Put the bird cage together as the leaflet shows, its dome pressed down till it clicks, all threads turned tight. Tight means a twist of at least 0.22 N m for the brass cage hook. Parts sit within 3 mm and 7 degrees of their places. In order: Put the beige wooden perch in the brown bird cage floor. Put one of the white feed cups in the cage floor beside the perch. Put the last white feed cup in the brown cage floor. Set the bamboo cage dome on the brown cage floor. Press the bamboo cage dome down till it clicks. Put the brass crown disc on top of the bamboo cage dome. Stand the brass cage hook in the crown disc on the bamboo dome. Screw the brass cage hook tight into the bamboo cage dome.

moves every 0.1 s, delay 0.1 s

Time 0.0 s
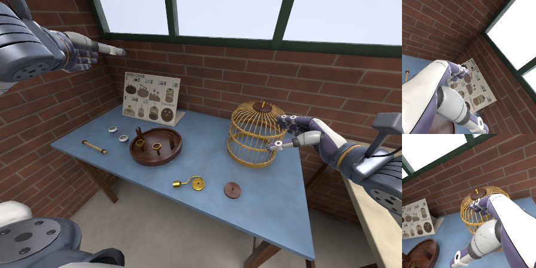C539 R554562326426542553552486584096t515488623i521606624m504606625r487607622l472604602e624600237 L440518357546528584588498453096t515512623i521394624m504394625r487393622l472396602e373546282

hold
R500497500 L500497500e500497500
R500491500e500491500 L500491500e500491500
R500481500e500482501 L500482500e500483501
R500474500e500475502 L500474500e502479505
R500469500e501471504 L501469500e502475506
R500472500e501473502 L501472500e502475505
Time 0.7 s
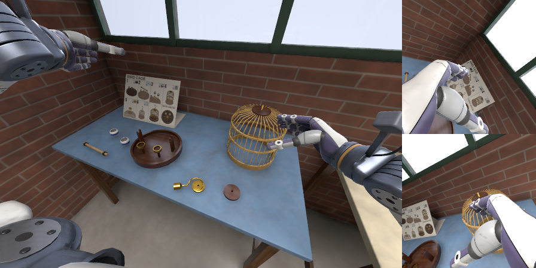C539 R554561326426542553553486584096t515488623i521606624m504606625r487607622l472604602e624599238 L440518357546528584588498453096t515512623i521394624m504394625r487393622l472396602e373546283

R500475500e500475501 L500475500e501476501
R500478500e499478499 L500478500e500478500
R500484500e499481495 L500483500e498476493
R500492500
hold
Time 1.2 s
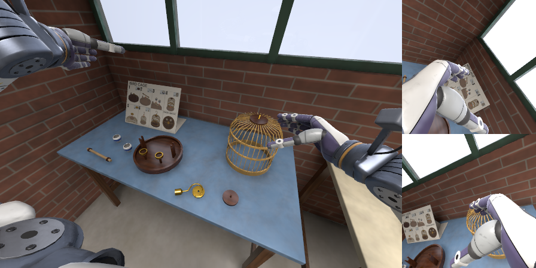C539 R554560326426542553553486584096t515488623i521606624m504606625r487607622l472604602e624599238 L440518357546528584588498453096t515512623i521394624m504394625r487393622l472396602e373546283

hold
hold
hold
hold
B500504507
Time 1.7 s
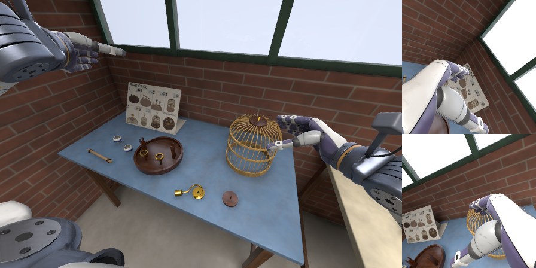C539 R554562326426542553552486584096t515488623i521606624m504606625r487607622l472604602e624600237 L440518357546528584588498453096t515512623i521394624m504394625r487393622l472396602e373546282

B500513522
B500525541
B501534554
B502537560
B503534556
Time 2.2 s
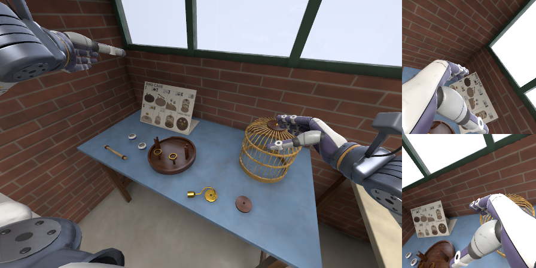C539 R553562326426541553552486584096t515488623i521606624m504606625r487607622l472604602e624600238 L440518357546528584588498453096t515512623i521394624m504394625r487393622l472396602e372546282

B503526543
B503515525
hold
hold
hold
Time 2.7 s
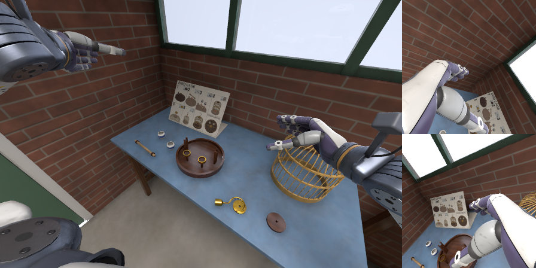C539 R554561326427542553552486584096t515488623i521606624m504606625r487607622l472604602e625600237 L440519357546528584588497453096t515512623i521394624m504394625r487393622l472396602e373546282

hold
hold
hold
hold
L501499499
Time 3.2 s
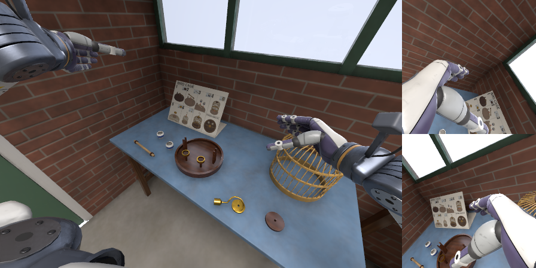C539 R554561326426542553553486584096t515488623i521606624m504606625r487607622l472604602e625600237 L440519357546528584588497453096t515512623i521394624m504394625r487393622l472396602e373546282

hold
hold
hold
hold
L502501500500501499500
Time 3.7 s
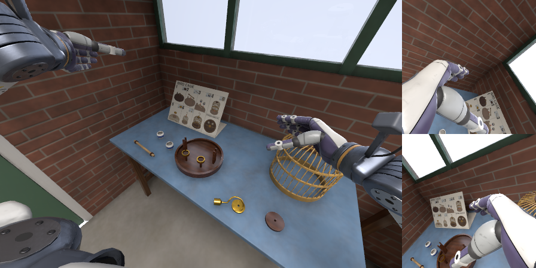C539 R554561326426542553553486584096t515488623i521606624m504606625r487607622l472604602e624600237 L440518357546528584588498453096t515512623i521394624m504394625r487393622l472396602e373546282

L505503501499502498500e499501500
L510506502497505496500e500499500
L516509503495508494500e501500502
L522511503493511492500e501499502
L527514503492513489500e501500502
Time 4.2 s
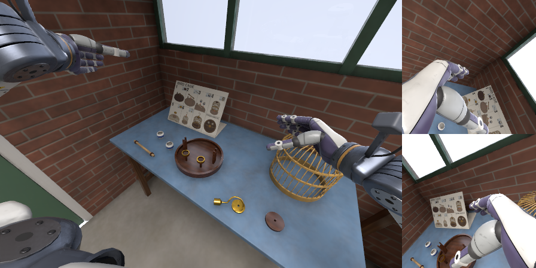C539 R554561326426542553553486584096t515488623i521606624m504606625r487607622l472604602e624600237 L443520357552528581585492448096t515512623i521394624m504394625r487393622l472396602e373546282

L532515501490515485500e501500502
L537516499488516482500e501499503
L542515496485518478500e501498503
L544514493483519475500e501499503
L545510489481519471500e502499503
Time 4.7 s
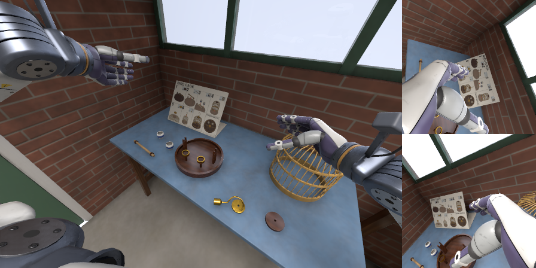C539 R554561326426542553553486584096t515488623i521606624m504606625r487607622l472604602e624600237 L460527356576524561565463434096t515512623i521394624m504394625r487393622l472396602e373545283

L545505486478518467500e501501504
L544498485475517463500e501500504
L541490485472515459500e502500505
L535482488470513457500e502500505
L528474492467511454500e501502505
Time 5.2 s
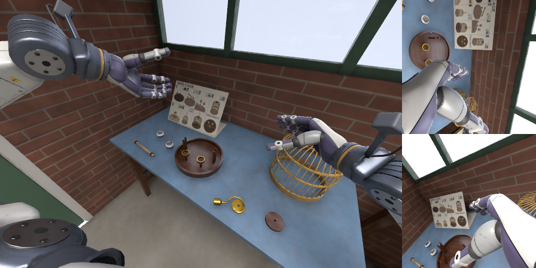C539 R554562326426542553553486584096t515488623i521606624m504606625r487607622l472604602e624600237 L481527349594493533513418445096t515512623i521394624m504394625r487393622l472396602e374545285

L519468500465508451500e502502505
L510464507463505450500e502504506
L502464513461503450500e502506507
L495466516459502450500e503508508
L489472521458501451500e502509507
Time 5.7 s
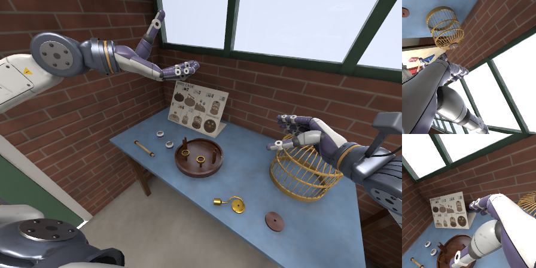C539 R554562326426542553553486584096t515488623i521606624m504606625r487607622l472604602e624600237 L488511350572445542440420498096t515512623i521394624m504394625r487393622l472396602e375545287

L482479527457500451500
L476490534456498453500
L471501539455496455500e502510505
L469513542454493457500e502510504
L468526542454491460500e501509504
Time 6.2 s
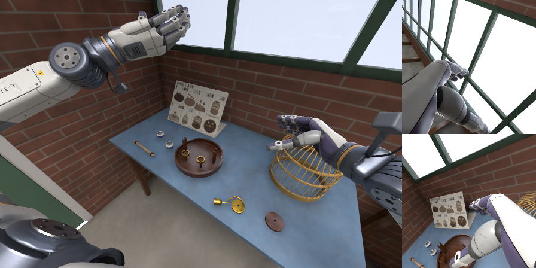C539 R554562326426542553553486584096t515488623i521606624m504606625r487607622l472604602e624600237 L478503365526451583404496528096t515512623i521394624m504394625r487393622l472396602e375549290

L469539539455490463500
L470547534456489466500
L472554527457488469500
L475558519458488472500
L479561512460488475500
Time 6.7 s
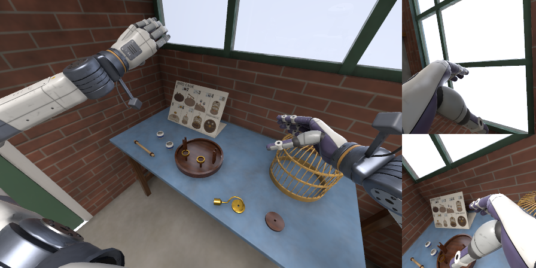C539 R554561326426542553553486584096t515488623i521606624m504606625r487607622l472604602e624600237 L463523383499515599421560490096t515512623i521394624m504394625r487393622l472396602e376553291

L482561505463488479500
Re500500500 L485557499466488483500e500503499
L488552493468489485500
L491547490471490488500
L493539488475491490500
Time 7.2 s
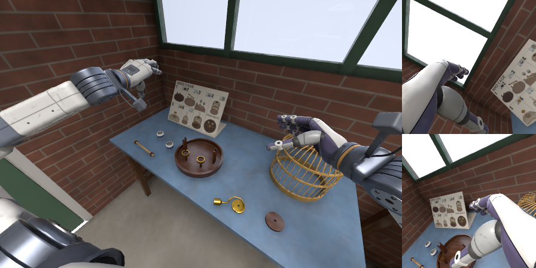C539 R554561326426542553553486584096t515488623i521606624m504606625r487607622l472604602e624600237 L454553384496569573449561439096t515512623i521394624m504394625r487393622l472396602e376558291

L494534488479492493500
L495527489483494494500
L497521490487495496500
L498513493491497497500
L499507496495498499500
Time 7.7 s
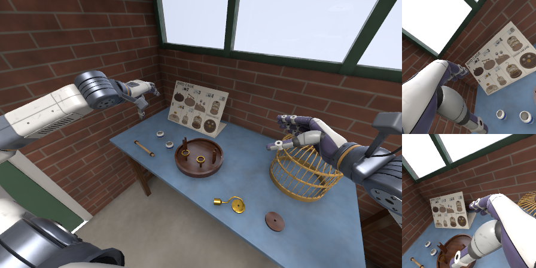C539 R554561326426542553553486584096t515488623i521606624m504606625r487607622l472604602e624600237 L452569378499589546465543417096t515512623i521394624m504394625r487393622l472396602e376560291

hold
hold
hold
hold
R498500499500499501500
R495499498499498504500
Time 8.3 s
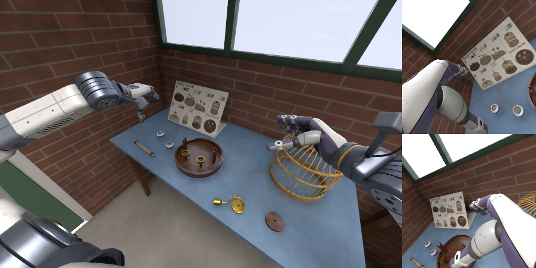C539 R554561326426542553553486584096t515488623i521606624m504606625r487607622l472604602e624600237 L451571376499591542467540414096t515512623i521394624m504394625r487393622l472396602e376560291

R491498497498496507500e500499501
R487496496496495511500e501498501
R484495494495493514500e502497500
R480493491493491518500e501499500
R478491489492489522500e501499500
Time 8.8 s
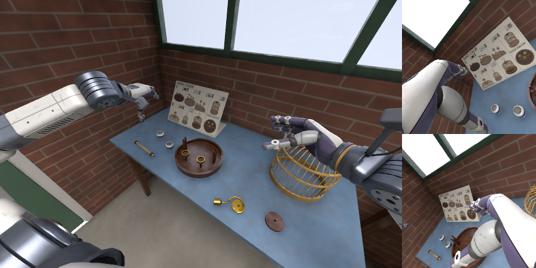C539 R548560323417532545547498588096t515488623i521606624m504606625r487607622l472604602e624599238 L451571377499591542467540414096t515512623i521394624m504394625r487393622l472396602e376560291

R476488487490488525500e501499501
R475485485487487528500e501499502
R475481482484486532500e501498502
R476478481482485535500e501497501
R479474480479484537500e502497500
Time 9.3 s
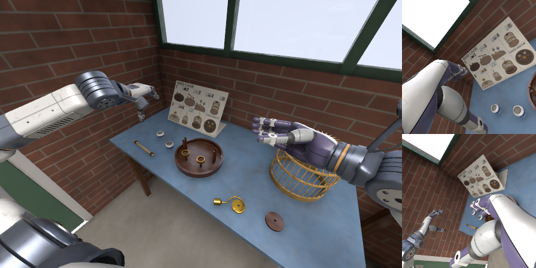C539 R536551316403497524522532592096t515488623i521606624m504606625r487607622l472604602e624599239 L451571376499591542467540414096t515512623i521394624m504394625r487393622l472396602e376559291

R483470480476483539500e501497501
R488467482472482541500e501497502
R493466484469481543500e501497502
R499465488466481544500e501497502
R504464492462480545500e501497502
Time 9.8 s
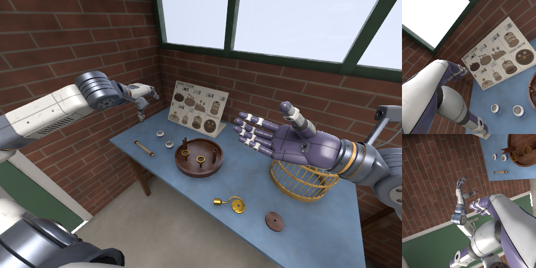C539 R530533306423438513458565563096t515488623i521606624m504606625r487607622l472604602e625597239 L451571376499591542467540414096t515512623i521394624m504394625r487393622l472396602e376559291

R509465497460479545500e500497503
R513468502457478546500e500497502
R517472508455478546500e501498502
R520476514454478545500e501497503
R522479520455479546500e501494506
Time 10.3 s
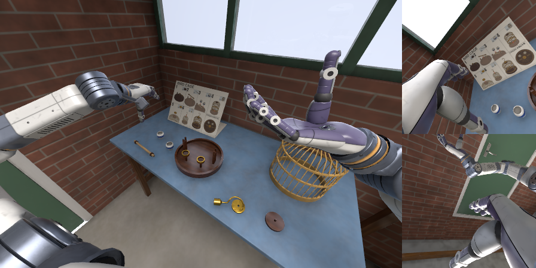C539 R537519308466417544408540505096t515488623i521606624m504606625r487607622l472604602e626595240 L451571377499591542467540414096t515512623i521394624m504394625r487393622l472396602e376560291

R522483527455482547500e502489508
R521491533456486546500e503484510
R520501536456490543500e504481510
R519511536457492542500e504481509
R517521535456495540500e504480509
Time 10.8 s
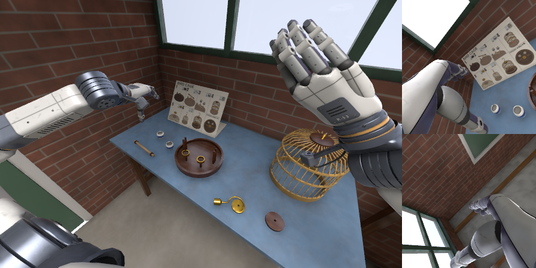C539 R549515324501455590411460481096t515488623i521606624m504606625r487607622l472604602e627589244 L451571376499591542467540414096t515512623i521394624m504394625r487393622l472396602e376559291

R515531532457498537500e505480507
R513539527457501534500e504480507
R512544521459503532500e504480505
R510546515461506529500e503481506
R510548508463508526500e503481504
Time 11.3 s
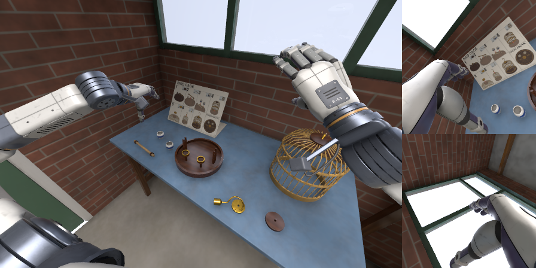C539 R556534338506525597449417525096t515488623i521606624m504606625r487607622l472604602e629580247 L451571376499591542467540414096t515512623i521394624m504394625r487393622l472396602e376559291

R509546502466510522500e503483504
R510544497469511519500e502484503
R509541493471511515500e501485504
R509537490474511512500e501486503
R509532488477511510500e503487501
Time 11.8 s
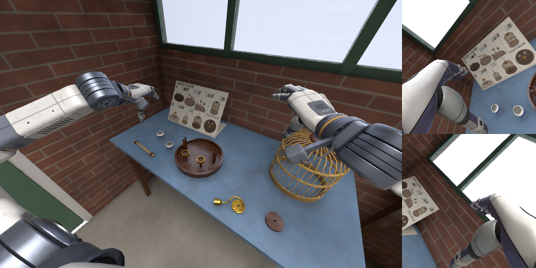C539 R560557337503572569484432571096t515488623i521606624m504606625r487607622l472604602e630573249 L451571376499591542467540414096t515512623i521394624m504394625r487393622l472396602e376560291

R508528488480511508500e502489502
R507522488484509506500e500491502
R506518490487508505500e501493501
R505513492490506503500e500494501
R503509494493504502500e500496501
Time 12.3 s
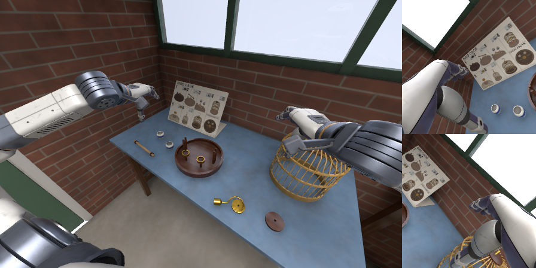C539 R563569330503589546503454589096t515488623i521606624m504606625r487607622l472604602e631568249 L451571376499591542467540414096t515512623i521394624m504394625r487393622l472396602e376559291

R501504496
hold
hold
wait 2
Li501500500r500507501l500501501
Li502500500m501500500r500533498l502518507
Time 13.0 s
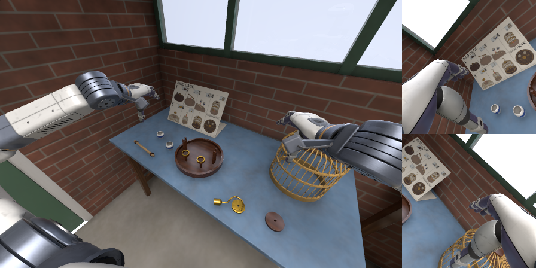C539 R564571329503591542506458590096t515488623i521606624m504606625r487607622l472604602e631567249 L451571376499591542467540414096t515512623i521394624m504394625r487393622l472396602e376560291

Lm502500500r502561474l505549500
Li502500500m502500500r502554453l507562474
Lr504529453l505542454
Lr502506473l503515462
Lr500501491
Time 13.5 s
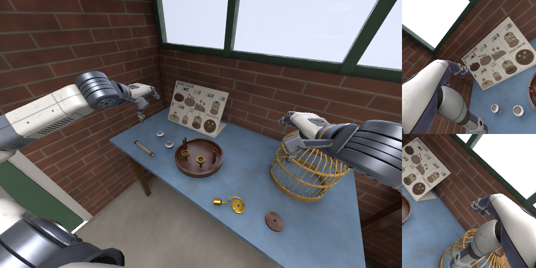C539 R564571329503591542506458590096t515488623i521606624m504606625r487607622l472604602e631567249 L451571376499591542467540414096t515512623i524395624m506394625r490460574l478462571e376560291

Lr500500494l501499493
hold
Ri501500500r500494501l500499501 Lr500500498l501500498
Ri502500500m501500500r500467498l502482507 Ll500500499
Rm502500500r502439474l505451500
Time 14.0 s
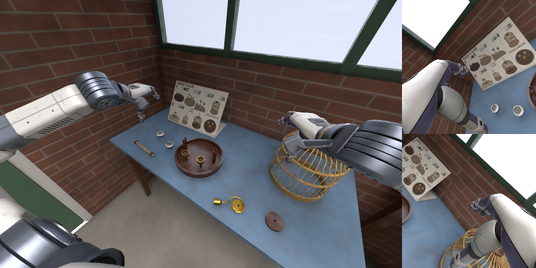C539 R564571329503591542506458590096t515488623i522605624m504606625r487602622l472603603e631567249 L451571376499591542467540414096t515512623i524395624m506394625r490460566l479461560e376560291

Ri502500500m502500500r502446453l507438474
Rr504471452l505458454
Rr502493474l504485462
Rr500499492l500501482
Rr500500495l501501494
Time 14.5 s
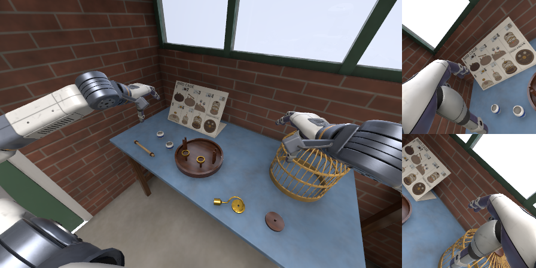C539 R564571329503591542506458590096t515488623i524605624m506606625r490540571l479538565e631567249 L451571376499591542467540414096t515512623i524395624m506394625r490460567l479461560e376560291

R507500501499501501500t500510501i500492501m500489500l500500496 L497506502499501500500t500490501i500514501m500511500e499505498
R521500503498502502500t500512501m500488500 L491517507498503500500t500488501i500515501m500512500
R537500505497503504500t500507501i500493501m500495500l500500499 L483531513495505500500t500486501i500512500m500512500
R550500507496504505500i500499500m501500500 L477542519494506500500t500488500i500511500m500512500
R558500507495505506500t500507501i500496500m500496500r500501498l500500499 L474548522493507501500t500488500i500512500m500512500
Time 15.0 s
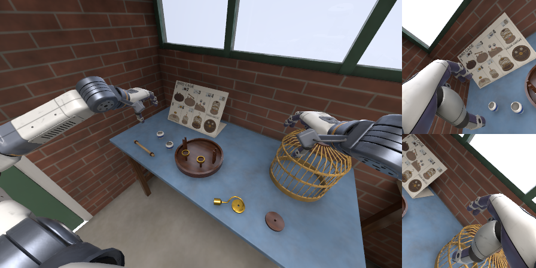C539 R573571330501592540510460591084t515498624i524597626m506597625r490540567l479539560e633567245 L447578380501592539463536414075t515498624i524410625m506407625r490460567l479461560e376565290

R561500507494506507500t500502500i500498500m500497500r500500499l501500500 L473551522493507501500t500488500i500512500m500512500
R562502507494506507500t500510501i500496501m500495500r500500499l500500499e510495469 L473550522493507501500t500489500i500512500m500512500
R561504508494505507500t500498499i500500499m500501500r500500501l500500501 L473551522492507501500t500490500i500512500m500512500
R560508508495505507500i500500499m500501500 L473550522493508501500t500491500i500506500m500512500e499483505
R555511507495505506500 L474547521493507501500t500491500i500504500m500505500e501483509
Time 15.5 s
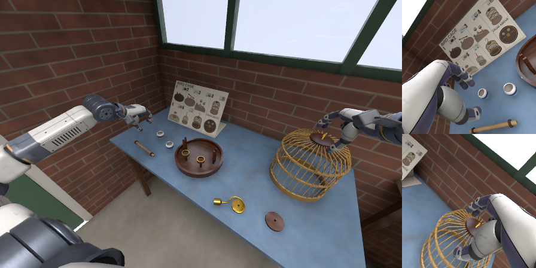C539 R601572333493595531521471593075t515503625i524593625m506594625r490540566l479539560e638566230 L435602389504596527453525416038t515481624i524430626m506427625r490460567l479461560e376573288

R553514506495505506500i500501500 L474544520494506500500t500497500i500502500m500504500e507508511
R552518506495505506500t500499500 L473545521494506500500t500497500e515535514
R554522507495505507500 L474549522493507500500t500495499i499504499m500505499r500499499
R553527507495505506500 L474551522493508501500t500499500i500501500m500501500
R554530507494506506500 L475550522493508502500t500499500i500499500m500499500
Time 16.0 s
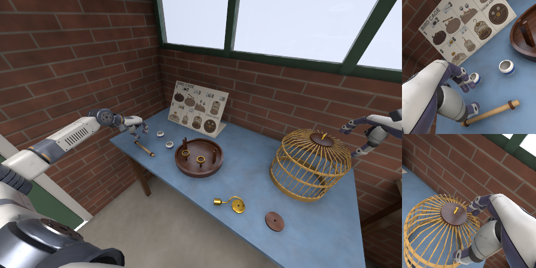C539 R626580336485596524531482593080t515499624i524595625m506594625r490540566l479539560e639567225 L423624399506599515443516419024t515473624i523434625m506434625r490460566l479461560e381580294

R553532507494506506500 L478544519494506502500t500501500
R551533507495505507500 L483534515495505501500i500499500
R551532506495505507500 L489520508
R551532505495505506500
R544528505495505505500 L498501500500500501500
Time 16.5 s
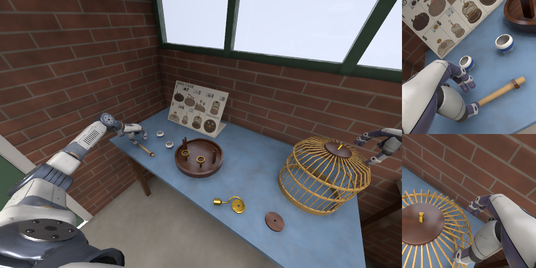C539 R650595338476596517540494591081t516498624i524595625m506594625r490540566l479539560e638571228 L415641405506600507436509423026t515474624i524433625m506432625r490459566l479461560e393592304

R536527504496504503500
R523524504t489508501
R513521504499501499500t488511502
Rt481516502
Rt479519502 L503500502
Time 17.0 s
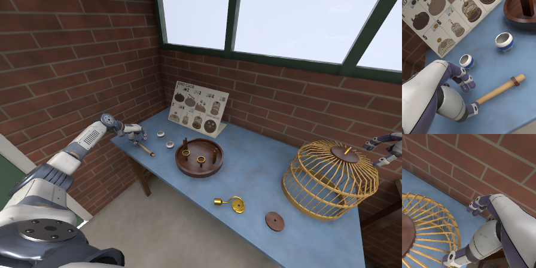C539 R661599340469594512544503590092t530487622i524595625m506594625r490540566l479539560e637571238 L415641406506600507436509423026t515474624i524433625m506432625r490459566l479461560e395592305

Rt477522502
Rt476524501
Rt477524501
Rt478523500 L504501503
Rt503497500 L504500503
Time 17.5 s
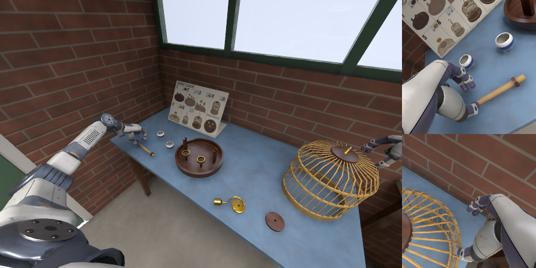C539 R661603339471595511544503590069t506510624i524595625m506594625r490540566l479539560e635571237 L414641405506600507436509423026t515474624i524433625m506432625r490459566l479461560e393592304

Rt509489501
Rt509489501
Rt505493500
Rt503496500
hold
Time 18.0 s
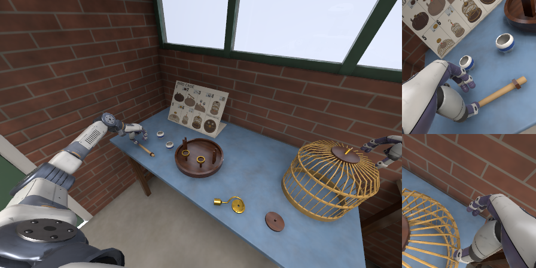C539 R661603340472595513544501590079t514500625i524595625m506594625r490540566l479539560e636572236 L415641406506600507436509423026t515474624i524433625m506432625r490459566l479461560e394592305

R502499490500501500500 L500509499
R505499477500503500500 L501522500
R510500462500504500500 L502530500
R513501452500505500500e511494449 L502528500t500498500i500502500m500502500
R513500452500505500500 L501523500t500496500i500505500m500505500
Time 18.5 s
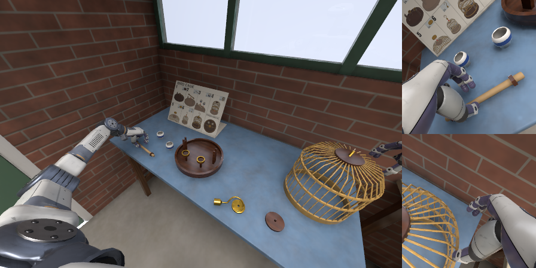C539 R664603330473595514547500588080t515499625i524595625m506594625r490540566l479539560e638572228 L416648406506600507436509423026t515474624i524433625m506432625r490459566l479461560e396595305

R510500459500504500500 L501521501t500496500i500505500
R506500474 L500515501t500496500i500505500m500505500
R503501488500501501500 L501509501t500497500i500505500m500505500
Lt500497500i500505500m500505500
L500502500t500496500i500505500m500505500
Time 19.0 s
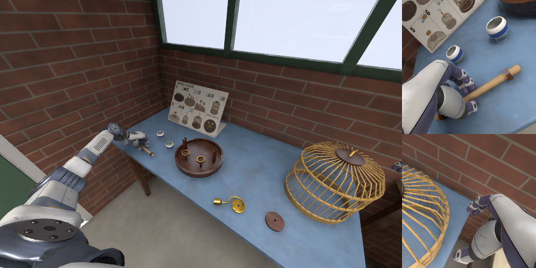C539 R667602317473595516552500586080t515499625i524595625m506594625r490540566l479539560e640569211 L416655407506600507436509423014t515469624i524440626m506440625r490459566l479461560e399598307

Lt500496500i500506500m500505500
Lt500498499i500502499m500501499
Lt500493498i499503498m500502498r500500499l500500499
Lt501487496i498505497m500504497r500500497l500500497
Lt501486496m500505498l501500497
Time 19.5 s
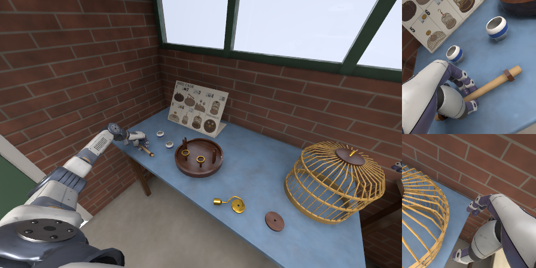C539 R667602317473595516552500586080t515499625i524595625m506594625r490540566l479539560e640569211 L416655407506600507436509423011t515469624i524443625m506443625r490459565l479461559e399598307

L501498500i499506498m500505498r500500497
R500500501 L504487500r500500497l501499498
L511475498l501500498
L526466494500499500500r500500497l500500498
L542466490500497500500l500500498
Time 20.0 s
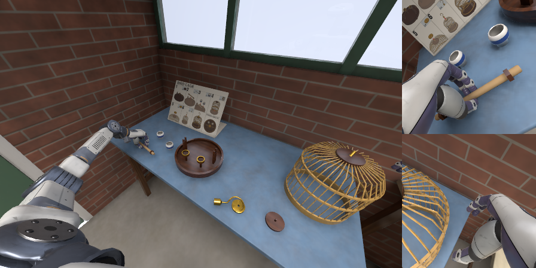C539 R667602317473595516552500586080t515499625i524595625m506594625r490540566l479539560e640569211 L418649406505600507436509423010t515467624i524443625m507443625r490460561l479460555e398597305

L553467488500496500500r500499497l500500498
L556469487500496500500e492490498
L557469487500497499500l500499498
L557469487500497499500r499499498
L557469487500496499500
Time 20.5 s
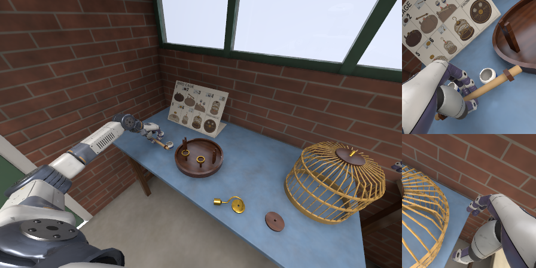C539 R667602317473595516552500586080t515499625i524595625m506594625r490540566l479539560e640569211 L443634400505600507441509420010t515467624i524443625m507443625r490459557l479460552e393592303

L557470488500496500500
L558472487500496500500r500499499l500499499
L558475487499496499500
L561481486499496499500
L562489486500496500500
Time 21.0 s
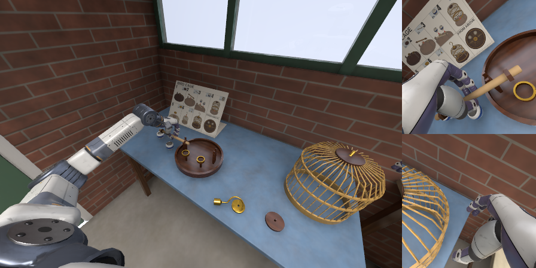C539 R667602317473595516552500586080t515499625i524595625m506594625r490540566l479539560e640569211 L470621394505600507446509416010t515467624i524443625m507443625r490457556l478459551e400594309

L563499486500496500500
L560506487500497500500
L550511489500497500500
L537511491
L520507495
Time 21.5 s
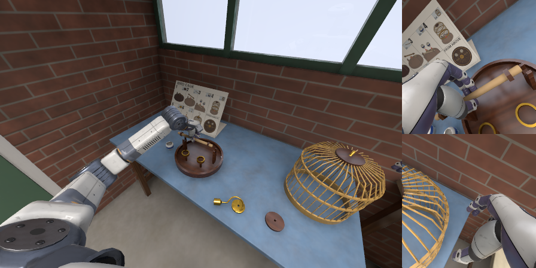C539 R667603317473595516552500586080t515499625i524595625m506594625r490540566l479539560e640569211 L496622388504600508451509413010t515467624i524443625m507443625r490457556l478458550e417602317

L508503498
hold
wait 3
L499500500
L497500499500499500500
L497499498
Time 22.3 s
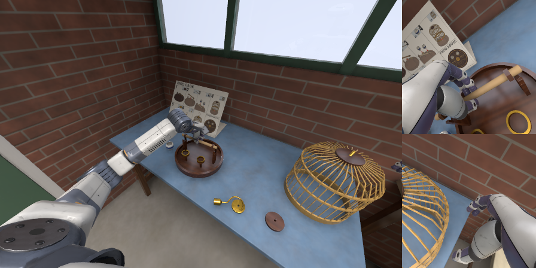C539 R667602317473595516552500586080t515499625i524595625m506594625r490540566l479539560e640569211 L500623387504600508451509413010t515467624i524443625m507443625r490457556l478458550e421604318

hold
hold
hold
L502506502497500502500
L504511504494499504500
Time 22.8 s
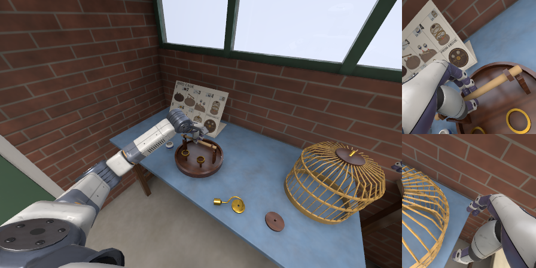C539 R667602317473595516552500586080t515499625i524595625m506594625r490540566l479539560e640569211 L499623387504600508452509413010t515467624i524443625m507443625r490457556l478458550e420604317

L505515503495499504500
L503516502497499503500
L501516500
L499514500t502487496m499506498
L499510500
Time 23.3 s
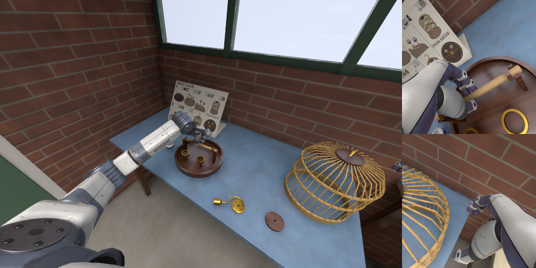C539 R667602317473595516552500586080t515499625i524595625m506594625r490540566l479539560e640569211 L500630388499600502453501412010t515467624i524443625m507443625r490457556l478458550e424604319

hold
hold
Lt502490497i499504499m500504498
L500501500t501497499i500501499m500501499
Lt500501500i500499500m500499500
L500500500t500503500i500497500m500497500
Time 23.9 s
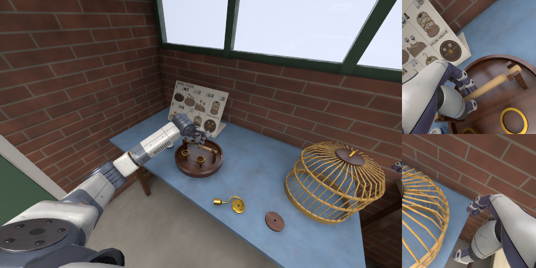C539 R667602317473595516552500586080t515499625i524595625m506594625r490540566l479539560e640569211 L500632388499600502453501412010t516468624i524443625m506442625r490457556l478458550e424605318

Lt500505500i500495500m500495500
Lt500505500i500493500m500493500r500500503l501502502
Lt500501500r500501504l500502505
Lr500502507l500501504
Lr500501503l500501506
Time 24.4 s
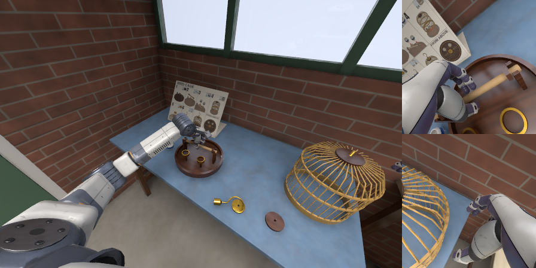C539 R667602317473595516552500586080t515499625i524595625m506594625r490540566l479539560e640569211 L500632388499600502453501412023t515473624i524436625m506435625r490458558l478460553e424605318

Lr500500502
Lr500500502l501500504
hold
L500498500r500500502
L500488500r500500502
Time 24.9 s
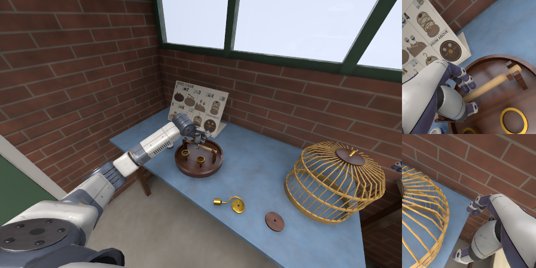C539 R667602317473595516552500586080t515499625i524595625m506594625r490540566l479539560e640569211 L500632388499600502453501412022t515472624i524435625m506434625r490459564l479461559e424605318

L498476501t500507500i500494500m500494500
L489470506502497499500t500517500i500483500m500483500
L478474513504495499500r500501501
L464484521505492499500
L456494527506490498500
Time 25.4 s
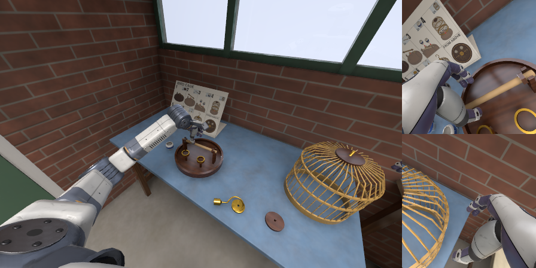C539 R667602317473595516552500586080t515499625i524595625m506594625r490540566l479539560e640569211 L495621391500600505456505410053t515486624i524419625m506419626r490460566l479461560e422602320

L450500530507488498500
L450501530508488498500e475493490
L449502529508488499500
L450504529507489498500
L451508529507489498500
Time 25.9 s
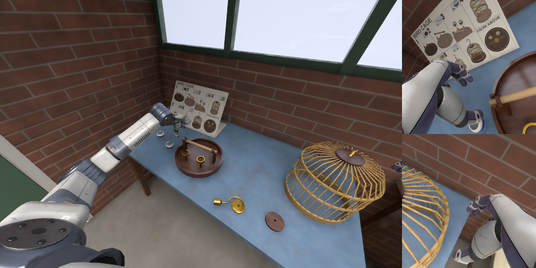C539 R667602317473595516552500586080t515499625i524595625m506594625r490540566l479539560e640569211 L472621405501599517474516405056t515489624i524418625m506417625r490460566l479461560e411599316

L452511529508488498500
L452516529508487499500
L454520528508488499500
L455524527508488498500
L457527525508488498500
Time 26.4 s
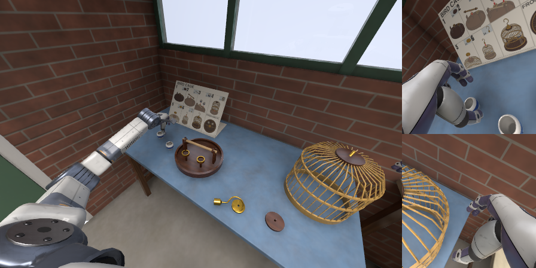C539 R667602317473595516552500586080t515499625i524595625m506594625r490540566l479539560e640569211 L450627419500596528493528404056t515489624i524418625m506417625r490460566l479461560e406600311

L464526521507490499500
L473521516505492499500
L485513509
L494506504
hold
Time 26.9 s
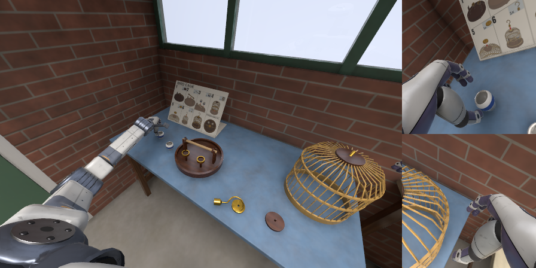C539 R667602317473595516552500586080t515499625i524595625m506594625r490540566l479539560e640569211 L436637427498593535506536407056t515489624i524418625m506417625r490460566l479461560e408603310

hold
hold
L500511505501500500500
L500523509
L500529511
L500524510500499501500t500494500i500505500m500505500
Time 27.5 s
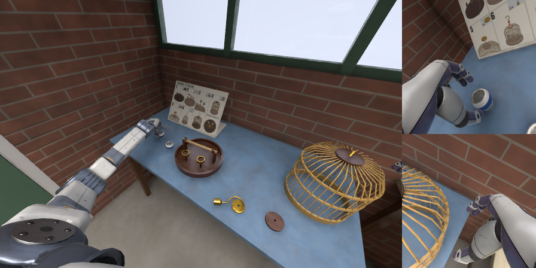C539 R667602317473595516552500586080t515499625i524595625m506594625r490540566l479539560e640569211 L436642429498593536506536407056t515489624i524418625m506417625r490460566l479461560e410605310

L499520508
L500518506t500494500i500505500m500505500
L500512504t500496500i500505500m500505500
Lt500497500i500505500m500505500
Lt500502500i499500500m500505500
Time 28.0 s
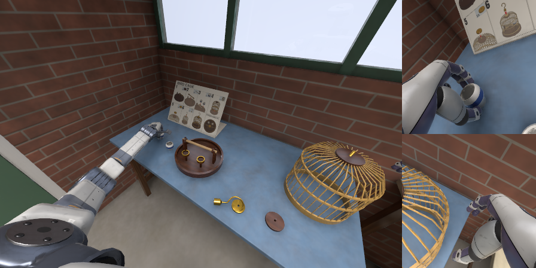C539 R667602317473595516552500586080t515499625i524595625m506594625r490540566l479539560e640569211 L436650433497593536507536407044t515483624i524424625m506424626r490460566l479461560e417607313

Lt500496500i499501500m500501499
Lt500490499i499504500m500503499r500500498l500500498
Lt501486498i500506499m500505498r500500497
Lr500500497l501500497
Lt501487498i499508499m500507499r500500497
Li499508499r500500497l501499498
L501494500r500500497l500500498
L502483498
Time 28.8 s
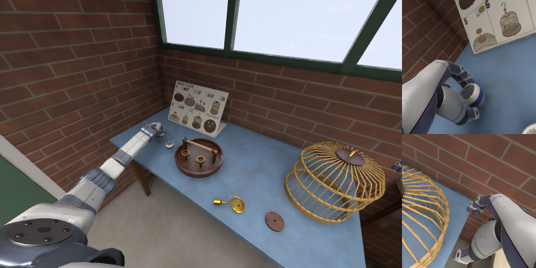C539 R667602317473595516552500586080t515499625i524595625m506594625r490540566l479539560e640569211 L436650433497593536507536407042t515482624i524425625m506425626r490460562l479460556e417607313

L509471490500501500500r500500497l500500498e484494494
L519464477501503500500e477495488
L529464466500504500500r500499498l500499498
L534465461500504500500
L535467460500504500500
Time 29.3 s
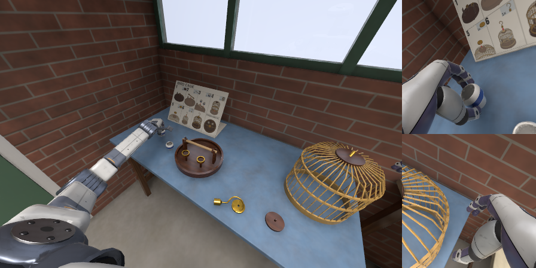C539 R667602317473595516552500586080t515499625i524595625m506594625r490540566l479539560e640569211 L442638425498593537504537407042t515482624i524425625m506425626r491460558l479460553e410606309

L536467459500504500500m500506498r499499499l500499498
L536467458499504500500
L536467458499504500500
L537470458499504500500r500499499e496498499
L538476457500504500500
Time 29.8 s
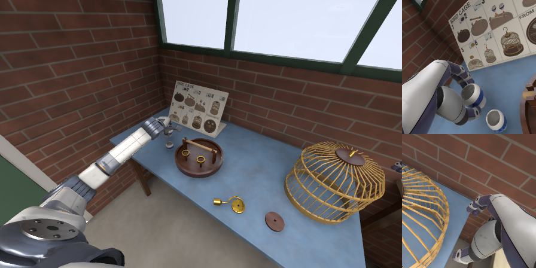C539 R667603317473595516552500586080t515499625i524595625m506594625r490540566l479539560e640570211 L459623406500593537498537407042t515482624i524425625m506426625r490459557l478458551e404606304

L540486455500504500500
L541497453500505500500
L537506456499504500500
L531512464499503500500
L521511477499502500500
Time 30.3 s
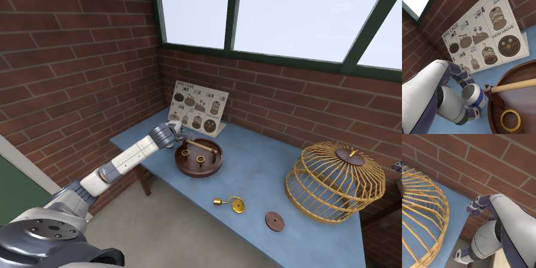C539 R667602317473595516552500586080t515499625i524595625m506594625r490540566l479539560e640569211 L477617385502593537492537407042t515482624i524425625m506426625r490458556l478458551e406609303

L511507489
L503502497
hold
hold
L499509500
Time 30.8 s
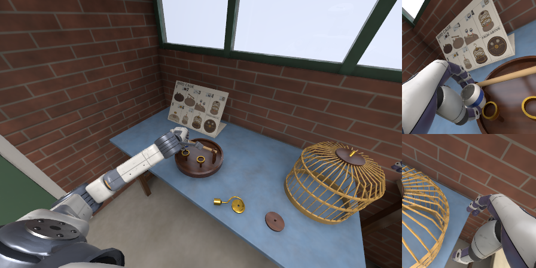C539 R667602317473595516552500586080t515499625i524595625m506594625r490540566l479539560e640569211 L482620379502593536490536407042t515482624i524425625m506426625r490458556l478458551e409613301

L499517500499500500500e496502495
L500523500e497503493
L500521500
L500519499
L500516499
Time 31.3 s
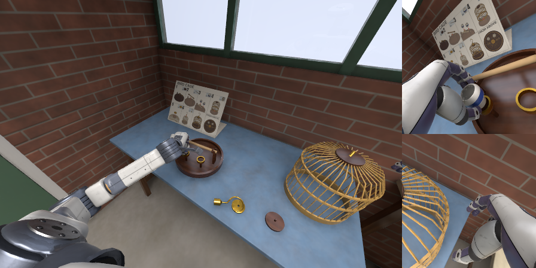C539 R667603317473595516552500586080t515499625i524595625m506594625r490540566l479539560e640569211 L482628379502594535490535407042t515482624i524425625m506426625r490458556l478458551e408614299

L500510500
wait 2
Lt501490498i500505499m500505499r500499500
Lt500497500i500502500m500502500
Lt500501500i500499500m500499500r500501500
Lt500503500i500497500m500497500r500501500
L500500500t500504500i500495500m500495500
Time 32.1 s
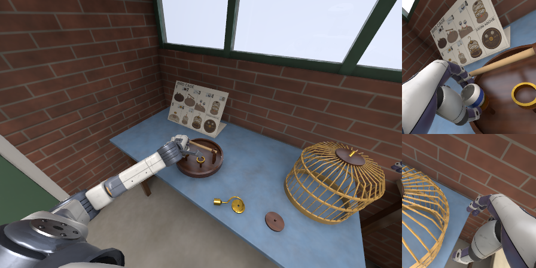C539 R667603317473595516552500586080t515499625i524595625m506594625r490540566l479539560e640569211 L482632379502593535490536407044t515483624i524424626m506425626r490458556l478458551e408615298

hold
Lr500501502l500501501
Lr500501506l500502505
Lr500501505l500501504
Ll501502504
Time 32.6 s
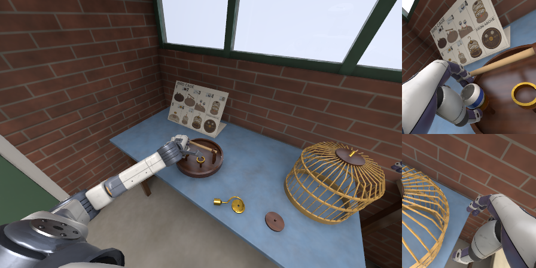C539 R667603317473595516552500586080t515499625i524595625m506594625r490540566l479539560e640569211 L482632379502594535490535407052t515487624i524420626m506420626r490459559l478460552e408615298

Lr500500502l501501504
Lr500500502l501500504
L500497500r500500502
L500486498r500500502
L499472496t500501500i500498500m500498500r500500502l500500501
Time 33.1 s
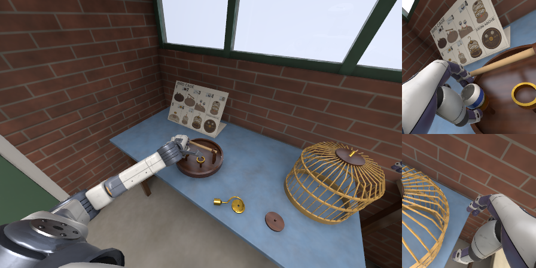C539 R667603317473595516552500586080t515499625i524595625m506594625r490540566l479539560e640569211 L482631379502594535490535407053t515487624i524420626m506420626r490460563l479461559e408615298

L498461495r500500502
L494460498m500498500
L482474512t500501500
L468492528499500499500e479481501
L459515537e475483493
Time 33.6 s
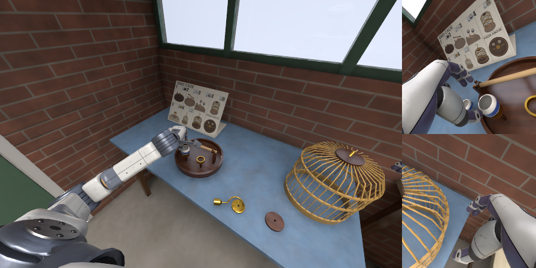C539 R667603317473595516552500586080t515499625i524595625m506594625r490540566l479539560e640570211 L480617378503593536490536407055t515488624i524418626m506418626r490460566l479461560e407611302

L459530537e479489490
L461539535e485495489
L463540535
L467535531
L474529524
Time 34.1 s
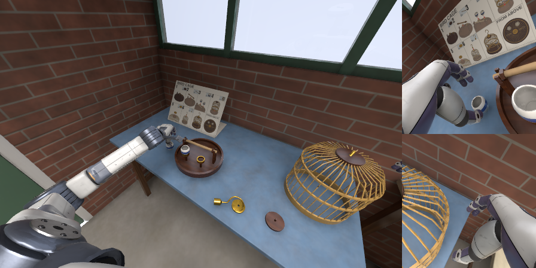C539 R667602317473595516552500586080t515499625i524595625m506594625r490540566l479539560e640569211 L461629395503594534490535407056t515488624i524418626m506418626r490460566l479461560e398605298

L484518514
hold
hold
L500499500
hold
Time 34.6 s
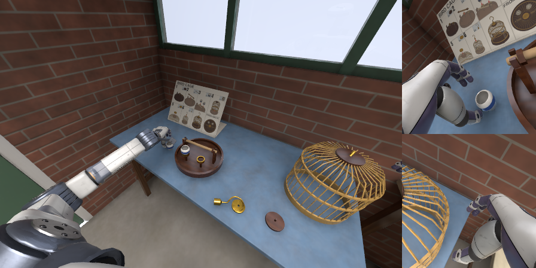C539 R667602317473595516552500586080t515499625i524595625m506594625r490540566l479539560e640569211 L454637402503594535490535407056t515489624i524418626m506418626r490460566l479461560e398605298

L500507503
L502518507
L503527510
L503527510
L501524509t500495500i500505500m500505500
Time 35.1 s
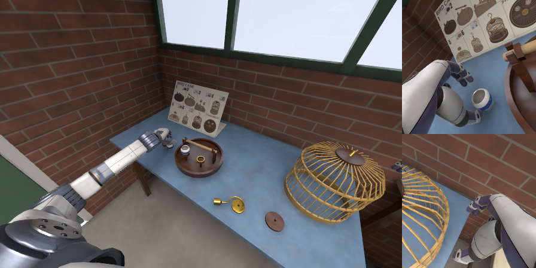C539 R667602317473595516552500586080t515499625i524595625m506594625r490540566l479539560e640569211 L455642404503594535490535407056t515489624i524418626m506418626r490460566l479461560e400608298

L501521507
L501516505t500495500i500505500m500505500
L501508503t500496500i500506500m500506500
Lt500496500i500506500m500505500
Lt500501500i500502500m500502500
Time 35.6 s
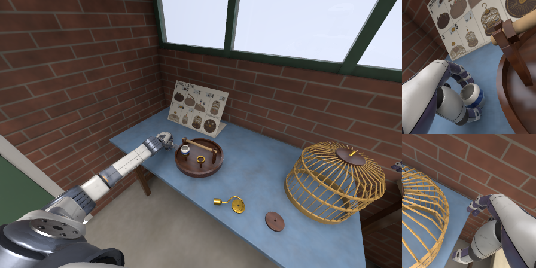C539 R667602317473595516552500586080t515499625i524595625m506594625r490540566l479539560e640569211 L456651407503594535490535407045t515484625i524424626m506424626r490460566l479461560e405612298

Lt500495499i499501499m500501499l500500499
Lt501489498i499503499m500503498r500500497l500500497
Lt501485498i499506499m500505498l501500497
Lt501487498r500500497
Li499508499m500507499r500500497l501499498
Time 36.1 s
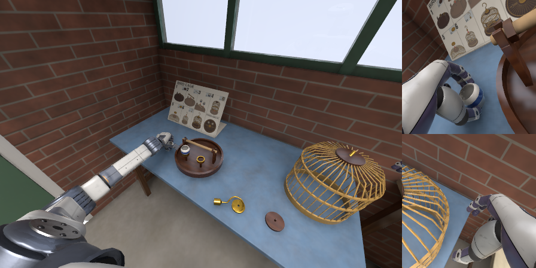C539 R667602317473595516552500586080t515499625i524595625m506594625r490540566l479539560e640569211 L456651407503594535490535407042t515482624i524425625m506426625r490460564l479461557e405612298

L500498500l500500498
L500487499r500500497l500500498
L502473498r500500497l500500498
L506456495500502500500
L512447491500503500500r500499497l500499498e487479509
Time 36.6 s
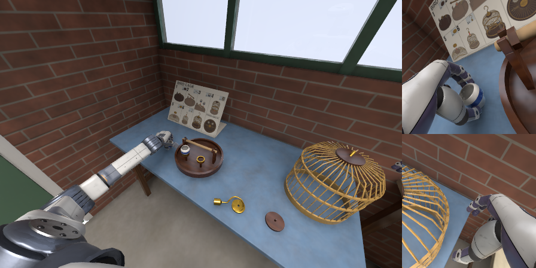C539 R667602317473595516552500586080t515499625i524595625m506594625r490540566l479539560e640569211 L456646407503594535491535407041t515482624i524426625m506426625r490460560l479460554e404610299

L517441486499504500500
L521441483499504500500
L527446477500504500500t500487498i500506499r499499499l500499499
L533455472500504500500
L541470465500504500500
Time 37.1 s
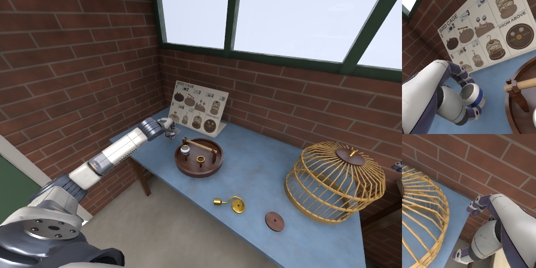C539 R667602317473595516552500586080t515499625i524595625m506594625r490540566l479539560e640569211 L464620400505594534485535407041t515482624i524426625m506426625r490459557l479459552e400602303

L547482462500505500500r500498499
L550494459500505500500
L550501459500504500500e524516506
L550510459500504500500
L547516462500504500500
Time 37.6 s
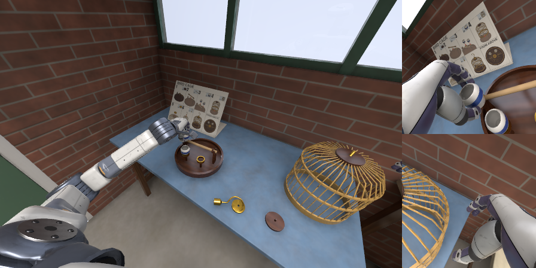C539 R667602317473595516552500586080t515499625i524595625m506594625r490540566l479539560e640569211 L485612382507594534479535409041t514482624i524426625m506426625r490457556l478458551e407606307

L539521467499504499500
L529520475
L516514486
L507506494500501500500
hold
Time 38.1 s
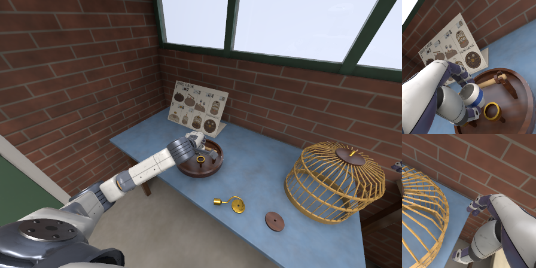C539 R667602317473595516552500586080t515499625i524595625m506594625r490540566l479539560e640569211 L502620368510594534475535410041t514482624i524426625m506426625r490457556l478458551e417615305

L500500500
hold
L500504500t502487498
L500513500
L499521500
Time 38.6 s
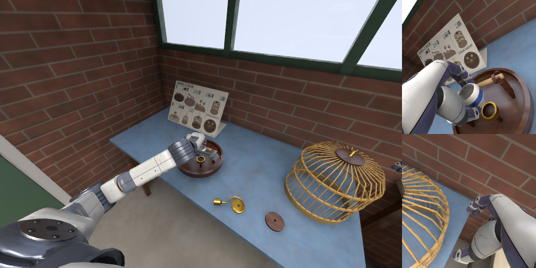C539 R667602317473595516552500586080t515499625i524595625m506594625r490540566l479539560e640569211 L502621368510594534474535410041t515482624i524426625m506426625r490457556l478458551e417615305

L499523500499500500500
L499521500
L500519499e497502495
L500513499
L500507500
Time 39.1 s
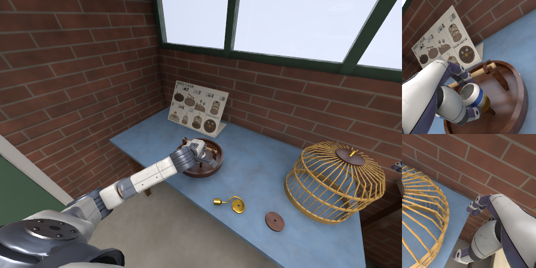C539 R667602317473595516552500586080t515499625i524595625m506594625r490540566l479539560e640569211 L502631368510594533474534410041t515482624i524426625m506426625r490457556l478458551e416618301

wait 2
L500500500
Lt501490499i499505500m500504499
Lt500497500i500502500m500501500
Lt500501500i500499500m500499500
Lt500503500i500497500m500497500
Lt500505500i500495500m500495500
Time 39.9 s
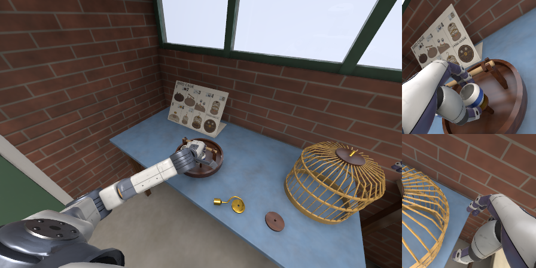C539 R667602317473595516552500586080t515499625i524595625m506594625r490540566l479539560e640569211 L502632368510594533474534410043t515483625i525425626m506426626r490457556l478458551e415618301

L500499500t500505500i500495500m500494500r500502504l500501502
Lt500502500m500496500r500501503l501502505
Li499499500r500502507l500501504
Lr500500504
Lr500500504l500500502
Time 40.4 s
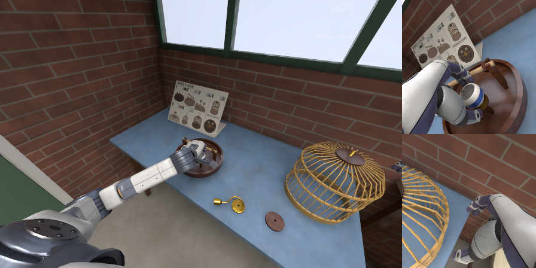C539 R667602317473595516552500586080t515499625i524595625m506594625r490540566l479539560e640569211 L502632368510594533474534410053t515487624i524420626m506419626r490459560l478460555e415618301

Lr500500502
Lr500500502l500500502
L500498500l500500502
L500487498r500501501
L499474496r500501501
L500463495r500501501l501501501
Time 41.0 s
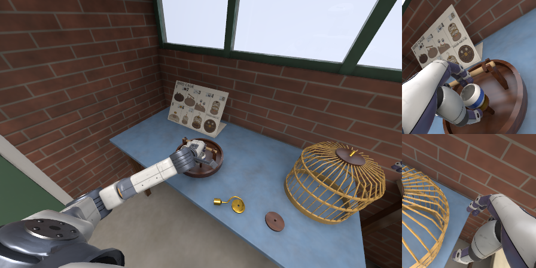C539 R667602317473595516552500586080t515499625i524595625m506594625r490540566l479539560e640569211 L502631368510594533474534410053t515487624i524420626m506419626r490459565l478460559e416617301

L505460494499500500500t500506500i500494500m500494500
L521466493497501499500t500514500i500486500m500486500
L539474493494502498500
L553483493492503497500e555501524
L559488494492503497500t500502500e559499522
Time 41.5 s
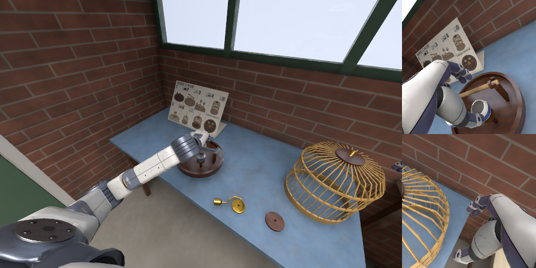C539 R667602317473595516552500586080t515499625i524595625m506594625r490540566l479539560e640569211 L509615365511595529474531409076t515498625i524408626m506408626r490460566l479461560e425616309

L561491494492503496500e560497517
L562491494492502496500e560495513
L561490494491502496500
L561490493491503496500
L561491493491503496500e547479514
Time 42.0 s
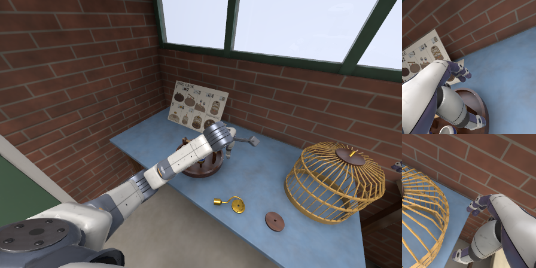C539 R667602317473595516552500586080t515499625i524595625m506594625r490540566l479539560e640569211 L537610361518597515472520406080t515501625i524406626m506405626r490460566l479461560e453614317

L562491494492503496500e539469519
L560491495492502496500e539468516
L561491494492503495500e545475505
L561491494492503495500
L561491494492503496500e547475496
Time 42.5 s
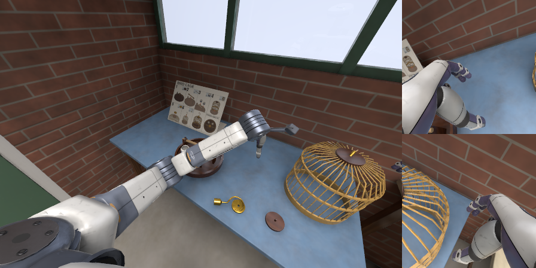C539 R667602317473595516552500586080t515499625i524595625m506594625r490540566l479539560e640569211 L566606358524597501468509406080t515501625i524406626m506405626r490460566l479461560e474602323

L553492495493502496500e536469502
L541494496494502497500e523468506
L523496498e511478505
L509498500
hold
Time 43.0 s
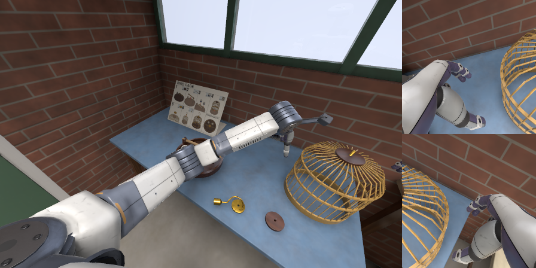C539 R667602317473595516552500586080t515499625i524595625m506594625r490540566l479539560e640569211 L588602355528595489464500407080t515501625i524406626m506405626r490460566l479461560e490589323

hold
hold
R496513500 L509511493e501498501
R490524500 L519521486e505494500
R483529503 L527527482e511489499
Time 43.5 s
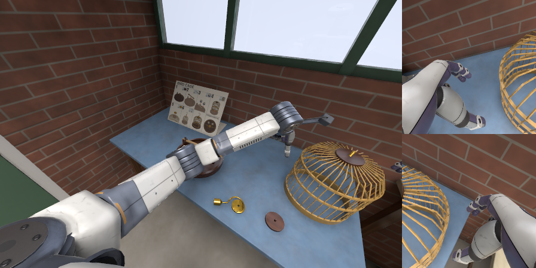C539 R667603317473595516552500586080t515499625i524595625m506594625r490540566l479539560e640570211 L590603355529595489465500406080t515501625i524406626m506405626r490460566l479461560e490589323

R480521507 L529522483e514484498
R480513509 L525515486e515485497
R483505508 L518507491e513487497
R487502506 L514502493e511491496
R489500505 L512500494e509491497
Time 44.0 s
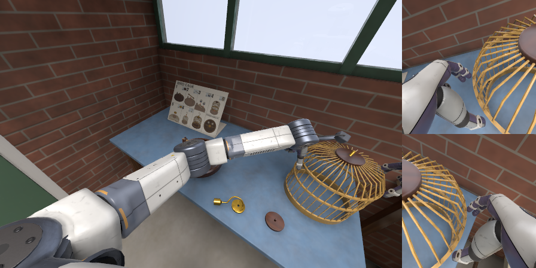C539 R659612319473595516552500586080t515499625i524595625m506594625r490540566l479539560e640572210 L601612347528595489464500407080t515501625i524406626m506405626r490460566l479461560e496583322

R492500504t501501500 L509500495e508494497
L505500497500500499500e503497499
Rt505501500 Lt504501500i503501500
Rt506501500i503499501 Lt506501500
Rt507501500
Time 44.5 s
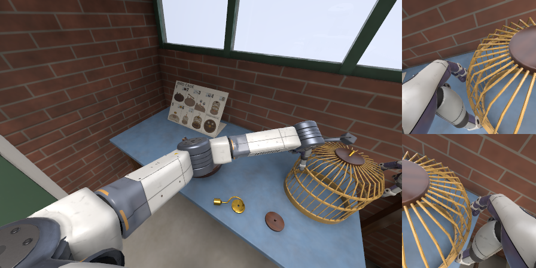C539 R657612320474595516552500585081t511499624i522595625m506594625r490540566l479539560e640572211 L604613347529595490466500406080t511500624i521405625m506405626r490460566l479461560e498581322

R494495503t508501501i504498501 L501494497t507501500i504502500
R491484504t509501501 L499483498t508500500e497485507
R480474509t509501501i504497500 L488473503i505502500e486474517
R464469515t510501501 L472469509t509500501e470471525
R449471521i504497500 L458470515i504502501e458481526
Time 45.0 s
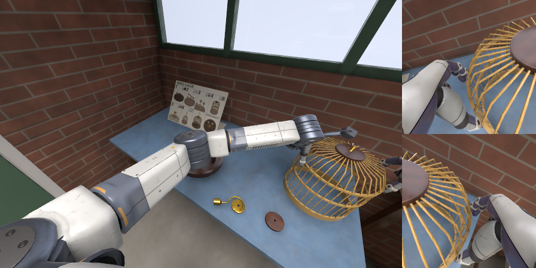C539 R654607322474595516553500585081t512499624i522595625m506594625r490540566l479539560e639571211 L600607348529595490466501406080t512500624i523405625m506405626r490460566l479461560e496576324

R442472525t510502500 L451471517t509501501i504502501e455489523
R441473525t511502500 L451473518t510501500e455493519
R442473525501499500500i504498500 L452472517
R442472524t511502501 L452471517t511500500
R442471524t512503501 L452470516
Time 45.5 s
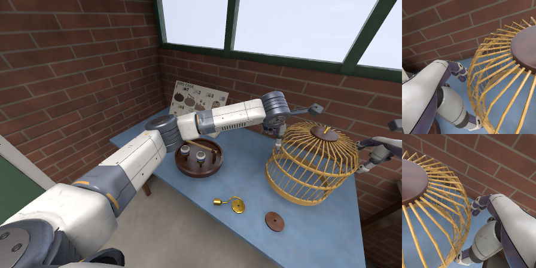C539 R631594331474595516553500585081t513499624i524594625m506594625r490540566l479539560e639570221 L577595358529595490466501406081t513501624i524405625m506405626r490460566l479461560e475570335

R442469524i504498501 L452470516t511500500
R442469524 L453468517t512501500
R442470523t513503501 L453469517t512501500
R441473524 L452471517i503503501
R439477524e482488545 L450478517
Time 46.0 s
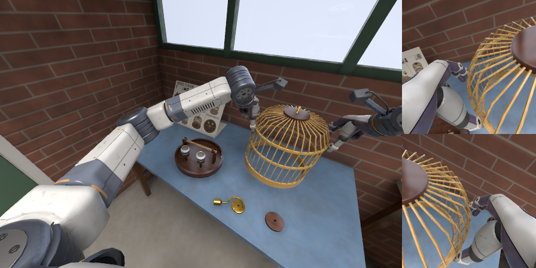C539 R607581341474595516552500585080t513499624i524595625m506594625r490540566l479539560e635568239 L553581368529595490466501406080t513501624i524405625m506405626r490460566l479461560e455567339

R437483526t513503500i503497500 L448483518t513501500
R435489526 L447489519
R435494526t505504501i500498500m500498500r500500499l500500499 L446494520
R435497526t503509501i500496501m500496500r500500497l500500498 L447498519t513500500i504503500
R435498526t503509501i500496501l501500497 L446499519t513500500e458501488
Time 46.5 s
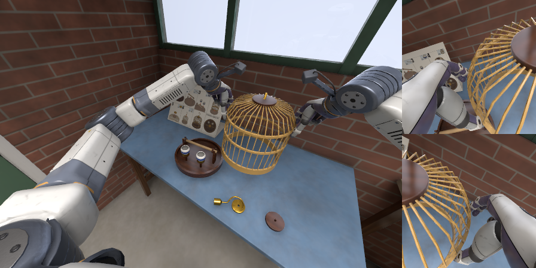C539 R581575352474595516552500585079t512499624i523595625m506593625r490540566l478539560e626564258 L527575378529595490466501406081t514501624i524406626m506405626r490460566l479461560e435565337

R436499525t505505501i501496501m500499500r500500497 L446499520e461499487
R436499525t506501501i502497500m500501500r500500497l501501497 L446499521i503502500e463497486
R436499525t507500501 L446499521e467498486
R435499525t507500500i503498500r500501499l500501499 L445499521
R436500525t507499501m500501500e453490532 L446500521
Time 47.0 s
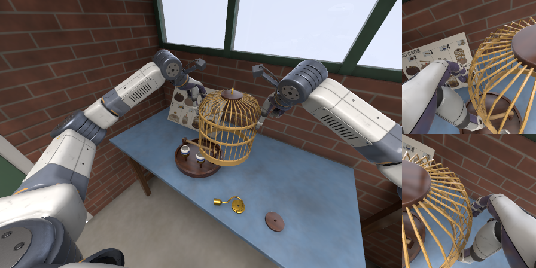C539 R554575364474595516552500585076t508502624i521595625m506592625r490540561l479540555e609561277 L500575389529595490465501406081t516502624i524406625m506405626r490460566l479461560e416565331

R436499525r500500501l500500501 L446499521
R440499523t507499501m500501500 L450499519t510498501i502501500
R447499520m500501500r500500502l500499502 L457499516
R461499514 L471499510t509498501
R477499507t507499500 L487499504t509498500
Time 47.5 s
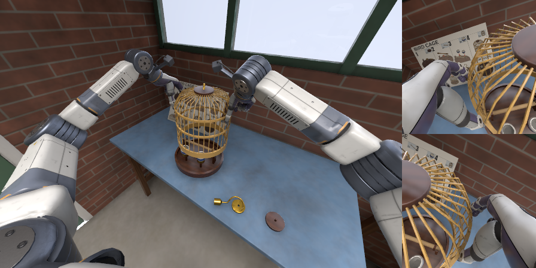C539 R530575374474595516552500585077t508502624i521595625m506593625r490540563l479539557e588557289 L476575399529595490465501406081t516501625i524406625m506405626r490460566l479461560e405565324

hold
Lt502498501i500503501m500502500
Rr500500501 Lt500492501i500505501m500505500r500499498l500500498
R495501501 L504502498i500505501r500500497l501500497
R494510501500499500500 L503512498t502489500i501509500m500505499r500500497
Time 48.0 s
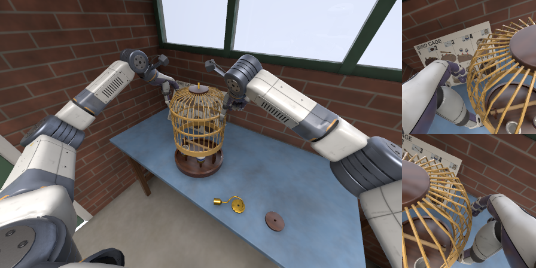C539 R527575375474595516552500585077t509501624i521594625m506593625r490541564l478539558e583557291 L473575400529595490466500406076t513498625i522406625m506409626r490460565l479461559e404565324

R494522501500499499500 L502523498500501499500t503492500i502508500r500500497l501499497
R495532500e501516499 L503533498t503496500r500500497
R495537501e501517499 L503538498t504499500m500499500r500500497l500500498
R496540500e502520498 L504541497t504501501i502505501r500500497l500500498
R496540500e501520498 L504541497m500498501r499499499l500499499
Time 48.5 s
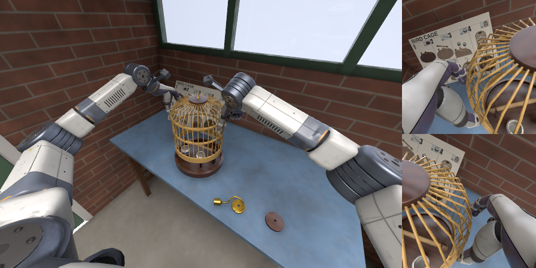C539 R526587375475596516552499585078t509501624i521594625m506593625r490541564l479539558e584562291 L473588401530595490466501406071t511495625i521408625m506412625r490460560l479460555e402569321

R496535500 L504535497t504501500l500499500
R496528501 L503529497t504501499i503503500m500498500r500499502l500500502
R496522500 L503522497t504502500r500500502
R497518500 L504519497r500500502l500501502
R497517500 L504517497r500500502
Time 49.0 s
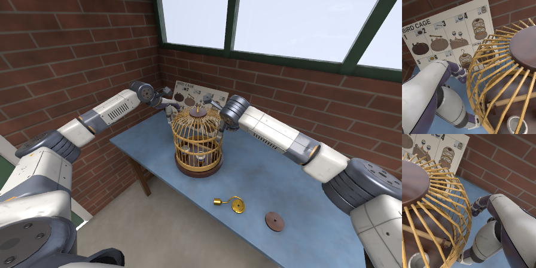C539 R526602375475596516552499585078t509501624i521594625m506593625r490541564l479539558e585570289 L472602400530595490466501406074t511497624i521409625m506409625r490459561l479460555e399573319

R497516501 L504517497l501500502
R496512501 L503514497r500500502
hold
L502504498499501500500
hold
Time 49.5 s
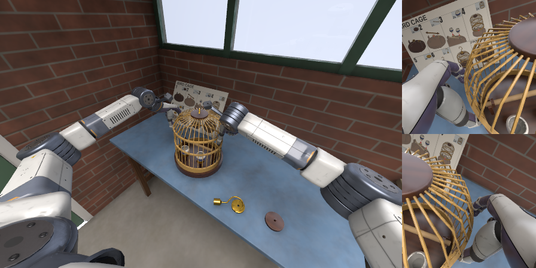C539 R526606375475595517552499585075t510503624i521594625m506593625r490541564l479539558e585573289 L473607401530595490466501406072t512496625i522409625m506409625r490459564l479460558e399575318

L502502498
hold
hold
hold
hold
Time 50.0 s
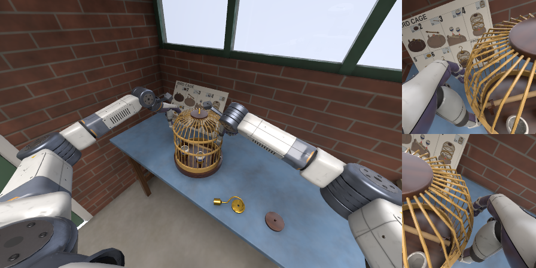C539 R526606375475595516552499585075t510503624i521594625m506593625r490541564l479539558e585573289 L473607401530595490466501406073t512497625i522410625m506409625r490459564l479460558e399575318

R495496500 L503496498
R495490500 L503491498
R495485500 L503486498
R496483500 L502483497
R495483499 L501483496
R494485499 L501485496
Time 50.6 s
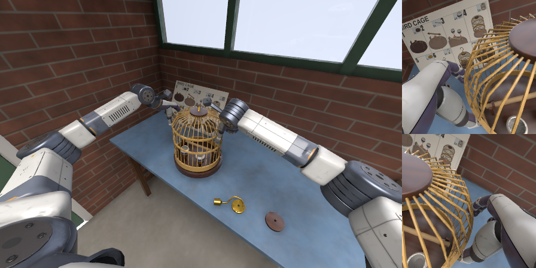C539 R526603375475596516552499585075t510503624i521593625m506593625r490541564l479539558e585572289 L472603400530595489466500406072t512497625i521411625m506409625r490459564l479460558e400574319

R494490499 L501490497
R495494500
hold
hold
hold
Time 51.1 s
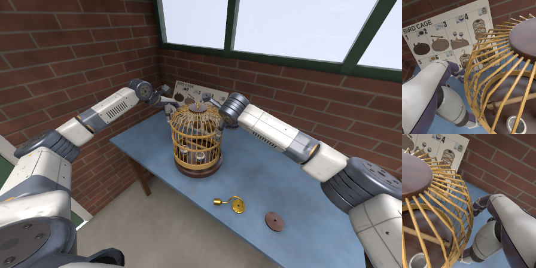C539 R525599375475596516552499585075t510502624i521593625m506593625r490541564l479539558e584570290 L472599400530595489466500406072t512497625i521411625m506409625r490459564l479460558e399573319

R496500500501499499500 L504501497502501499500
R496501499502499498500 L504502497503501498500
R496502499503499498500 L504504496503502497500
R497502499504499498500 L504504496503502497500
R497504499 L504506497503502497500
R497505499502499499500e501499500 L504506497
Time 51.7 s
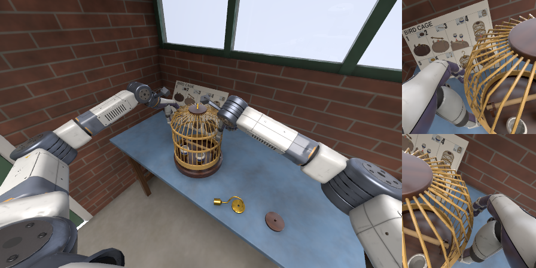C539 R525600375478596519552495585075t510502624i521593625m506593625r490541564l479539558e585570289 L472601400532594492466504406072t512497625i521411625m506409625r490459564l479460558e397574317

R497507500 L504508497501501499500
R497506500 L504506498
R497504500 L503505498
hold
hold
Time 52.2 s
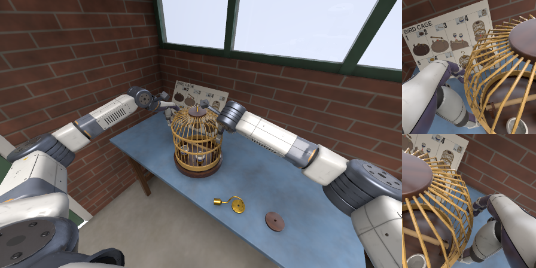C539 R525602374479596521552493585075t510502624i521593625m506593625r490541564l479539558e585571289 L472604400534594494466506406072t512497625i521411625m506409625r490459564l479460558e396574316

hold
R497502500 L504502498e500497501
R497505500 L504504498
R497508500 L504506498
R497508500 L504507498
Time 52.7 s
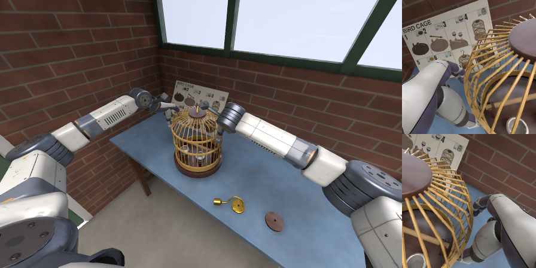C539 R525604374479596521552493585075t510502624i521593625m506593625r490541564l479539558e585571289 L472605400534594494466506406072t512497625i521411625m506409625r490459564l479460558e396574316

R497508501 L504508498
R497508501 L504509498
R497509500 L504510497
R497509500 L504510497
R497506500
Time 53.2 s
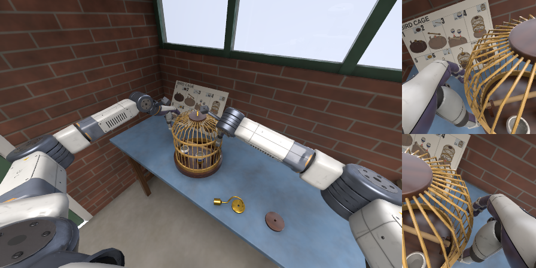C539 R525608374479596521552493585075t510502624i521593625m506593625r490541564l479539558e585574288 L472609400534594494466506406072t512497625i521411625m506409625r490459564l479460558e396575315

L504502498
hold
hold
R501501498 L499501500
R507501496i502501500l500500501 L494500503t503502499i502499500m500499500
R514498492t504497500i502502500m500502500 L487498506t503503499i502497500m500498500r500500501l500501501
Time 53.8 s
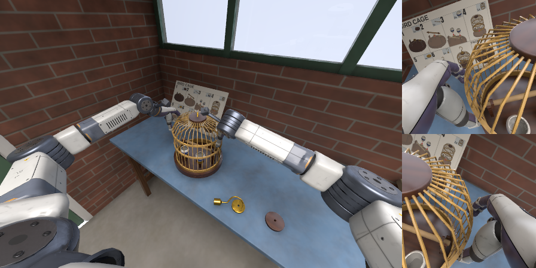C539 R526609374479595521552493585075t512502624i522593625m506593625r490541564l478539558e586575288 L472610400534594494466506406073t513497625i522411625m506409625r490459564l479460558e396575315

R520496489t502506500i501494500m500494500r500500502l500500502 L481492508500501501500t501497499i501501500m500506500r500501502l500501502
R519501478499497501500t501512500i501487500m500488500 L482479507501500503500t500488500i501501500m500512500
R514511468499493502500t500512500m500488500e534508480 L489465505501499505500t500486500i500501500m500512500
R506522459499489502500t500511500i500488500m500488500 L501453500501498507500t501488500i500508500m500504500
R499530455499487502500t500508499i499495500m500495499r500500499l501500499 L513447495501498509500t502470494i499521498m500512497r500499498l500499498
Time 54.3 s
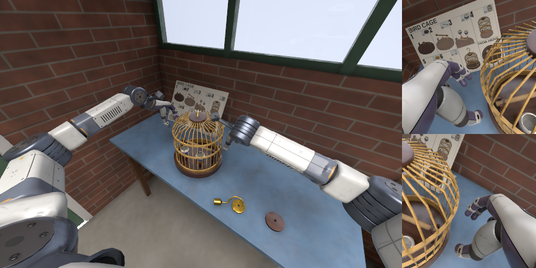C539 R533611364476595519547494588054t515512624i524581625m506582625r490541566l478539560e596577283 L465602403530595495466506406057t515487624i524411625m506420625r490460566l479461560e396573315

R493534454498487502500t502529494i498485498m500486496r500500497l501500498 L523448490501497510500t500499500i500506500m500502500r500499500l500499500
R491536454498487502500t500502500i500497500m500497500r500499500l501500500 L530453486502497511500t500500501i500502500m500503500
R491536454498486503500t500510498i500492499m500493499r499500500l500500499e521519474 L539463482502497511500t499514502m500496502r500500501l500500501
R492536454498486503500t499488502i501504501m500503502r500500501l500500501e519517474 L546474479501497512500
R492535455498486503500r500500501e517517474 L552485477501497511500
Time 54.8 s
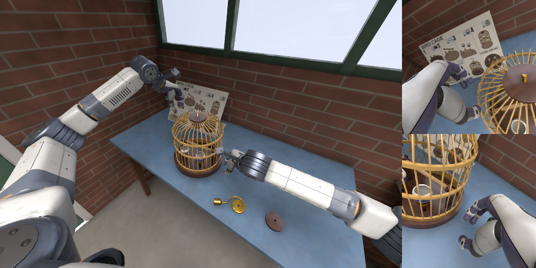C539 R529626343470595511527497596027t516528623i523570625m506571624r490540565l479539559e608587271 L478580397515599498469503405044t515482624i524422625m506423625r490459566l478460559e404567323

R491535456498487502500e514518475 L552493477501498510500
R492530462499489502500t500497501e512515478 L546499479501498508500
R494523471499491502500 L535500484501499506500
R497513483 L520500490500499504500
L508500496
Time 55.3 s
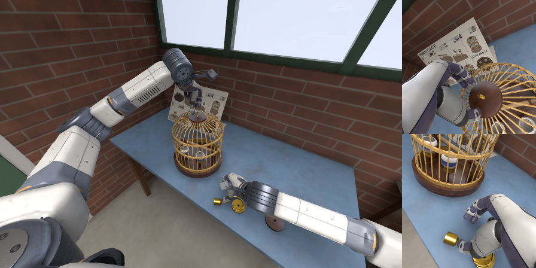C539 R525640325465594503509500600039t515519624i524574625m506574625r490540566l479539559e614594260 L498578388501600500473501404048t515485624i524422625m506422626r490459566l478460559e420564333

R500501499
hold
hold
R500500500 L501510500e495500498
L500519500e494505497
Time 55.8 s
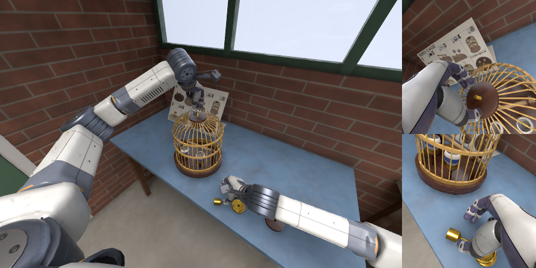C539 R525641324465594503508500600039t515519625i524574625m506574625r490540566l479539559e615595259 L499578387500600500473500404048t515485624i524422625m506422626r490459566l478460559e422563333

L500523500
L499519500
L500515500
L500517500
L500521501
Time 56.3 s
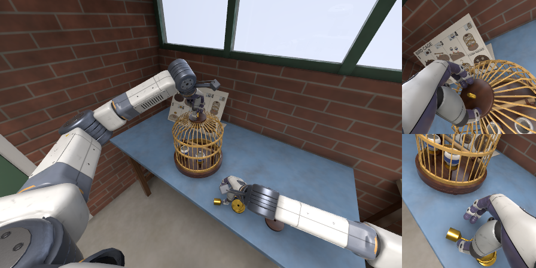C539 R525641324465594503509500600039t515519625i524574625m506574625r490540566l479539559e615595259 L499584388500600501473501404048t515484624i524422625m506421625r490459566l478460559e420566333

L500526501t501501501
hold
L500527501
hold
L500525501t502502502
L500516501
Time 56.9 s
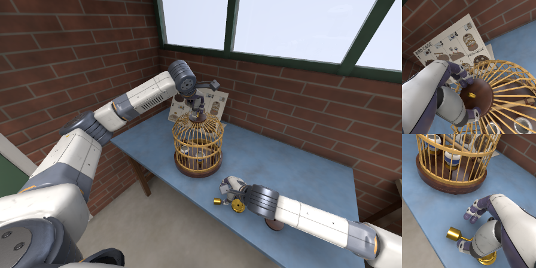C539 R525641324465594503509500600039t515519625i524574625m506574625r490540566l479539559e615595260 L499585388501600501473501404047t514484623i524422625m506421625r490459566l478460559e420567334

L500506502t502503502m501502501
L500497502
L500489501t502504501
L500488499
Lt499499499
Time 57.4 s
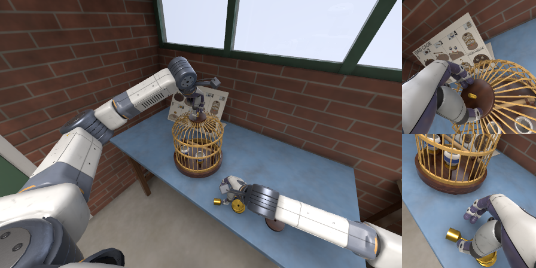C539 R525641324465594503509500600039t515519625i524574625m506574625r490540566l479539559e615594258 L499583387500600499473499404049t516486625i524422625m507422626r490459566l478460559e421565332

Lm499499500
hold
hold
hold
R495512500 L502491495503502499500
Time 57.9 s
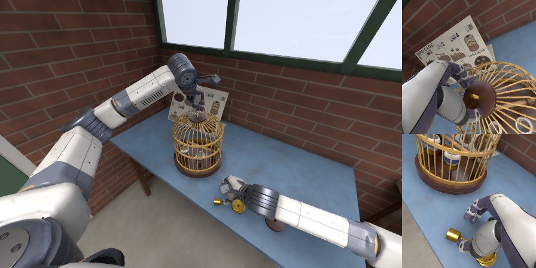C539 R525641324465594503509500600039t515519625i524574625m506574625r490540566l479539559e615595259 L499581387500600500473500404048t515485625i524422625m506421626r490459566l478460559e421565333

R491523500 L505483490506503498500
R488528499 L508482483511505496500
R489524499t500506500i500495500m500495500 L510487477514506495500
R491521500 L511492473516507494500
R493519501t500506500i500495500m500495500 L512494473516507494500e482504491
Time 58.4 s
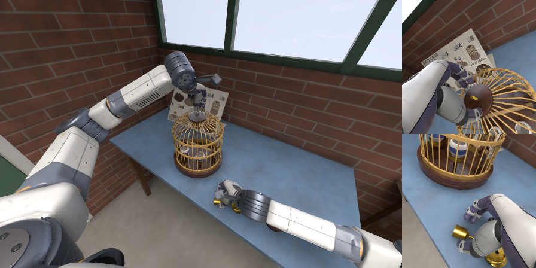C539 R522649324465594503508500600037t515521625i524573625m506573625r490540566l479539559e611600258 L501575382504599512468513406049t515485625i524422625m506421626r490459566l478460559e418565332

R496513500t500505500i500495500m500495500 L511496476514507494500
Rt500504500i500495500m500495500 L509498480511506496500
R500501500t500499500i500495500m500495500 L506500488
Rt500506498i499497499m500498499 L502500495502501499500
Rt501519495i499492498m499493497r500500497l500500498
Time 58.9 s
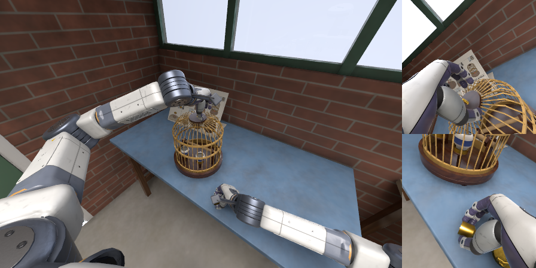C539 R520655324465594503509500600024t515526625i524566626m506566626r490540566l479539559e609603258 L506574373514594531461534415049t515485625i524422625m506421626r490459566l478460559e412567329

Rt503530489i498488496m499489495
Rt503531488i498486495m499487494r500500497l501500497
Ri498484494m500485493r500500497
Rr500500497l501501497
Rr500500497
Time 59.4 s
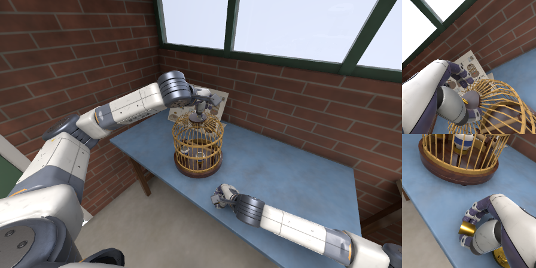C539 R520655324465594503509500600020t515530624i524565625m506565625r490540563l479539556e609603258 L506574372514594531461534414049t515485625i524422625m506421626r490459566l478460559e412567328

Rr500500497l500500498
R500493500500500499500r500500497l500500498
R502483501501499499500e505488507
R506471505503497497500
R514465511507493494500r499501499l500501499
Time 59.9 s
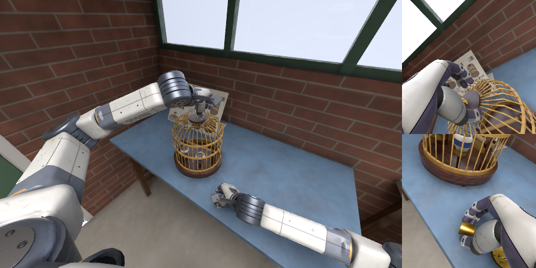C539 R520652324465594503508500600020t515530624i524565625m507565625r491540558l479540553e609602259 L506574372514594531461534414049t515485625i524422625m506421626r490459566l478460559e412567328

R519462515510490492500
R523464517511488491500
R524466518511487490500t504529489r500501499l500501499 L505501494t500509500i500491501m500491500
R525466519512487489500e518466499 L513502482498501501500
R525466519512487490500e517465498 L522507469496503502500i500493500m500493499
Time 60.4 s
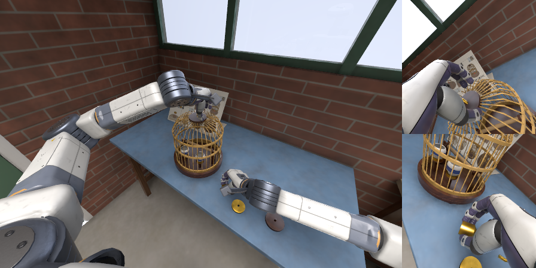C539 R529636331476596512492486599020t515530624i524565625m507565625r490541557l478541552e617589261 L507573372514594531461534414052t515487625i524420625m506419626r490459566l478460559e412567329

R525466518512487490500r500502499 L528514460495504503500
R524467518512487490500 L529526459495504504500
R524467518512488490500 L527536462494504504500
R524467518512488490500 L524545466494504504500e522517505
R525466519512487490500 L522549469494503503500e519519503
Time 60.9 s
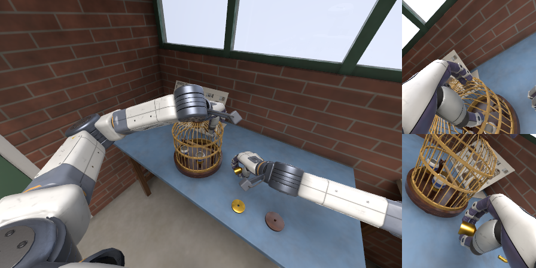C539 R541620340488595527468470590020t515530624i524565625m507565625r490543556l478542551e624574259 L518582355511597523455526415066t515494625i524413625m506412625r490459566l478460559e423570333

R525467518512487490500 L520550471494503503500
R525467518512487490500 L520551471494504503500
R525467518512488490500e508465492 L521551471494504503500
R526467519512487490500 L521551471495504503500
R524469517511488490500 L521550471495503503500
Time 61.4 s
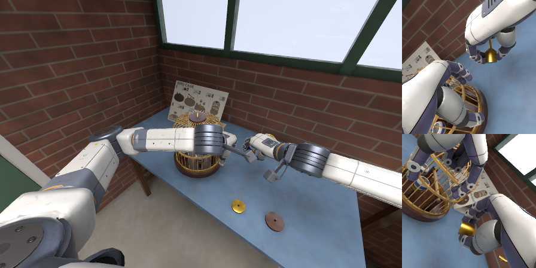C539 R553605349496590544445461574020t516530624i524565625m507565625r490543556l478542551e629559254 L528605341507599514449515415066t515494625i524413625m506412625r490459566l478460559e432581333

R521473515510489492500 L520550471494503503500
R515480511508493494500 L520550471494504503500e522525493
R509489506 L520551471494504503500e522524492
L519547473495504503500e521522491
L516540477496503502500e518520491
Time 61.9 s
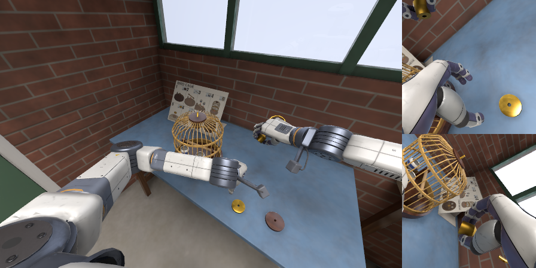C539 R562593356499583556431459559020t516530624i524565625m507565625r490543556l478542551e629546252 L537629327503600504444505417066t515494625i524413625m506412625r490459566l478460559e443593330

L511527485497502502500
L505514492
L502503498
R499499500500499500500
L500499500
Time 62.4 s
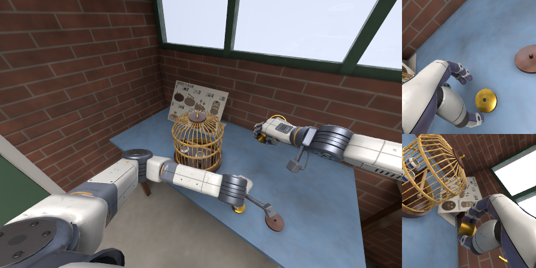C539 R562593356499583556431459560020t516530624i524565625m507565625r490543556l478542551e629545252 L542641320500600500441500419066t515494625i524413625m506412625r490459566l478460559e448599328

R500500500
hold
hold
hold
L500513500
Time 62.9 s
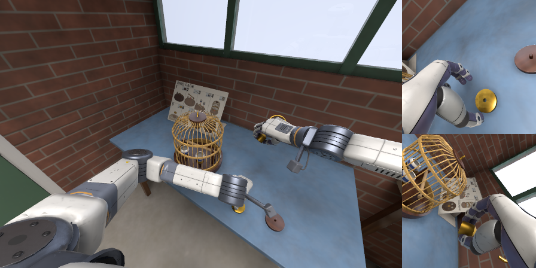C539 R562593356498583556430459559020t516530624i524565625m507565625r490543556l478542551e629545252 L542640320500600500441500419066t515494625i524413625m506412625r490459566l478460559e448599328

L501525500
L500532499
L501527500t500495500i500505500m500505500
L500523500
L500519500i500505500m500505500
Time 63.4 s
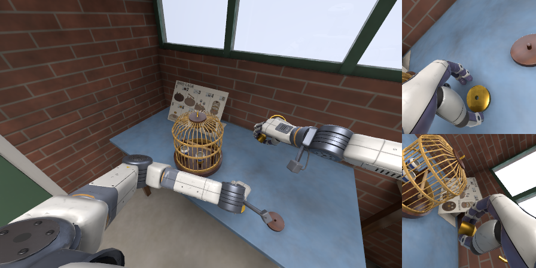C539 R562593356498583556430459559020t516530624i524565625m507565625r490543556l478542551e629545252 L542651320500600500441499419062t515492625i524416625m506415625r490459566l478460559e447603325

L500513499t500496500i500505500m500505500
L500506499t500496500i500505500m500505500
Lt500496500i500505500m500505500
L500501500500500500500t500496500i500505500m500505500
Lt500501500i500505500m500499500e500498501
Lt500493500i500502500m500502500
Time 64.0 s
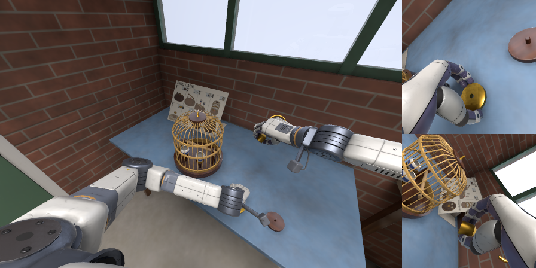C539 R562593356498583556430459559020t516530624i524565625m507565625r490543556l478542551e629545252 L542655320500600500441500419052t515488625i524422625m506422625r490459566l478460559e447605324

Lt501480497i499507499m500508498r500500498l501500498
Lt502468493i499513497m500514496r500500497
Lt503468492i499515497m500515496l501500497
Lt503468492i498518497m500517495r500500497
Lt503468492r500500497l500500498
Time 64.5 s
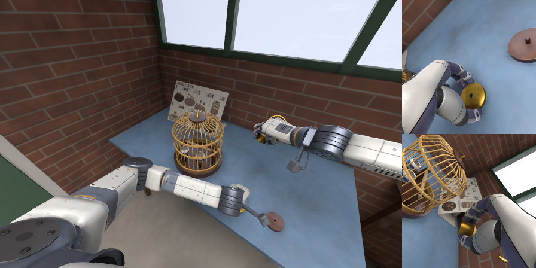C539 R562593356498583556430459559020t516530624i524565625m507565625r490543556l478542551e629545252 L542655320500600500441500419048t515485624i524423625m506422625r490459563l479460557e447605324

L499494501r500500497l500500498
L498482502r500500497l500500498
L496466507
L491453513r500499497l500499498e493476514
L487445520e487469517
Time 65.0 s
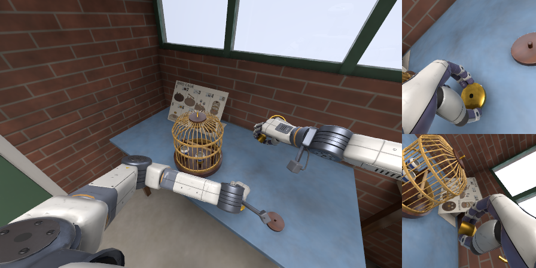C539 R562593356498583556430459559020t516530624i524565625m507565625r490543556l478542551e629545252 L542650321500600500441500419048t515485624i524423626m506423625r490460559l479460554e447603325

L484442524e484466516
L483442526r499499499l500499498e483467514
L483442526e483467512
L483442526e484467510
L483442526r500499499e485468508
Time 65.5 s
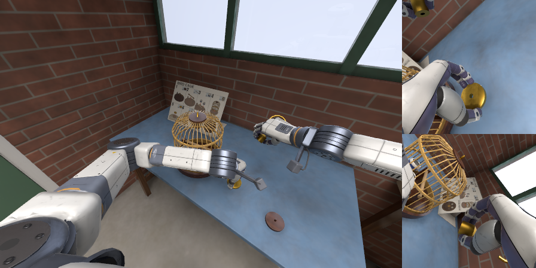C539 R562593356498583556430459559020t516530624i524565625m507565625r490543556l478542551e629545252 L535623332500600500441500419048t515485624i524423626m506423625r490458557l478459551e440588332

L483442526e485467507
L483442526
L483442526
L482442527
L480445529
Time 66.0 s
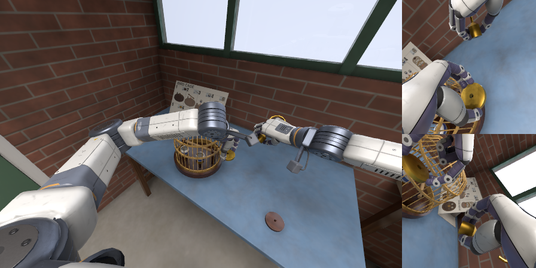C539 R562594356498583556430459559020t516530624i524565625m507565625r490543556l478542551e629545252 L527596344500600500441500419048t515485624i524423626m506423625r490457556l478459551e433573335

L478450534
L473457541
L469468546
L466480550
L465492553e479495493
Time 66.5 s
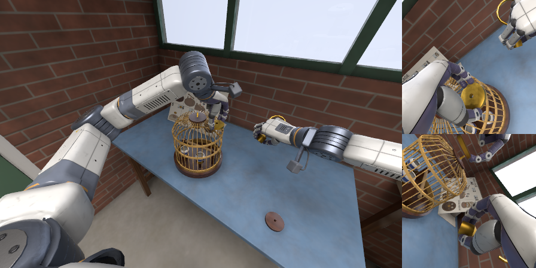C539 R562594356498583556430459559020t516530624i524565625m507565625r490543556l478542551e629545252 L515574361500600500441500419048t515485624i524423626m506423625r490457556l478459551e426563335

L464502555
L465508554
L467511549
L472510542
L480508529
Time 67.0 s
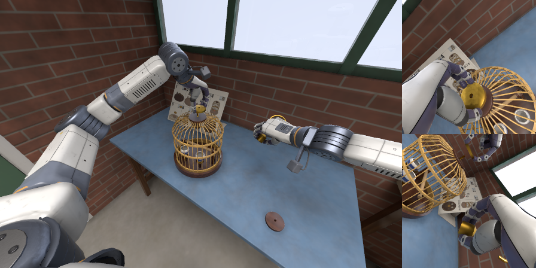C539 R562593356498583556430459559020t516530624i524565625m507565625r490543556l478542551e629545252 L499574385500600499441500419048t515485624i524423626m506423625r490457556l478459551e419562332

L490504515
hold
L500499500
hold
L501500499
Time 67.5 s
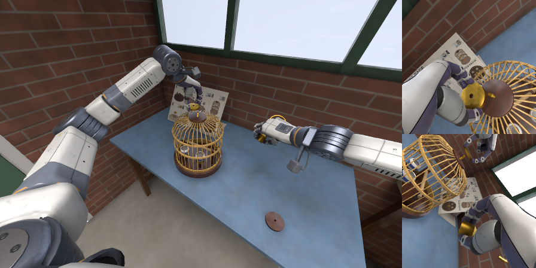C539 R562593356498583556430459559020t516530624i524565625m507565625r490543556l478542551e629545252 L494576393500600500441500419048t515485624i524423626m506423625r490457556l478459551e418563332

L505500493500500499500
L510501486
L513503483500500498500
L511505485
L507508491
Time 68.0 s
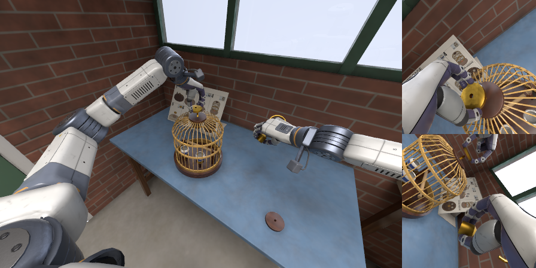C539 R562593356498583556430459559020t516530624i524565625m507565625r490543556l478542551e629545252 L498577388502600500441501419048t515485624i524423626m506423625r490457556l478459551e418564332

L503509496
L500507500499500500500
L500503500
hold
hold
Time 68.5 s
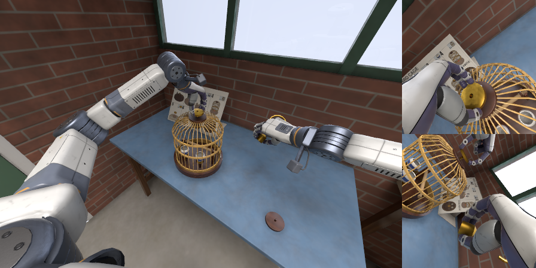C539 R562593356498583556430459559020t516530624i524565625m507565625r490543556l478542551e629545252 L499580387502600499441501419048t515485624i524423626m506423625r490457556l478459551e417566331

hold
R488496505504497497500 L500504500
R476492510507493493500t505529488m498485493 L500508500
R464488515511489490500 L499511500
R461486517512487490500 L499511500t503475495i499513498m500513497
R459486518513486490500 L499507500t501491499i500504499m500504499
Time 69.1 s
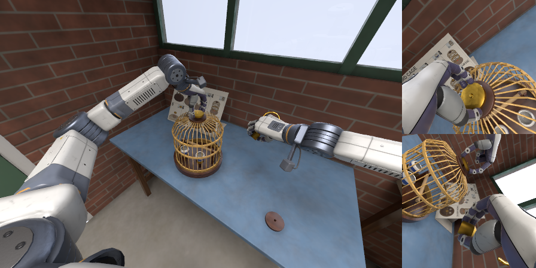C539 R554591359500579562423460550020t517530624i524565625m506564625r490543556l478542551e626545257 L499582387502600499441500419048t515485624i524423626m506423625r490457556l478459551e417567331

R459486518513486489500t501529489m500486494 Lt500501500i500499500m500499500
R460486518513486489500 Lt499503500i500497500m500497500
R459486518513486489500 Lt500504500i499495500m500495500
R459486518513486489500 Lt500508500i499491500m500490500r500500503l500500503
R459486518513487489500 L500498500t500506500i500493500m500492500r500501504l500501503
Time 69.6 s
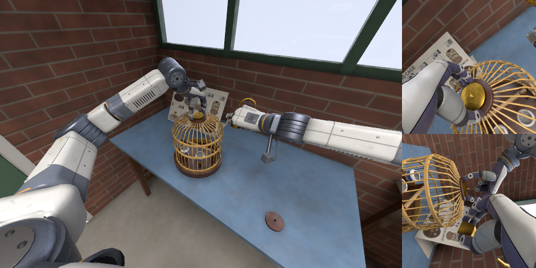C539 R535584368496565576409467523020t518530624i524566625m506564625r490543556l478542551e615541270 L499584387502600499441500419055t515489625i524420626m506419625r490457556l478459551e416568331

R460487519513487489500 L499488500t500502500i500497500r500502507l501502506
R460487519513486489500 L496478499501499499500t500499500i500499500m500501500r500502508l501502507e497488500
R460487519513486490500t500529489 L484473497504498498500t500490500i500504500m500505500r500501505l501501504
R460486518513486490500 L469476495507496496500t500497500i500502500m500504500r500500503l500500502
R459487518513487489500 L455482493510495495500t500490500i500505500m500505500r500500499
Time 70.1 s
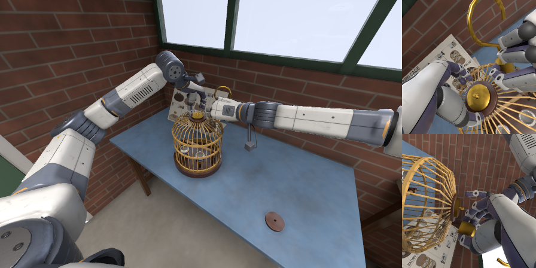C539 R516577378488549587402482497020t517530624i524565625m506564625r490543556l478542551e599534280 L497578387503600501442502418063t515491625i524414626m506414625r490460565l479461559e415565330

R461488518513487489500 L447488492511494494500t500502500i500500499m501500500r500500501l500500501
R468499515510490491500 L443491491511494494500m500499500
R479509510507493494500 L444492491511494494500i500498500r500500501
R490512505 L445492491512494494500
L448492491512494494500
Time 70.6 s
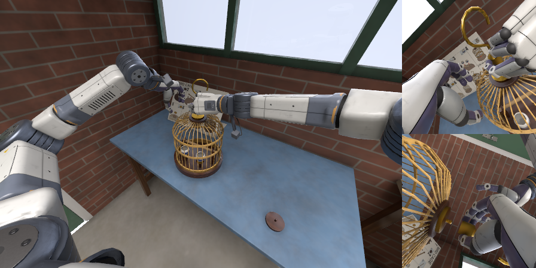C539 R500575385478536591403500477020t516530624i524565625m506564625r490543556l478542551e582531287 L474572384511598519451522416059t515490625i524416625m506416625r490460566l479461560e392563314

L454493492510495495500
L464494493507496496500
L479498496504498497500
hold
L499501501500500500500
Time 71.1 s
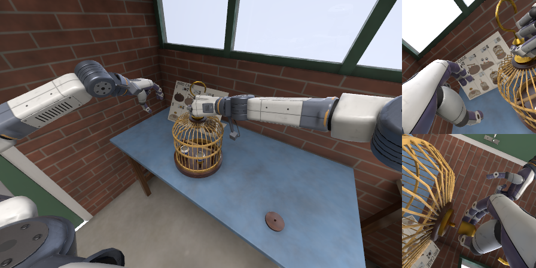C539 R499576386478535591403500476020t516530624i524565625m506564625r490543556l478542551e582533288 L455568381516593534460537417060t515490625i524415625m506416625r490460566l479461560e376555293

hold
R500500499500499500500t500529489i498484495
hold
hold
hold
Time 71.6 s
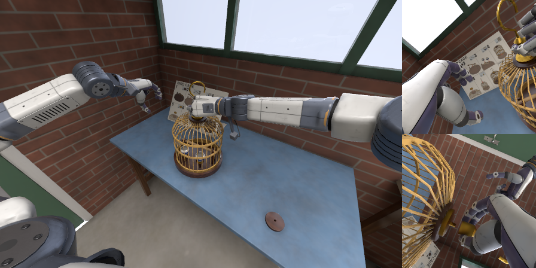C539 R499576386477535591403500475020t515529624i524564625m506565625r490543556l478542551e581533288 L454569381516593534460537417060t515490625i524415625m506416625r490460566l479461560e376555292

R500503502497500500500
R500505503495500500500
R500505502495500500500
hold
R501503500t504529488i497486495e502504501
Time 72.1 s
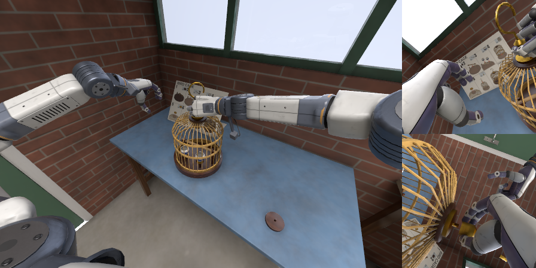C539 R499578387477539589403499475020t514529624i524564625m506565625r490543556l478542551e579531288 L454569381516593534460537417060t515490625i524415625m506416625r490460566l479461560e376555292

R501505500e504508501
R500507500e504510502
R500507500e503508501
Re502506501
hold
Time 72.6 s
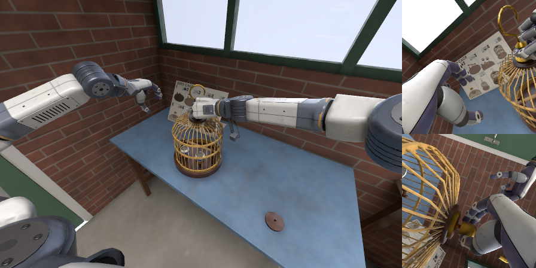C539 R499581386477540589403499475020t515530624i523565625m506565625r490543556l478542551e580534289 L454569381516593534460537417060t515490625i524415625m506416625r490460566l479461560e376555292

hold
hold
Rt501515496i499492498m500492497 L514493503499500501500
R500500501t499500500i500499500m500499500 L529484506497500502500
Rt500498500i500502500m500502500 L546476509495501502500e537517557
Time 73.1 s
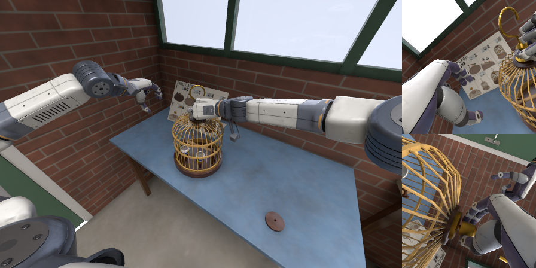C539 R499580387477539589403499475020t515529624i523565625m506565625r490543556l478542551e580534289 L455568382516593533460537416060t515490625i524415625m506416625r490460566l479461560e377556294

Rt500497500i500504500m500504500 L553472511494501503500
Rt500491500i500509500m500509500r500499502l500499501 L557470511493502504500
R501499498i500510500m500508500r500497503l500500503 L558469510493502504500
R503495488t500494500i500505500m500505500r500498506l500499503 L557470510493502503500
R506490477499500500500t500495500i500503500m500504500r500499504l501497504 L556471510494501503500
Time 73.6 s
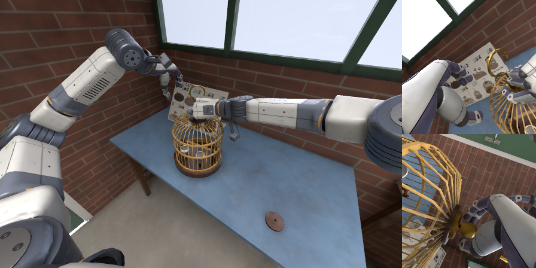C539 R499580386477540589403499475038t515521624i524574625m506573625r490541558l478541552e580534289 L479555385512596524456527414060t515490625i524415625m506416625r490460566l479461560e400560321

R511486471496502502500t500485500i500513500m500515500l501498505 L550480509495501503500
R514487472492503504500t500476500i500523500m500524500r500500502 L542492507496501503500
R515491483487504506500r500500502e512479487 L526509504
R514496494484505507500r500500502l500500502e500479492 L511521502
R513498502482505507500r500500502e492480495 L500519501
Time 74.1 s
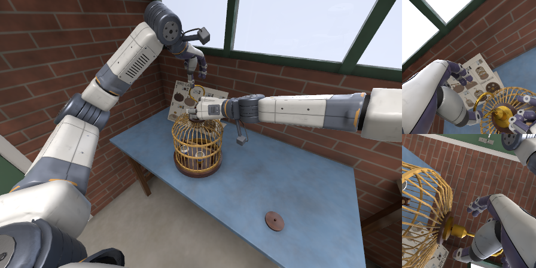C539 R504576376478546586403492479083t515498625i524596626m506596626r490540563l479539558e588527283 L500548389508598515453517413060t515490625i524415625m506416625r490460566l479461560e422554334

R513498503481506508500i500501500r500500502e488480496 L498510501
R514498503481506508500r500500502e488483496 L499501500500500500500
R515498502482506508500e490487497
R515499502482506508500e493492499
R513501503482506508500e496497500
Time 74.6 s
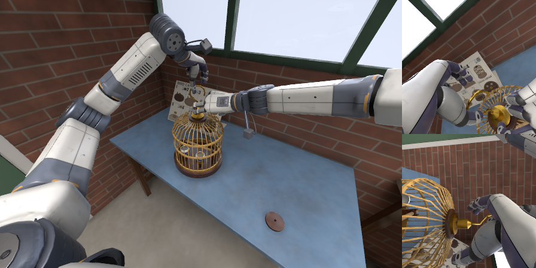C539 R511576376478567571403476493090t515494624i524599625m506599625r490540566l478539560e585519281 L500553389508598516454518413060t515490625i524415625m506416625r490460566l479461560e422557334

R512504503481506508500e496501502
R511505502482506508500e498504503 L500501500
R511506502482506508500e498506504
R509507503482506508500e499509505
R508509503481506508500e498512507
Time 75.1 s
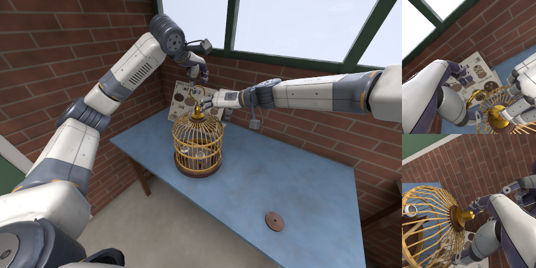C539 R516578376474582552407464511090t515494624i524599625m506599625r490540566l478539560e583519282 L500553389508598515454518413060t515490625i524415625m506416625r490460566l479461560e422557334

R507511503481506508500e499515507
R507512503482506508500e500517507
R506512503483506508500e500518508
R505511502484505507500e501517506
R504510502487504506500e501516506
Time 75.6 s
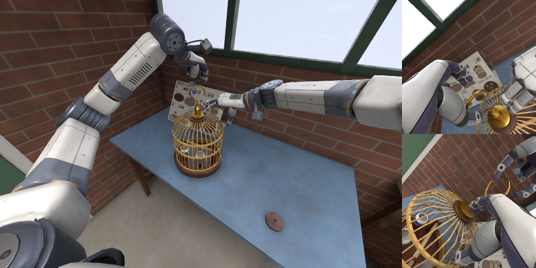C539 R519583377466590529415458531090t515494624i524599625m506599625r490540566l478539560e583526285 L500553389508598515454518413060t515490625i524415625m506416625r490460566l479461560e422557334

R503507501492502504500
hold
hold
hold
R497505501e500506502 L494500504
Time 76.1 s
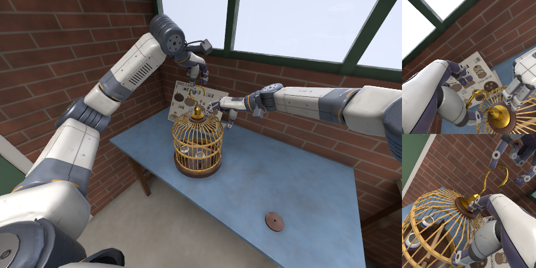C539 R520586377462591518418458539090t515494624i524599625m506599625r490540566l478539560e583531287 L500554389508598515454518413060t515490625i524415625m506416625r490460566l479461560e422557334

R494511503500501500500e501513504 L489500509
R494515503e501515505 L487500518
R497512503e502513504 L491500524
R500510501e503510502 L502500527
R500509500e503509502 L512500525
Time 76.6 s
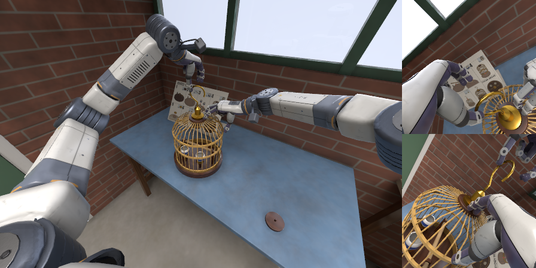C539 R519590378462591519419458540090t515494624i524599625m506599625r490540566l478539560e584535288 L496554396508598515454517413062t516492625i524415625m506416625r490460566l479461560e421557333

R500509500e502507501 L523501517
L527501509t498497499
Ri500498500 L527501497
Rm500497501 L524501487t501496500
Rm500497501 L516501477500501500500t503497500
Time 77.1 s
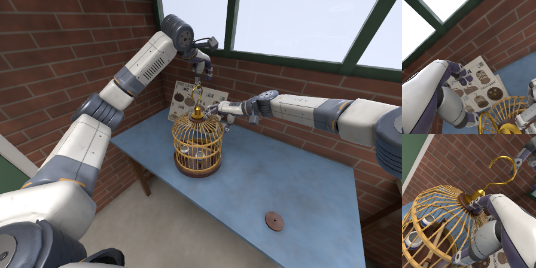C539 R519591378461590520419456539091t515494624i524601625m507601624r490540566l478539560e585538288 L506553400508598515453518413060t511490624i524415625m506416625r490460566l479461560e430555337

Ri500497501m500497502 L506502472t505499501
Rm499496502 L493502473
L481502479t503504500e476502493
Ri499497501m499494501 L473501490t501505500
L470501500t500506500
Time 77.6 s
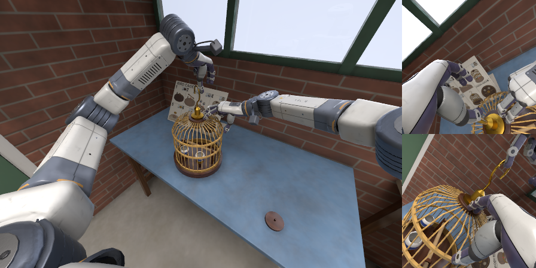C539 R519591378460590520420456539091t515494624i524599625m507601625r490540566l478539560e585538289 L506554389508598516453518414056t517487624i524415625m506416625r490460566l479461560e427557336

L473501512
Rm499494501 L479501521t497504500
Ri500498500 L490502528
L500501530t496501500
Rm500493501 L512501527t496499500
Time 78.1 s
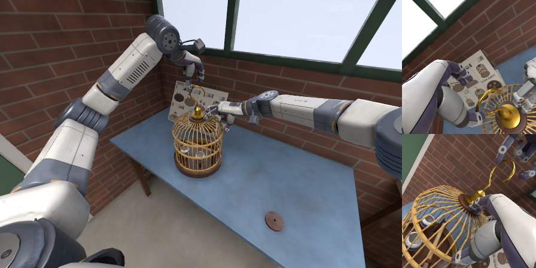C539 R519591378460590520420456539090t515494624i523599626m506601625r490540566l478539560e585538289 L496554396508598515453517414064t517494624i524415625m506416625r490460566l479461560e421557334

L522501521
Ri500499500 L528502509t498496500
L529502498t499495500
L524501487t501494500
Rm500493501 L517501478t504495500
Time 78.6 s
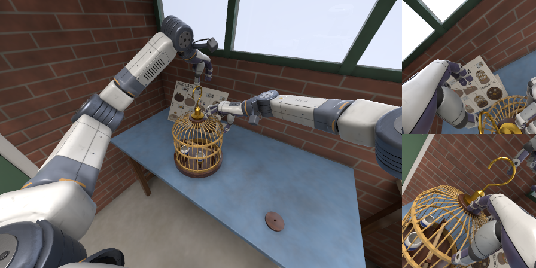C539 R519591378460590520420456539090t515494624i524599625m506600625r490540566l478539560e585538288 L506554400508598515453517414062t510493624i524415625m506416625r490460566l479461560e430556337

L506501473t506497500e490500497
L495502472
Ri500500501m499492501 L482501479500500500500t504503501
L475502487t502505501
L471501500
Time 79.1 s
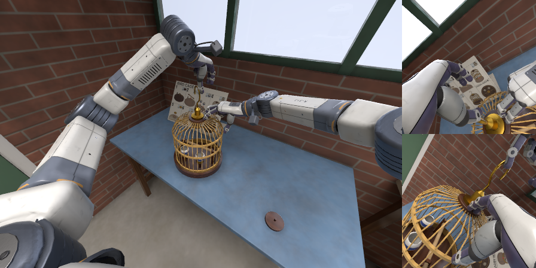C539 R519591378460590520420455539090t515494624i524599626m506601625r490540566l478539560e585538289 L506554389508598516452518414056t517486624i524415625m506416625r490460566l479461560e427556336

Ri500499500 L473502510t498505500
Rm500491501 L479502521499501500500
L488501527t496503499
L500501530
L511501528t496500500
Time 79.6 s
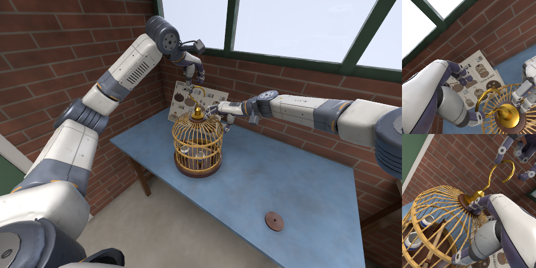C539 R519591378460590520420456539090t515494624i524599626m506600625r490540566l478539560e585538289 L496554395509599515452517414063t517494624i524415625m506416625r490460566l479461560e420558334

Ri500499500m500491501 L522501520t497498500
L527501511t497496500
L528501498t499494500
L525501488t501494500
Rm499491501 L518501478t503494501
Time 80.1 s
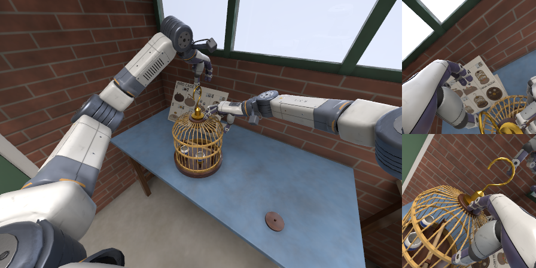C539 R519591378460590520420455539090t515494624i524599625m507600625r490540566l478539560e585538288 L507554400508598515452517414061t510491624i524415625m506416625r490460566l479461560e431556337

L509502473t505497501
L495502473500500500500t505500501e482502496
Rm499490502 L483502478t504503500
L474501487t503505500
L471501497
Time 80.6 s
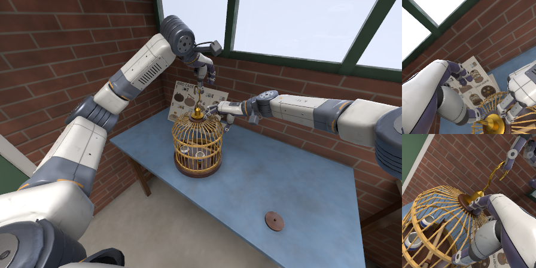C539 R518591378460589520420455539090t515494624i524599625m506600625r490540566l478539560e585538289 L506554389509598516452518414056t517486625i524415625m506416625r490460566l479461560e427557336

L473501510t499505500
Rm500490501 L478502520t497505500
L488502527
Rm500490500 L498502530t496502499
L511501528500501500500t496500499
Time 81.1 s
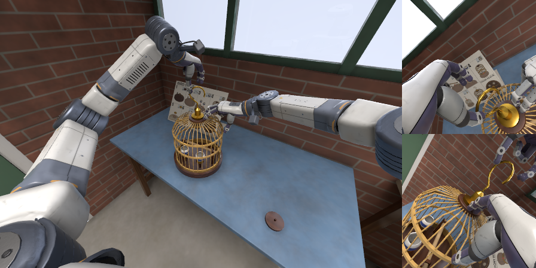C539 R519591378460589520420455539090t515494624i524599625m506600626r490540566l478539560e585538289 L496554395509598515452517414064t518494625i524415625m506416625r490460566l479461560e420558334

Ri500500499 L521501522t496498499
L527501511t497496500
Ri500501500 L529501500t499494500
L525501489t500494501
L519501480t503494501
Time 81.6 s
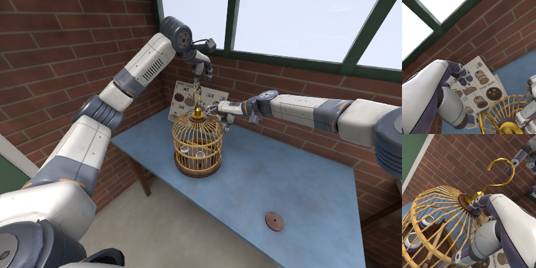C539 R519591378460590520420455539090t515494624i524600625m506599625r490540566l478539560e585538288 L506554401509598515451517415063t510493623i524415625m506416625r490460566l479461560e430556337

L509502473t505496501
L498503471t506500500e484501496
Ri500499500 L484502477t504503500
L475501485t503505500
L472501498t501505500
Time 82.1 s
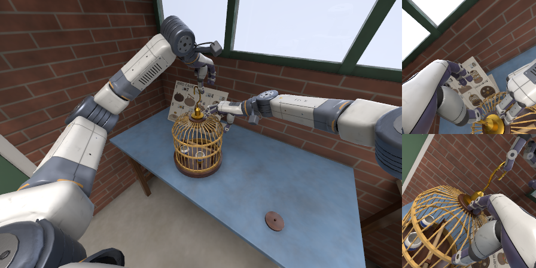C539 R518591378460589520420455539090t515494624i524600625m506600625r490540566l478539560e585538289 L506554389509598516451518415055t517486624i524415625m506416625r490460566l479461560e427557336

Rm500489501 L474501508t499505500
L481502515t497505500
L489501515
Ri500499501 L495501510t496503500
L499501504t497500500i500506500m500506500
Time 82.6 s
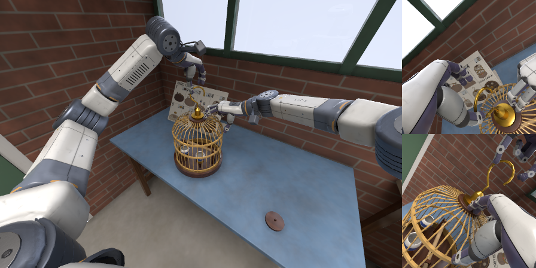C539 R518591378460590520420455539090t515494624i524600625m506600625r490540566l478539560e585538289 L497554392509598515451517415062t518493624i524415625m506416625r490460566l479461560e420558333

Ri500498501 L501504498496501503500i500512500m500512500
L502507493491501505500t498499500i500512500m500512500
L503509490488500506500i500511500m500511500
Rm499489502 L503509490489500506500t500484499i500504499m500504499r500500499l500500499
Ri500499500 L501506494493500505500t500495500i500504500m500504500l501500500
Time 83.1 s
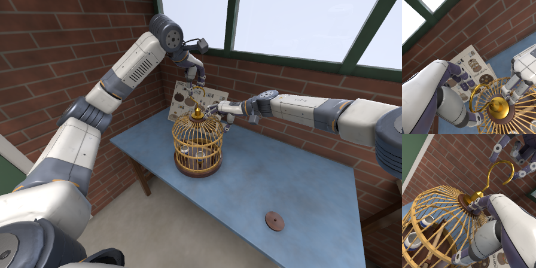C539 R518591378460590520420455539090t515494624i524599626m506600625r490540566l478539560e585538288 L498557389503600504450506414047t515492624i524430625m506430625r490460566l479461560e423557334

L500503498t500488500
Lt500492499i500503499m500503499
Lt502470493i498513496m500513495r500500498l500500498
Rm500489500 Lt500496500i500500501m500500501r500500501l499500500
Ri500499499 Lt500502501i500497501m500498501r500500501
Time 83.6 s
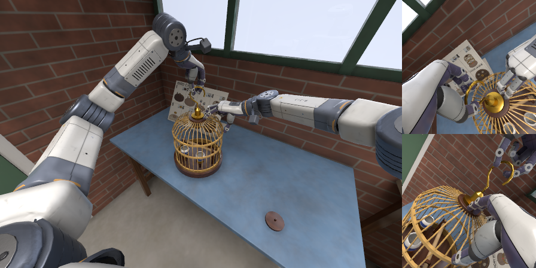C539 R518591378460589520420455539089t515494624i524599626m506599626r490540566l478539560e585538289 L498558388500600500450500414012t516466621i523439623m506440622r490460565l479461559e425556335

Lt499509503i501493502m500493503l500500501
L501502503
hold
Ri500501501m500490501
hold
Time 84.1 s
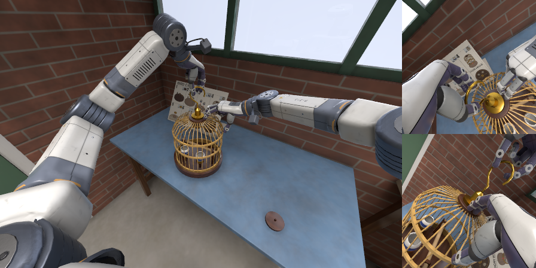C539 R518591378460589520420455539089t515494624i524598625m506599625r490540566l478539560e585538288 L498558388500600500450500414026t515474624i523433625m506433626r490460566l479461560e425556335

hold
hold
L500501502499514500500
L500501502499530500500
L500502502500546500500
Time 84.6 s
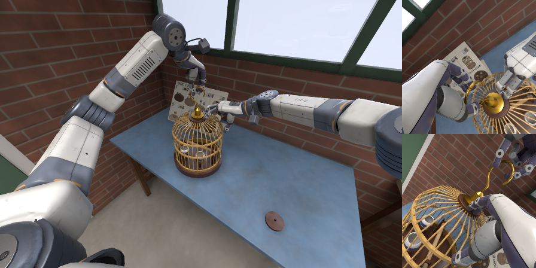C539 R518591378460589520420455539090t515494624i524600626m506600625r490540566l478539560e585538289 L498558388500600500441500419027t515474624i523432625m506433626r490460566l479461560e425556335

L500501502500551499500
L501501502500545499500
L503501503500535500500
Ri500499499 L503501503500537500500i501502500
Rm499489500 L502501502500544500500t497499500
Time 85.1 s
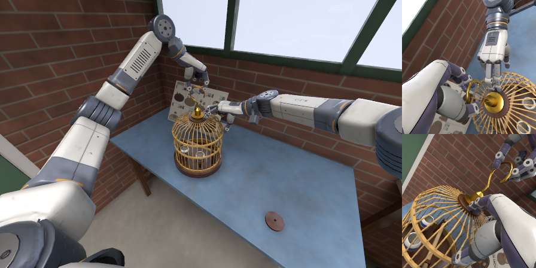C539 R519591378460589520420455539090t515494624i524599626m507599625r490540566l478539560e585538288 L498558388500600500403500474028t517475625i523432626m506433626r490460566l479461560e429557336

L502501502500541500500
L502501501501533500500t495498499i501502499
L502501500501525500500t495498499
Ri499500501 L501501501500522500500
L501501501500522500500t494497500
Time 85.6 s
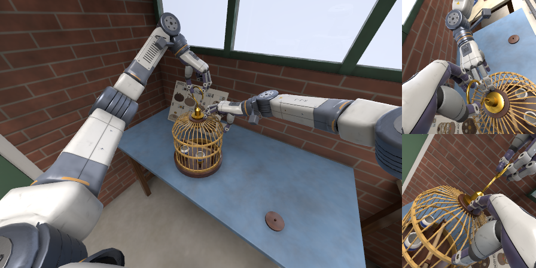C539 R518591378460590520420455539089t515494624i524599625m506599625r490540566l478539560e585538288 L499558389501600500404500528027t517475624i524433625m506433626r490460566l479461560e442552339

Rm499490501 L501501501500522501500e524480499
L502501500500521501500e521474498
L502501500500520501500t493497499i501502500e519470495
L501501501500515500500
Ri501499500m500490502 Lt491496498e508486496
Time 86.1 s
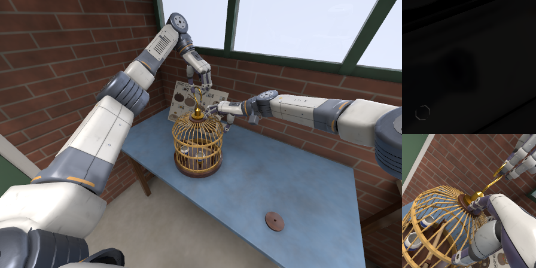C539 R518591378460590520419456539090t515494624i523600625m506599625r490540566l478539560e585538288 L500558388500600500418500557028t518475625i523433625m506433626r490460566l479461560e452542338

L499501501t490495498i502501500
L499501501t489495498
Rm500489501 Lt488495498
L500501501500499500500t487503498i503494500m500493500
L500501501500489500500t486508498i503490500m500490500
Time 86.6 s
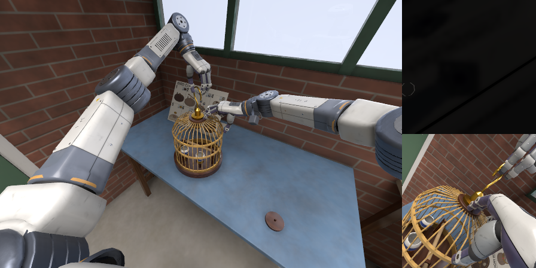C539 R518591378460589520420455539090t515494624i524599625m506600625r490540566l478539560e585538288 L499558389500600500420500560027t519474624i523432625m506433626r490460566l479461560e454538338

L500501501500478500500t486509499i503488500
L500500501500469500500t487510499i502490500
R500506500 L500501502500466499500t490508499i500495500
R503498499e501496499 L501501502500469499500t495505499i498501500
R508489496e507493496 L501499501500476499500t506501501i498503500
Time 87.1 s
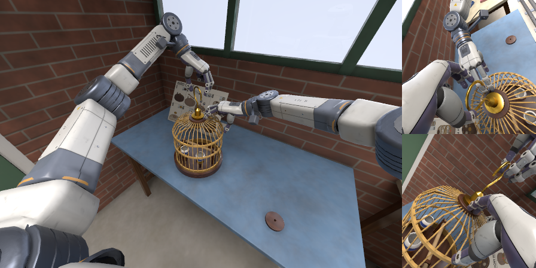C539 R519591378460590520420456539089t515494624i524599625m506599625r490540566l478539560e585538288 L500558388500600500403500523049t504485623i526419625m506423626r490460566l479461560e439544338

R518483491 L500488500500486500500t510498502
R527481486m500501500 L499476499500494500500e499486497
R538482481m500508499 L493467495501496499500t505498501
R543484479m500509499 L484469490501493498500t502499500
R540487481 L472476485502488497500
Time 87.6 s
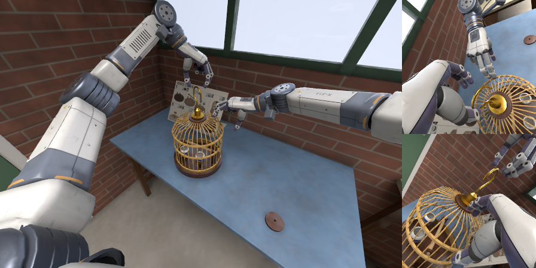C539 R530584372462590519419457540087t515494624i524599625m506595626r490540566l478539560e593532283 L498550387501600501400501504047t514484625i524422625m506423626r490460566l479461560e432542336

R529490485i500501500 L464484481502484496500
R515495492m500501500 L460488478503483496500
R506498497 L460491477503483496500
L466491480502485496500
L473494485501487497500
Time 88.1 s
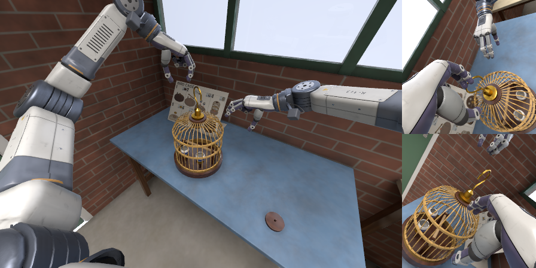C539 R540580367462590519419457540090t515494624i524600625m506599625r490540566l478539560e603529276 L482542378506600506402507479046t515484624i524422625m506423626r490460566l479461560e412544328

L485496491
L494499496500497499500
hold
hold
hold
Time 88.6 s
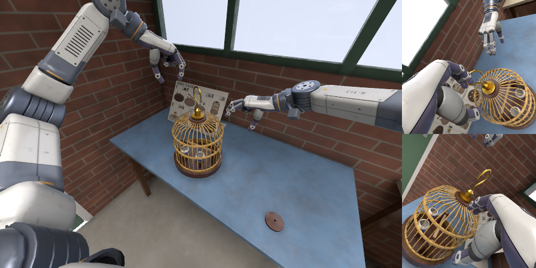C539 R540580367462591519419458540090t515494624i524600625m506599625r490540566l478539560e603529276 L476541375508599507405510470046t515484624i524422625m506423626r490460566l479461560e403545323

hold
hold
L500499499
hold
hold
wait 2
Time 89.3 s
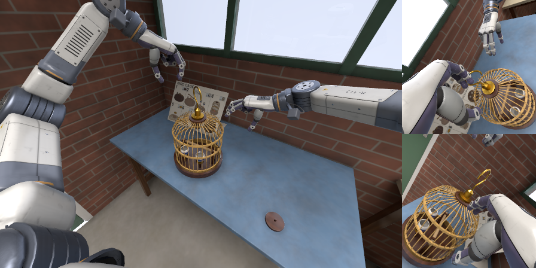C539 R540580367462591519419458540090t515494624i524600625m506599625r490540566l478539560e603529276 L476541375508599507405510470046t515484624i524422625m506423626r490460566l479461560e403545323

hold
hold
hold
hold
hold
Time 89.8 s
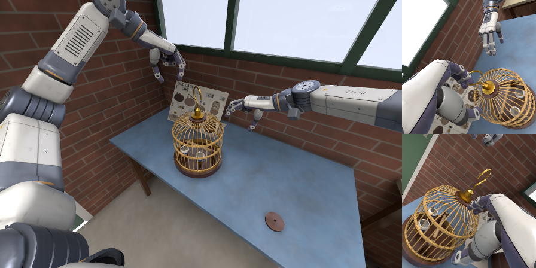C539 R540580367462591519419458540090t515494624i524600625m506599625r490540566l478539560e603529276 L476541375508599507405510470046t515484624i524422625m506423626r490460566l479461560e403545323

done
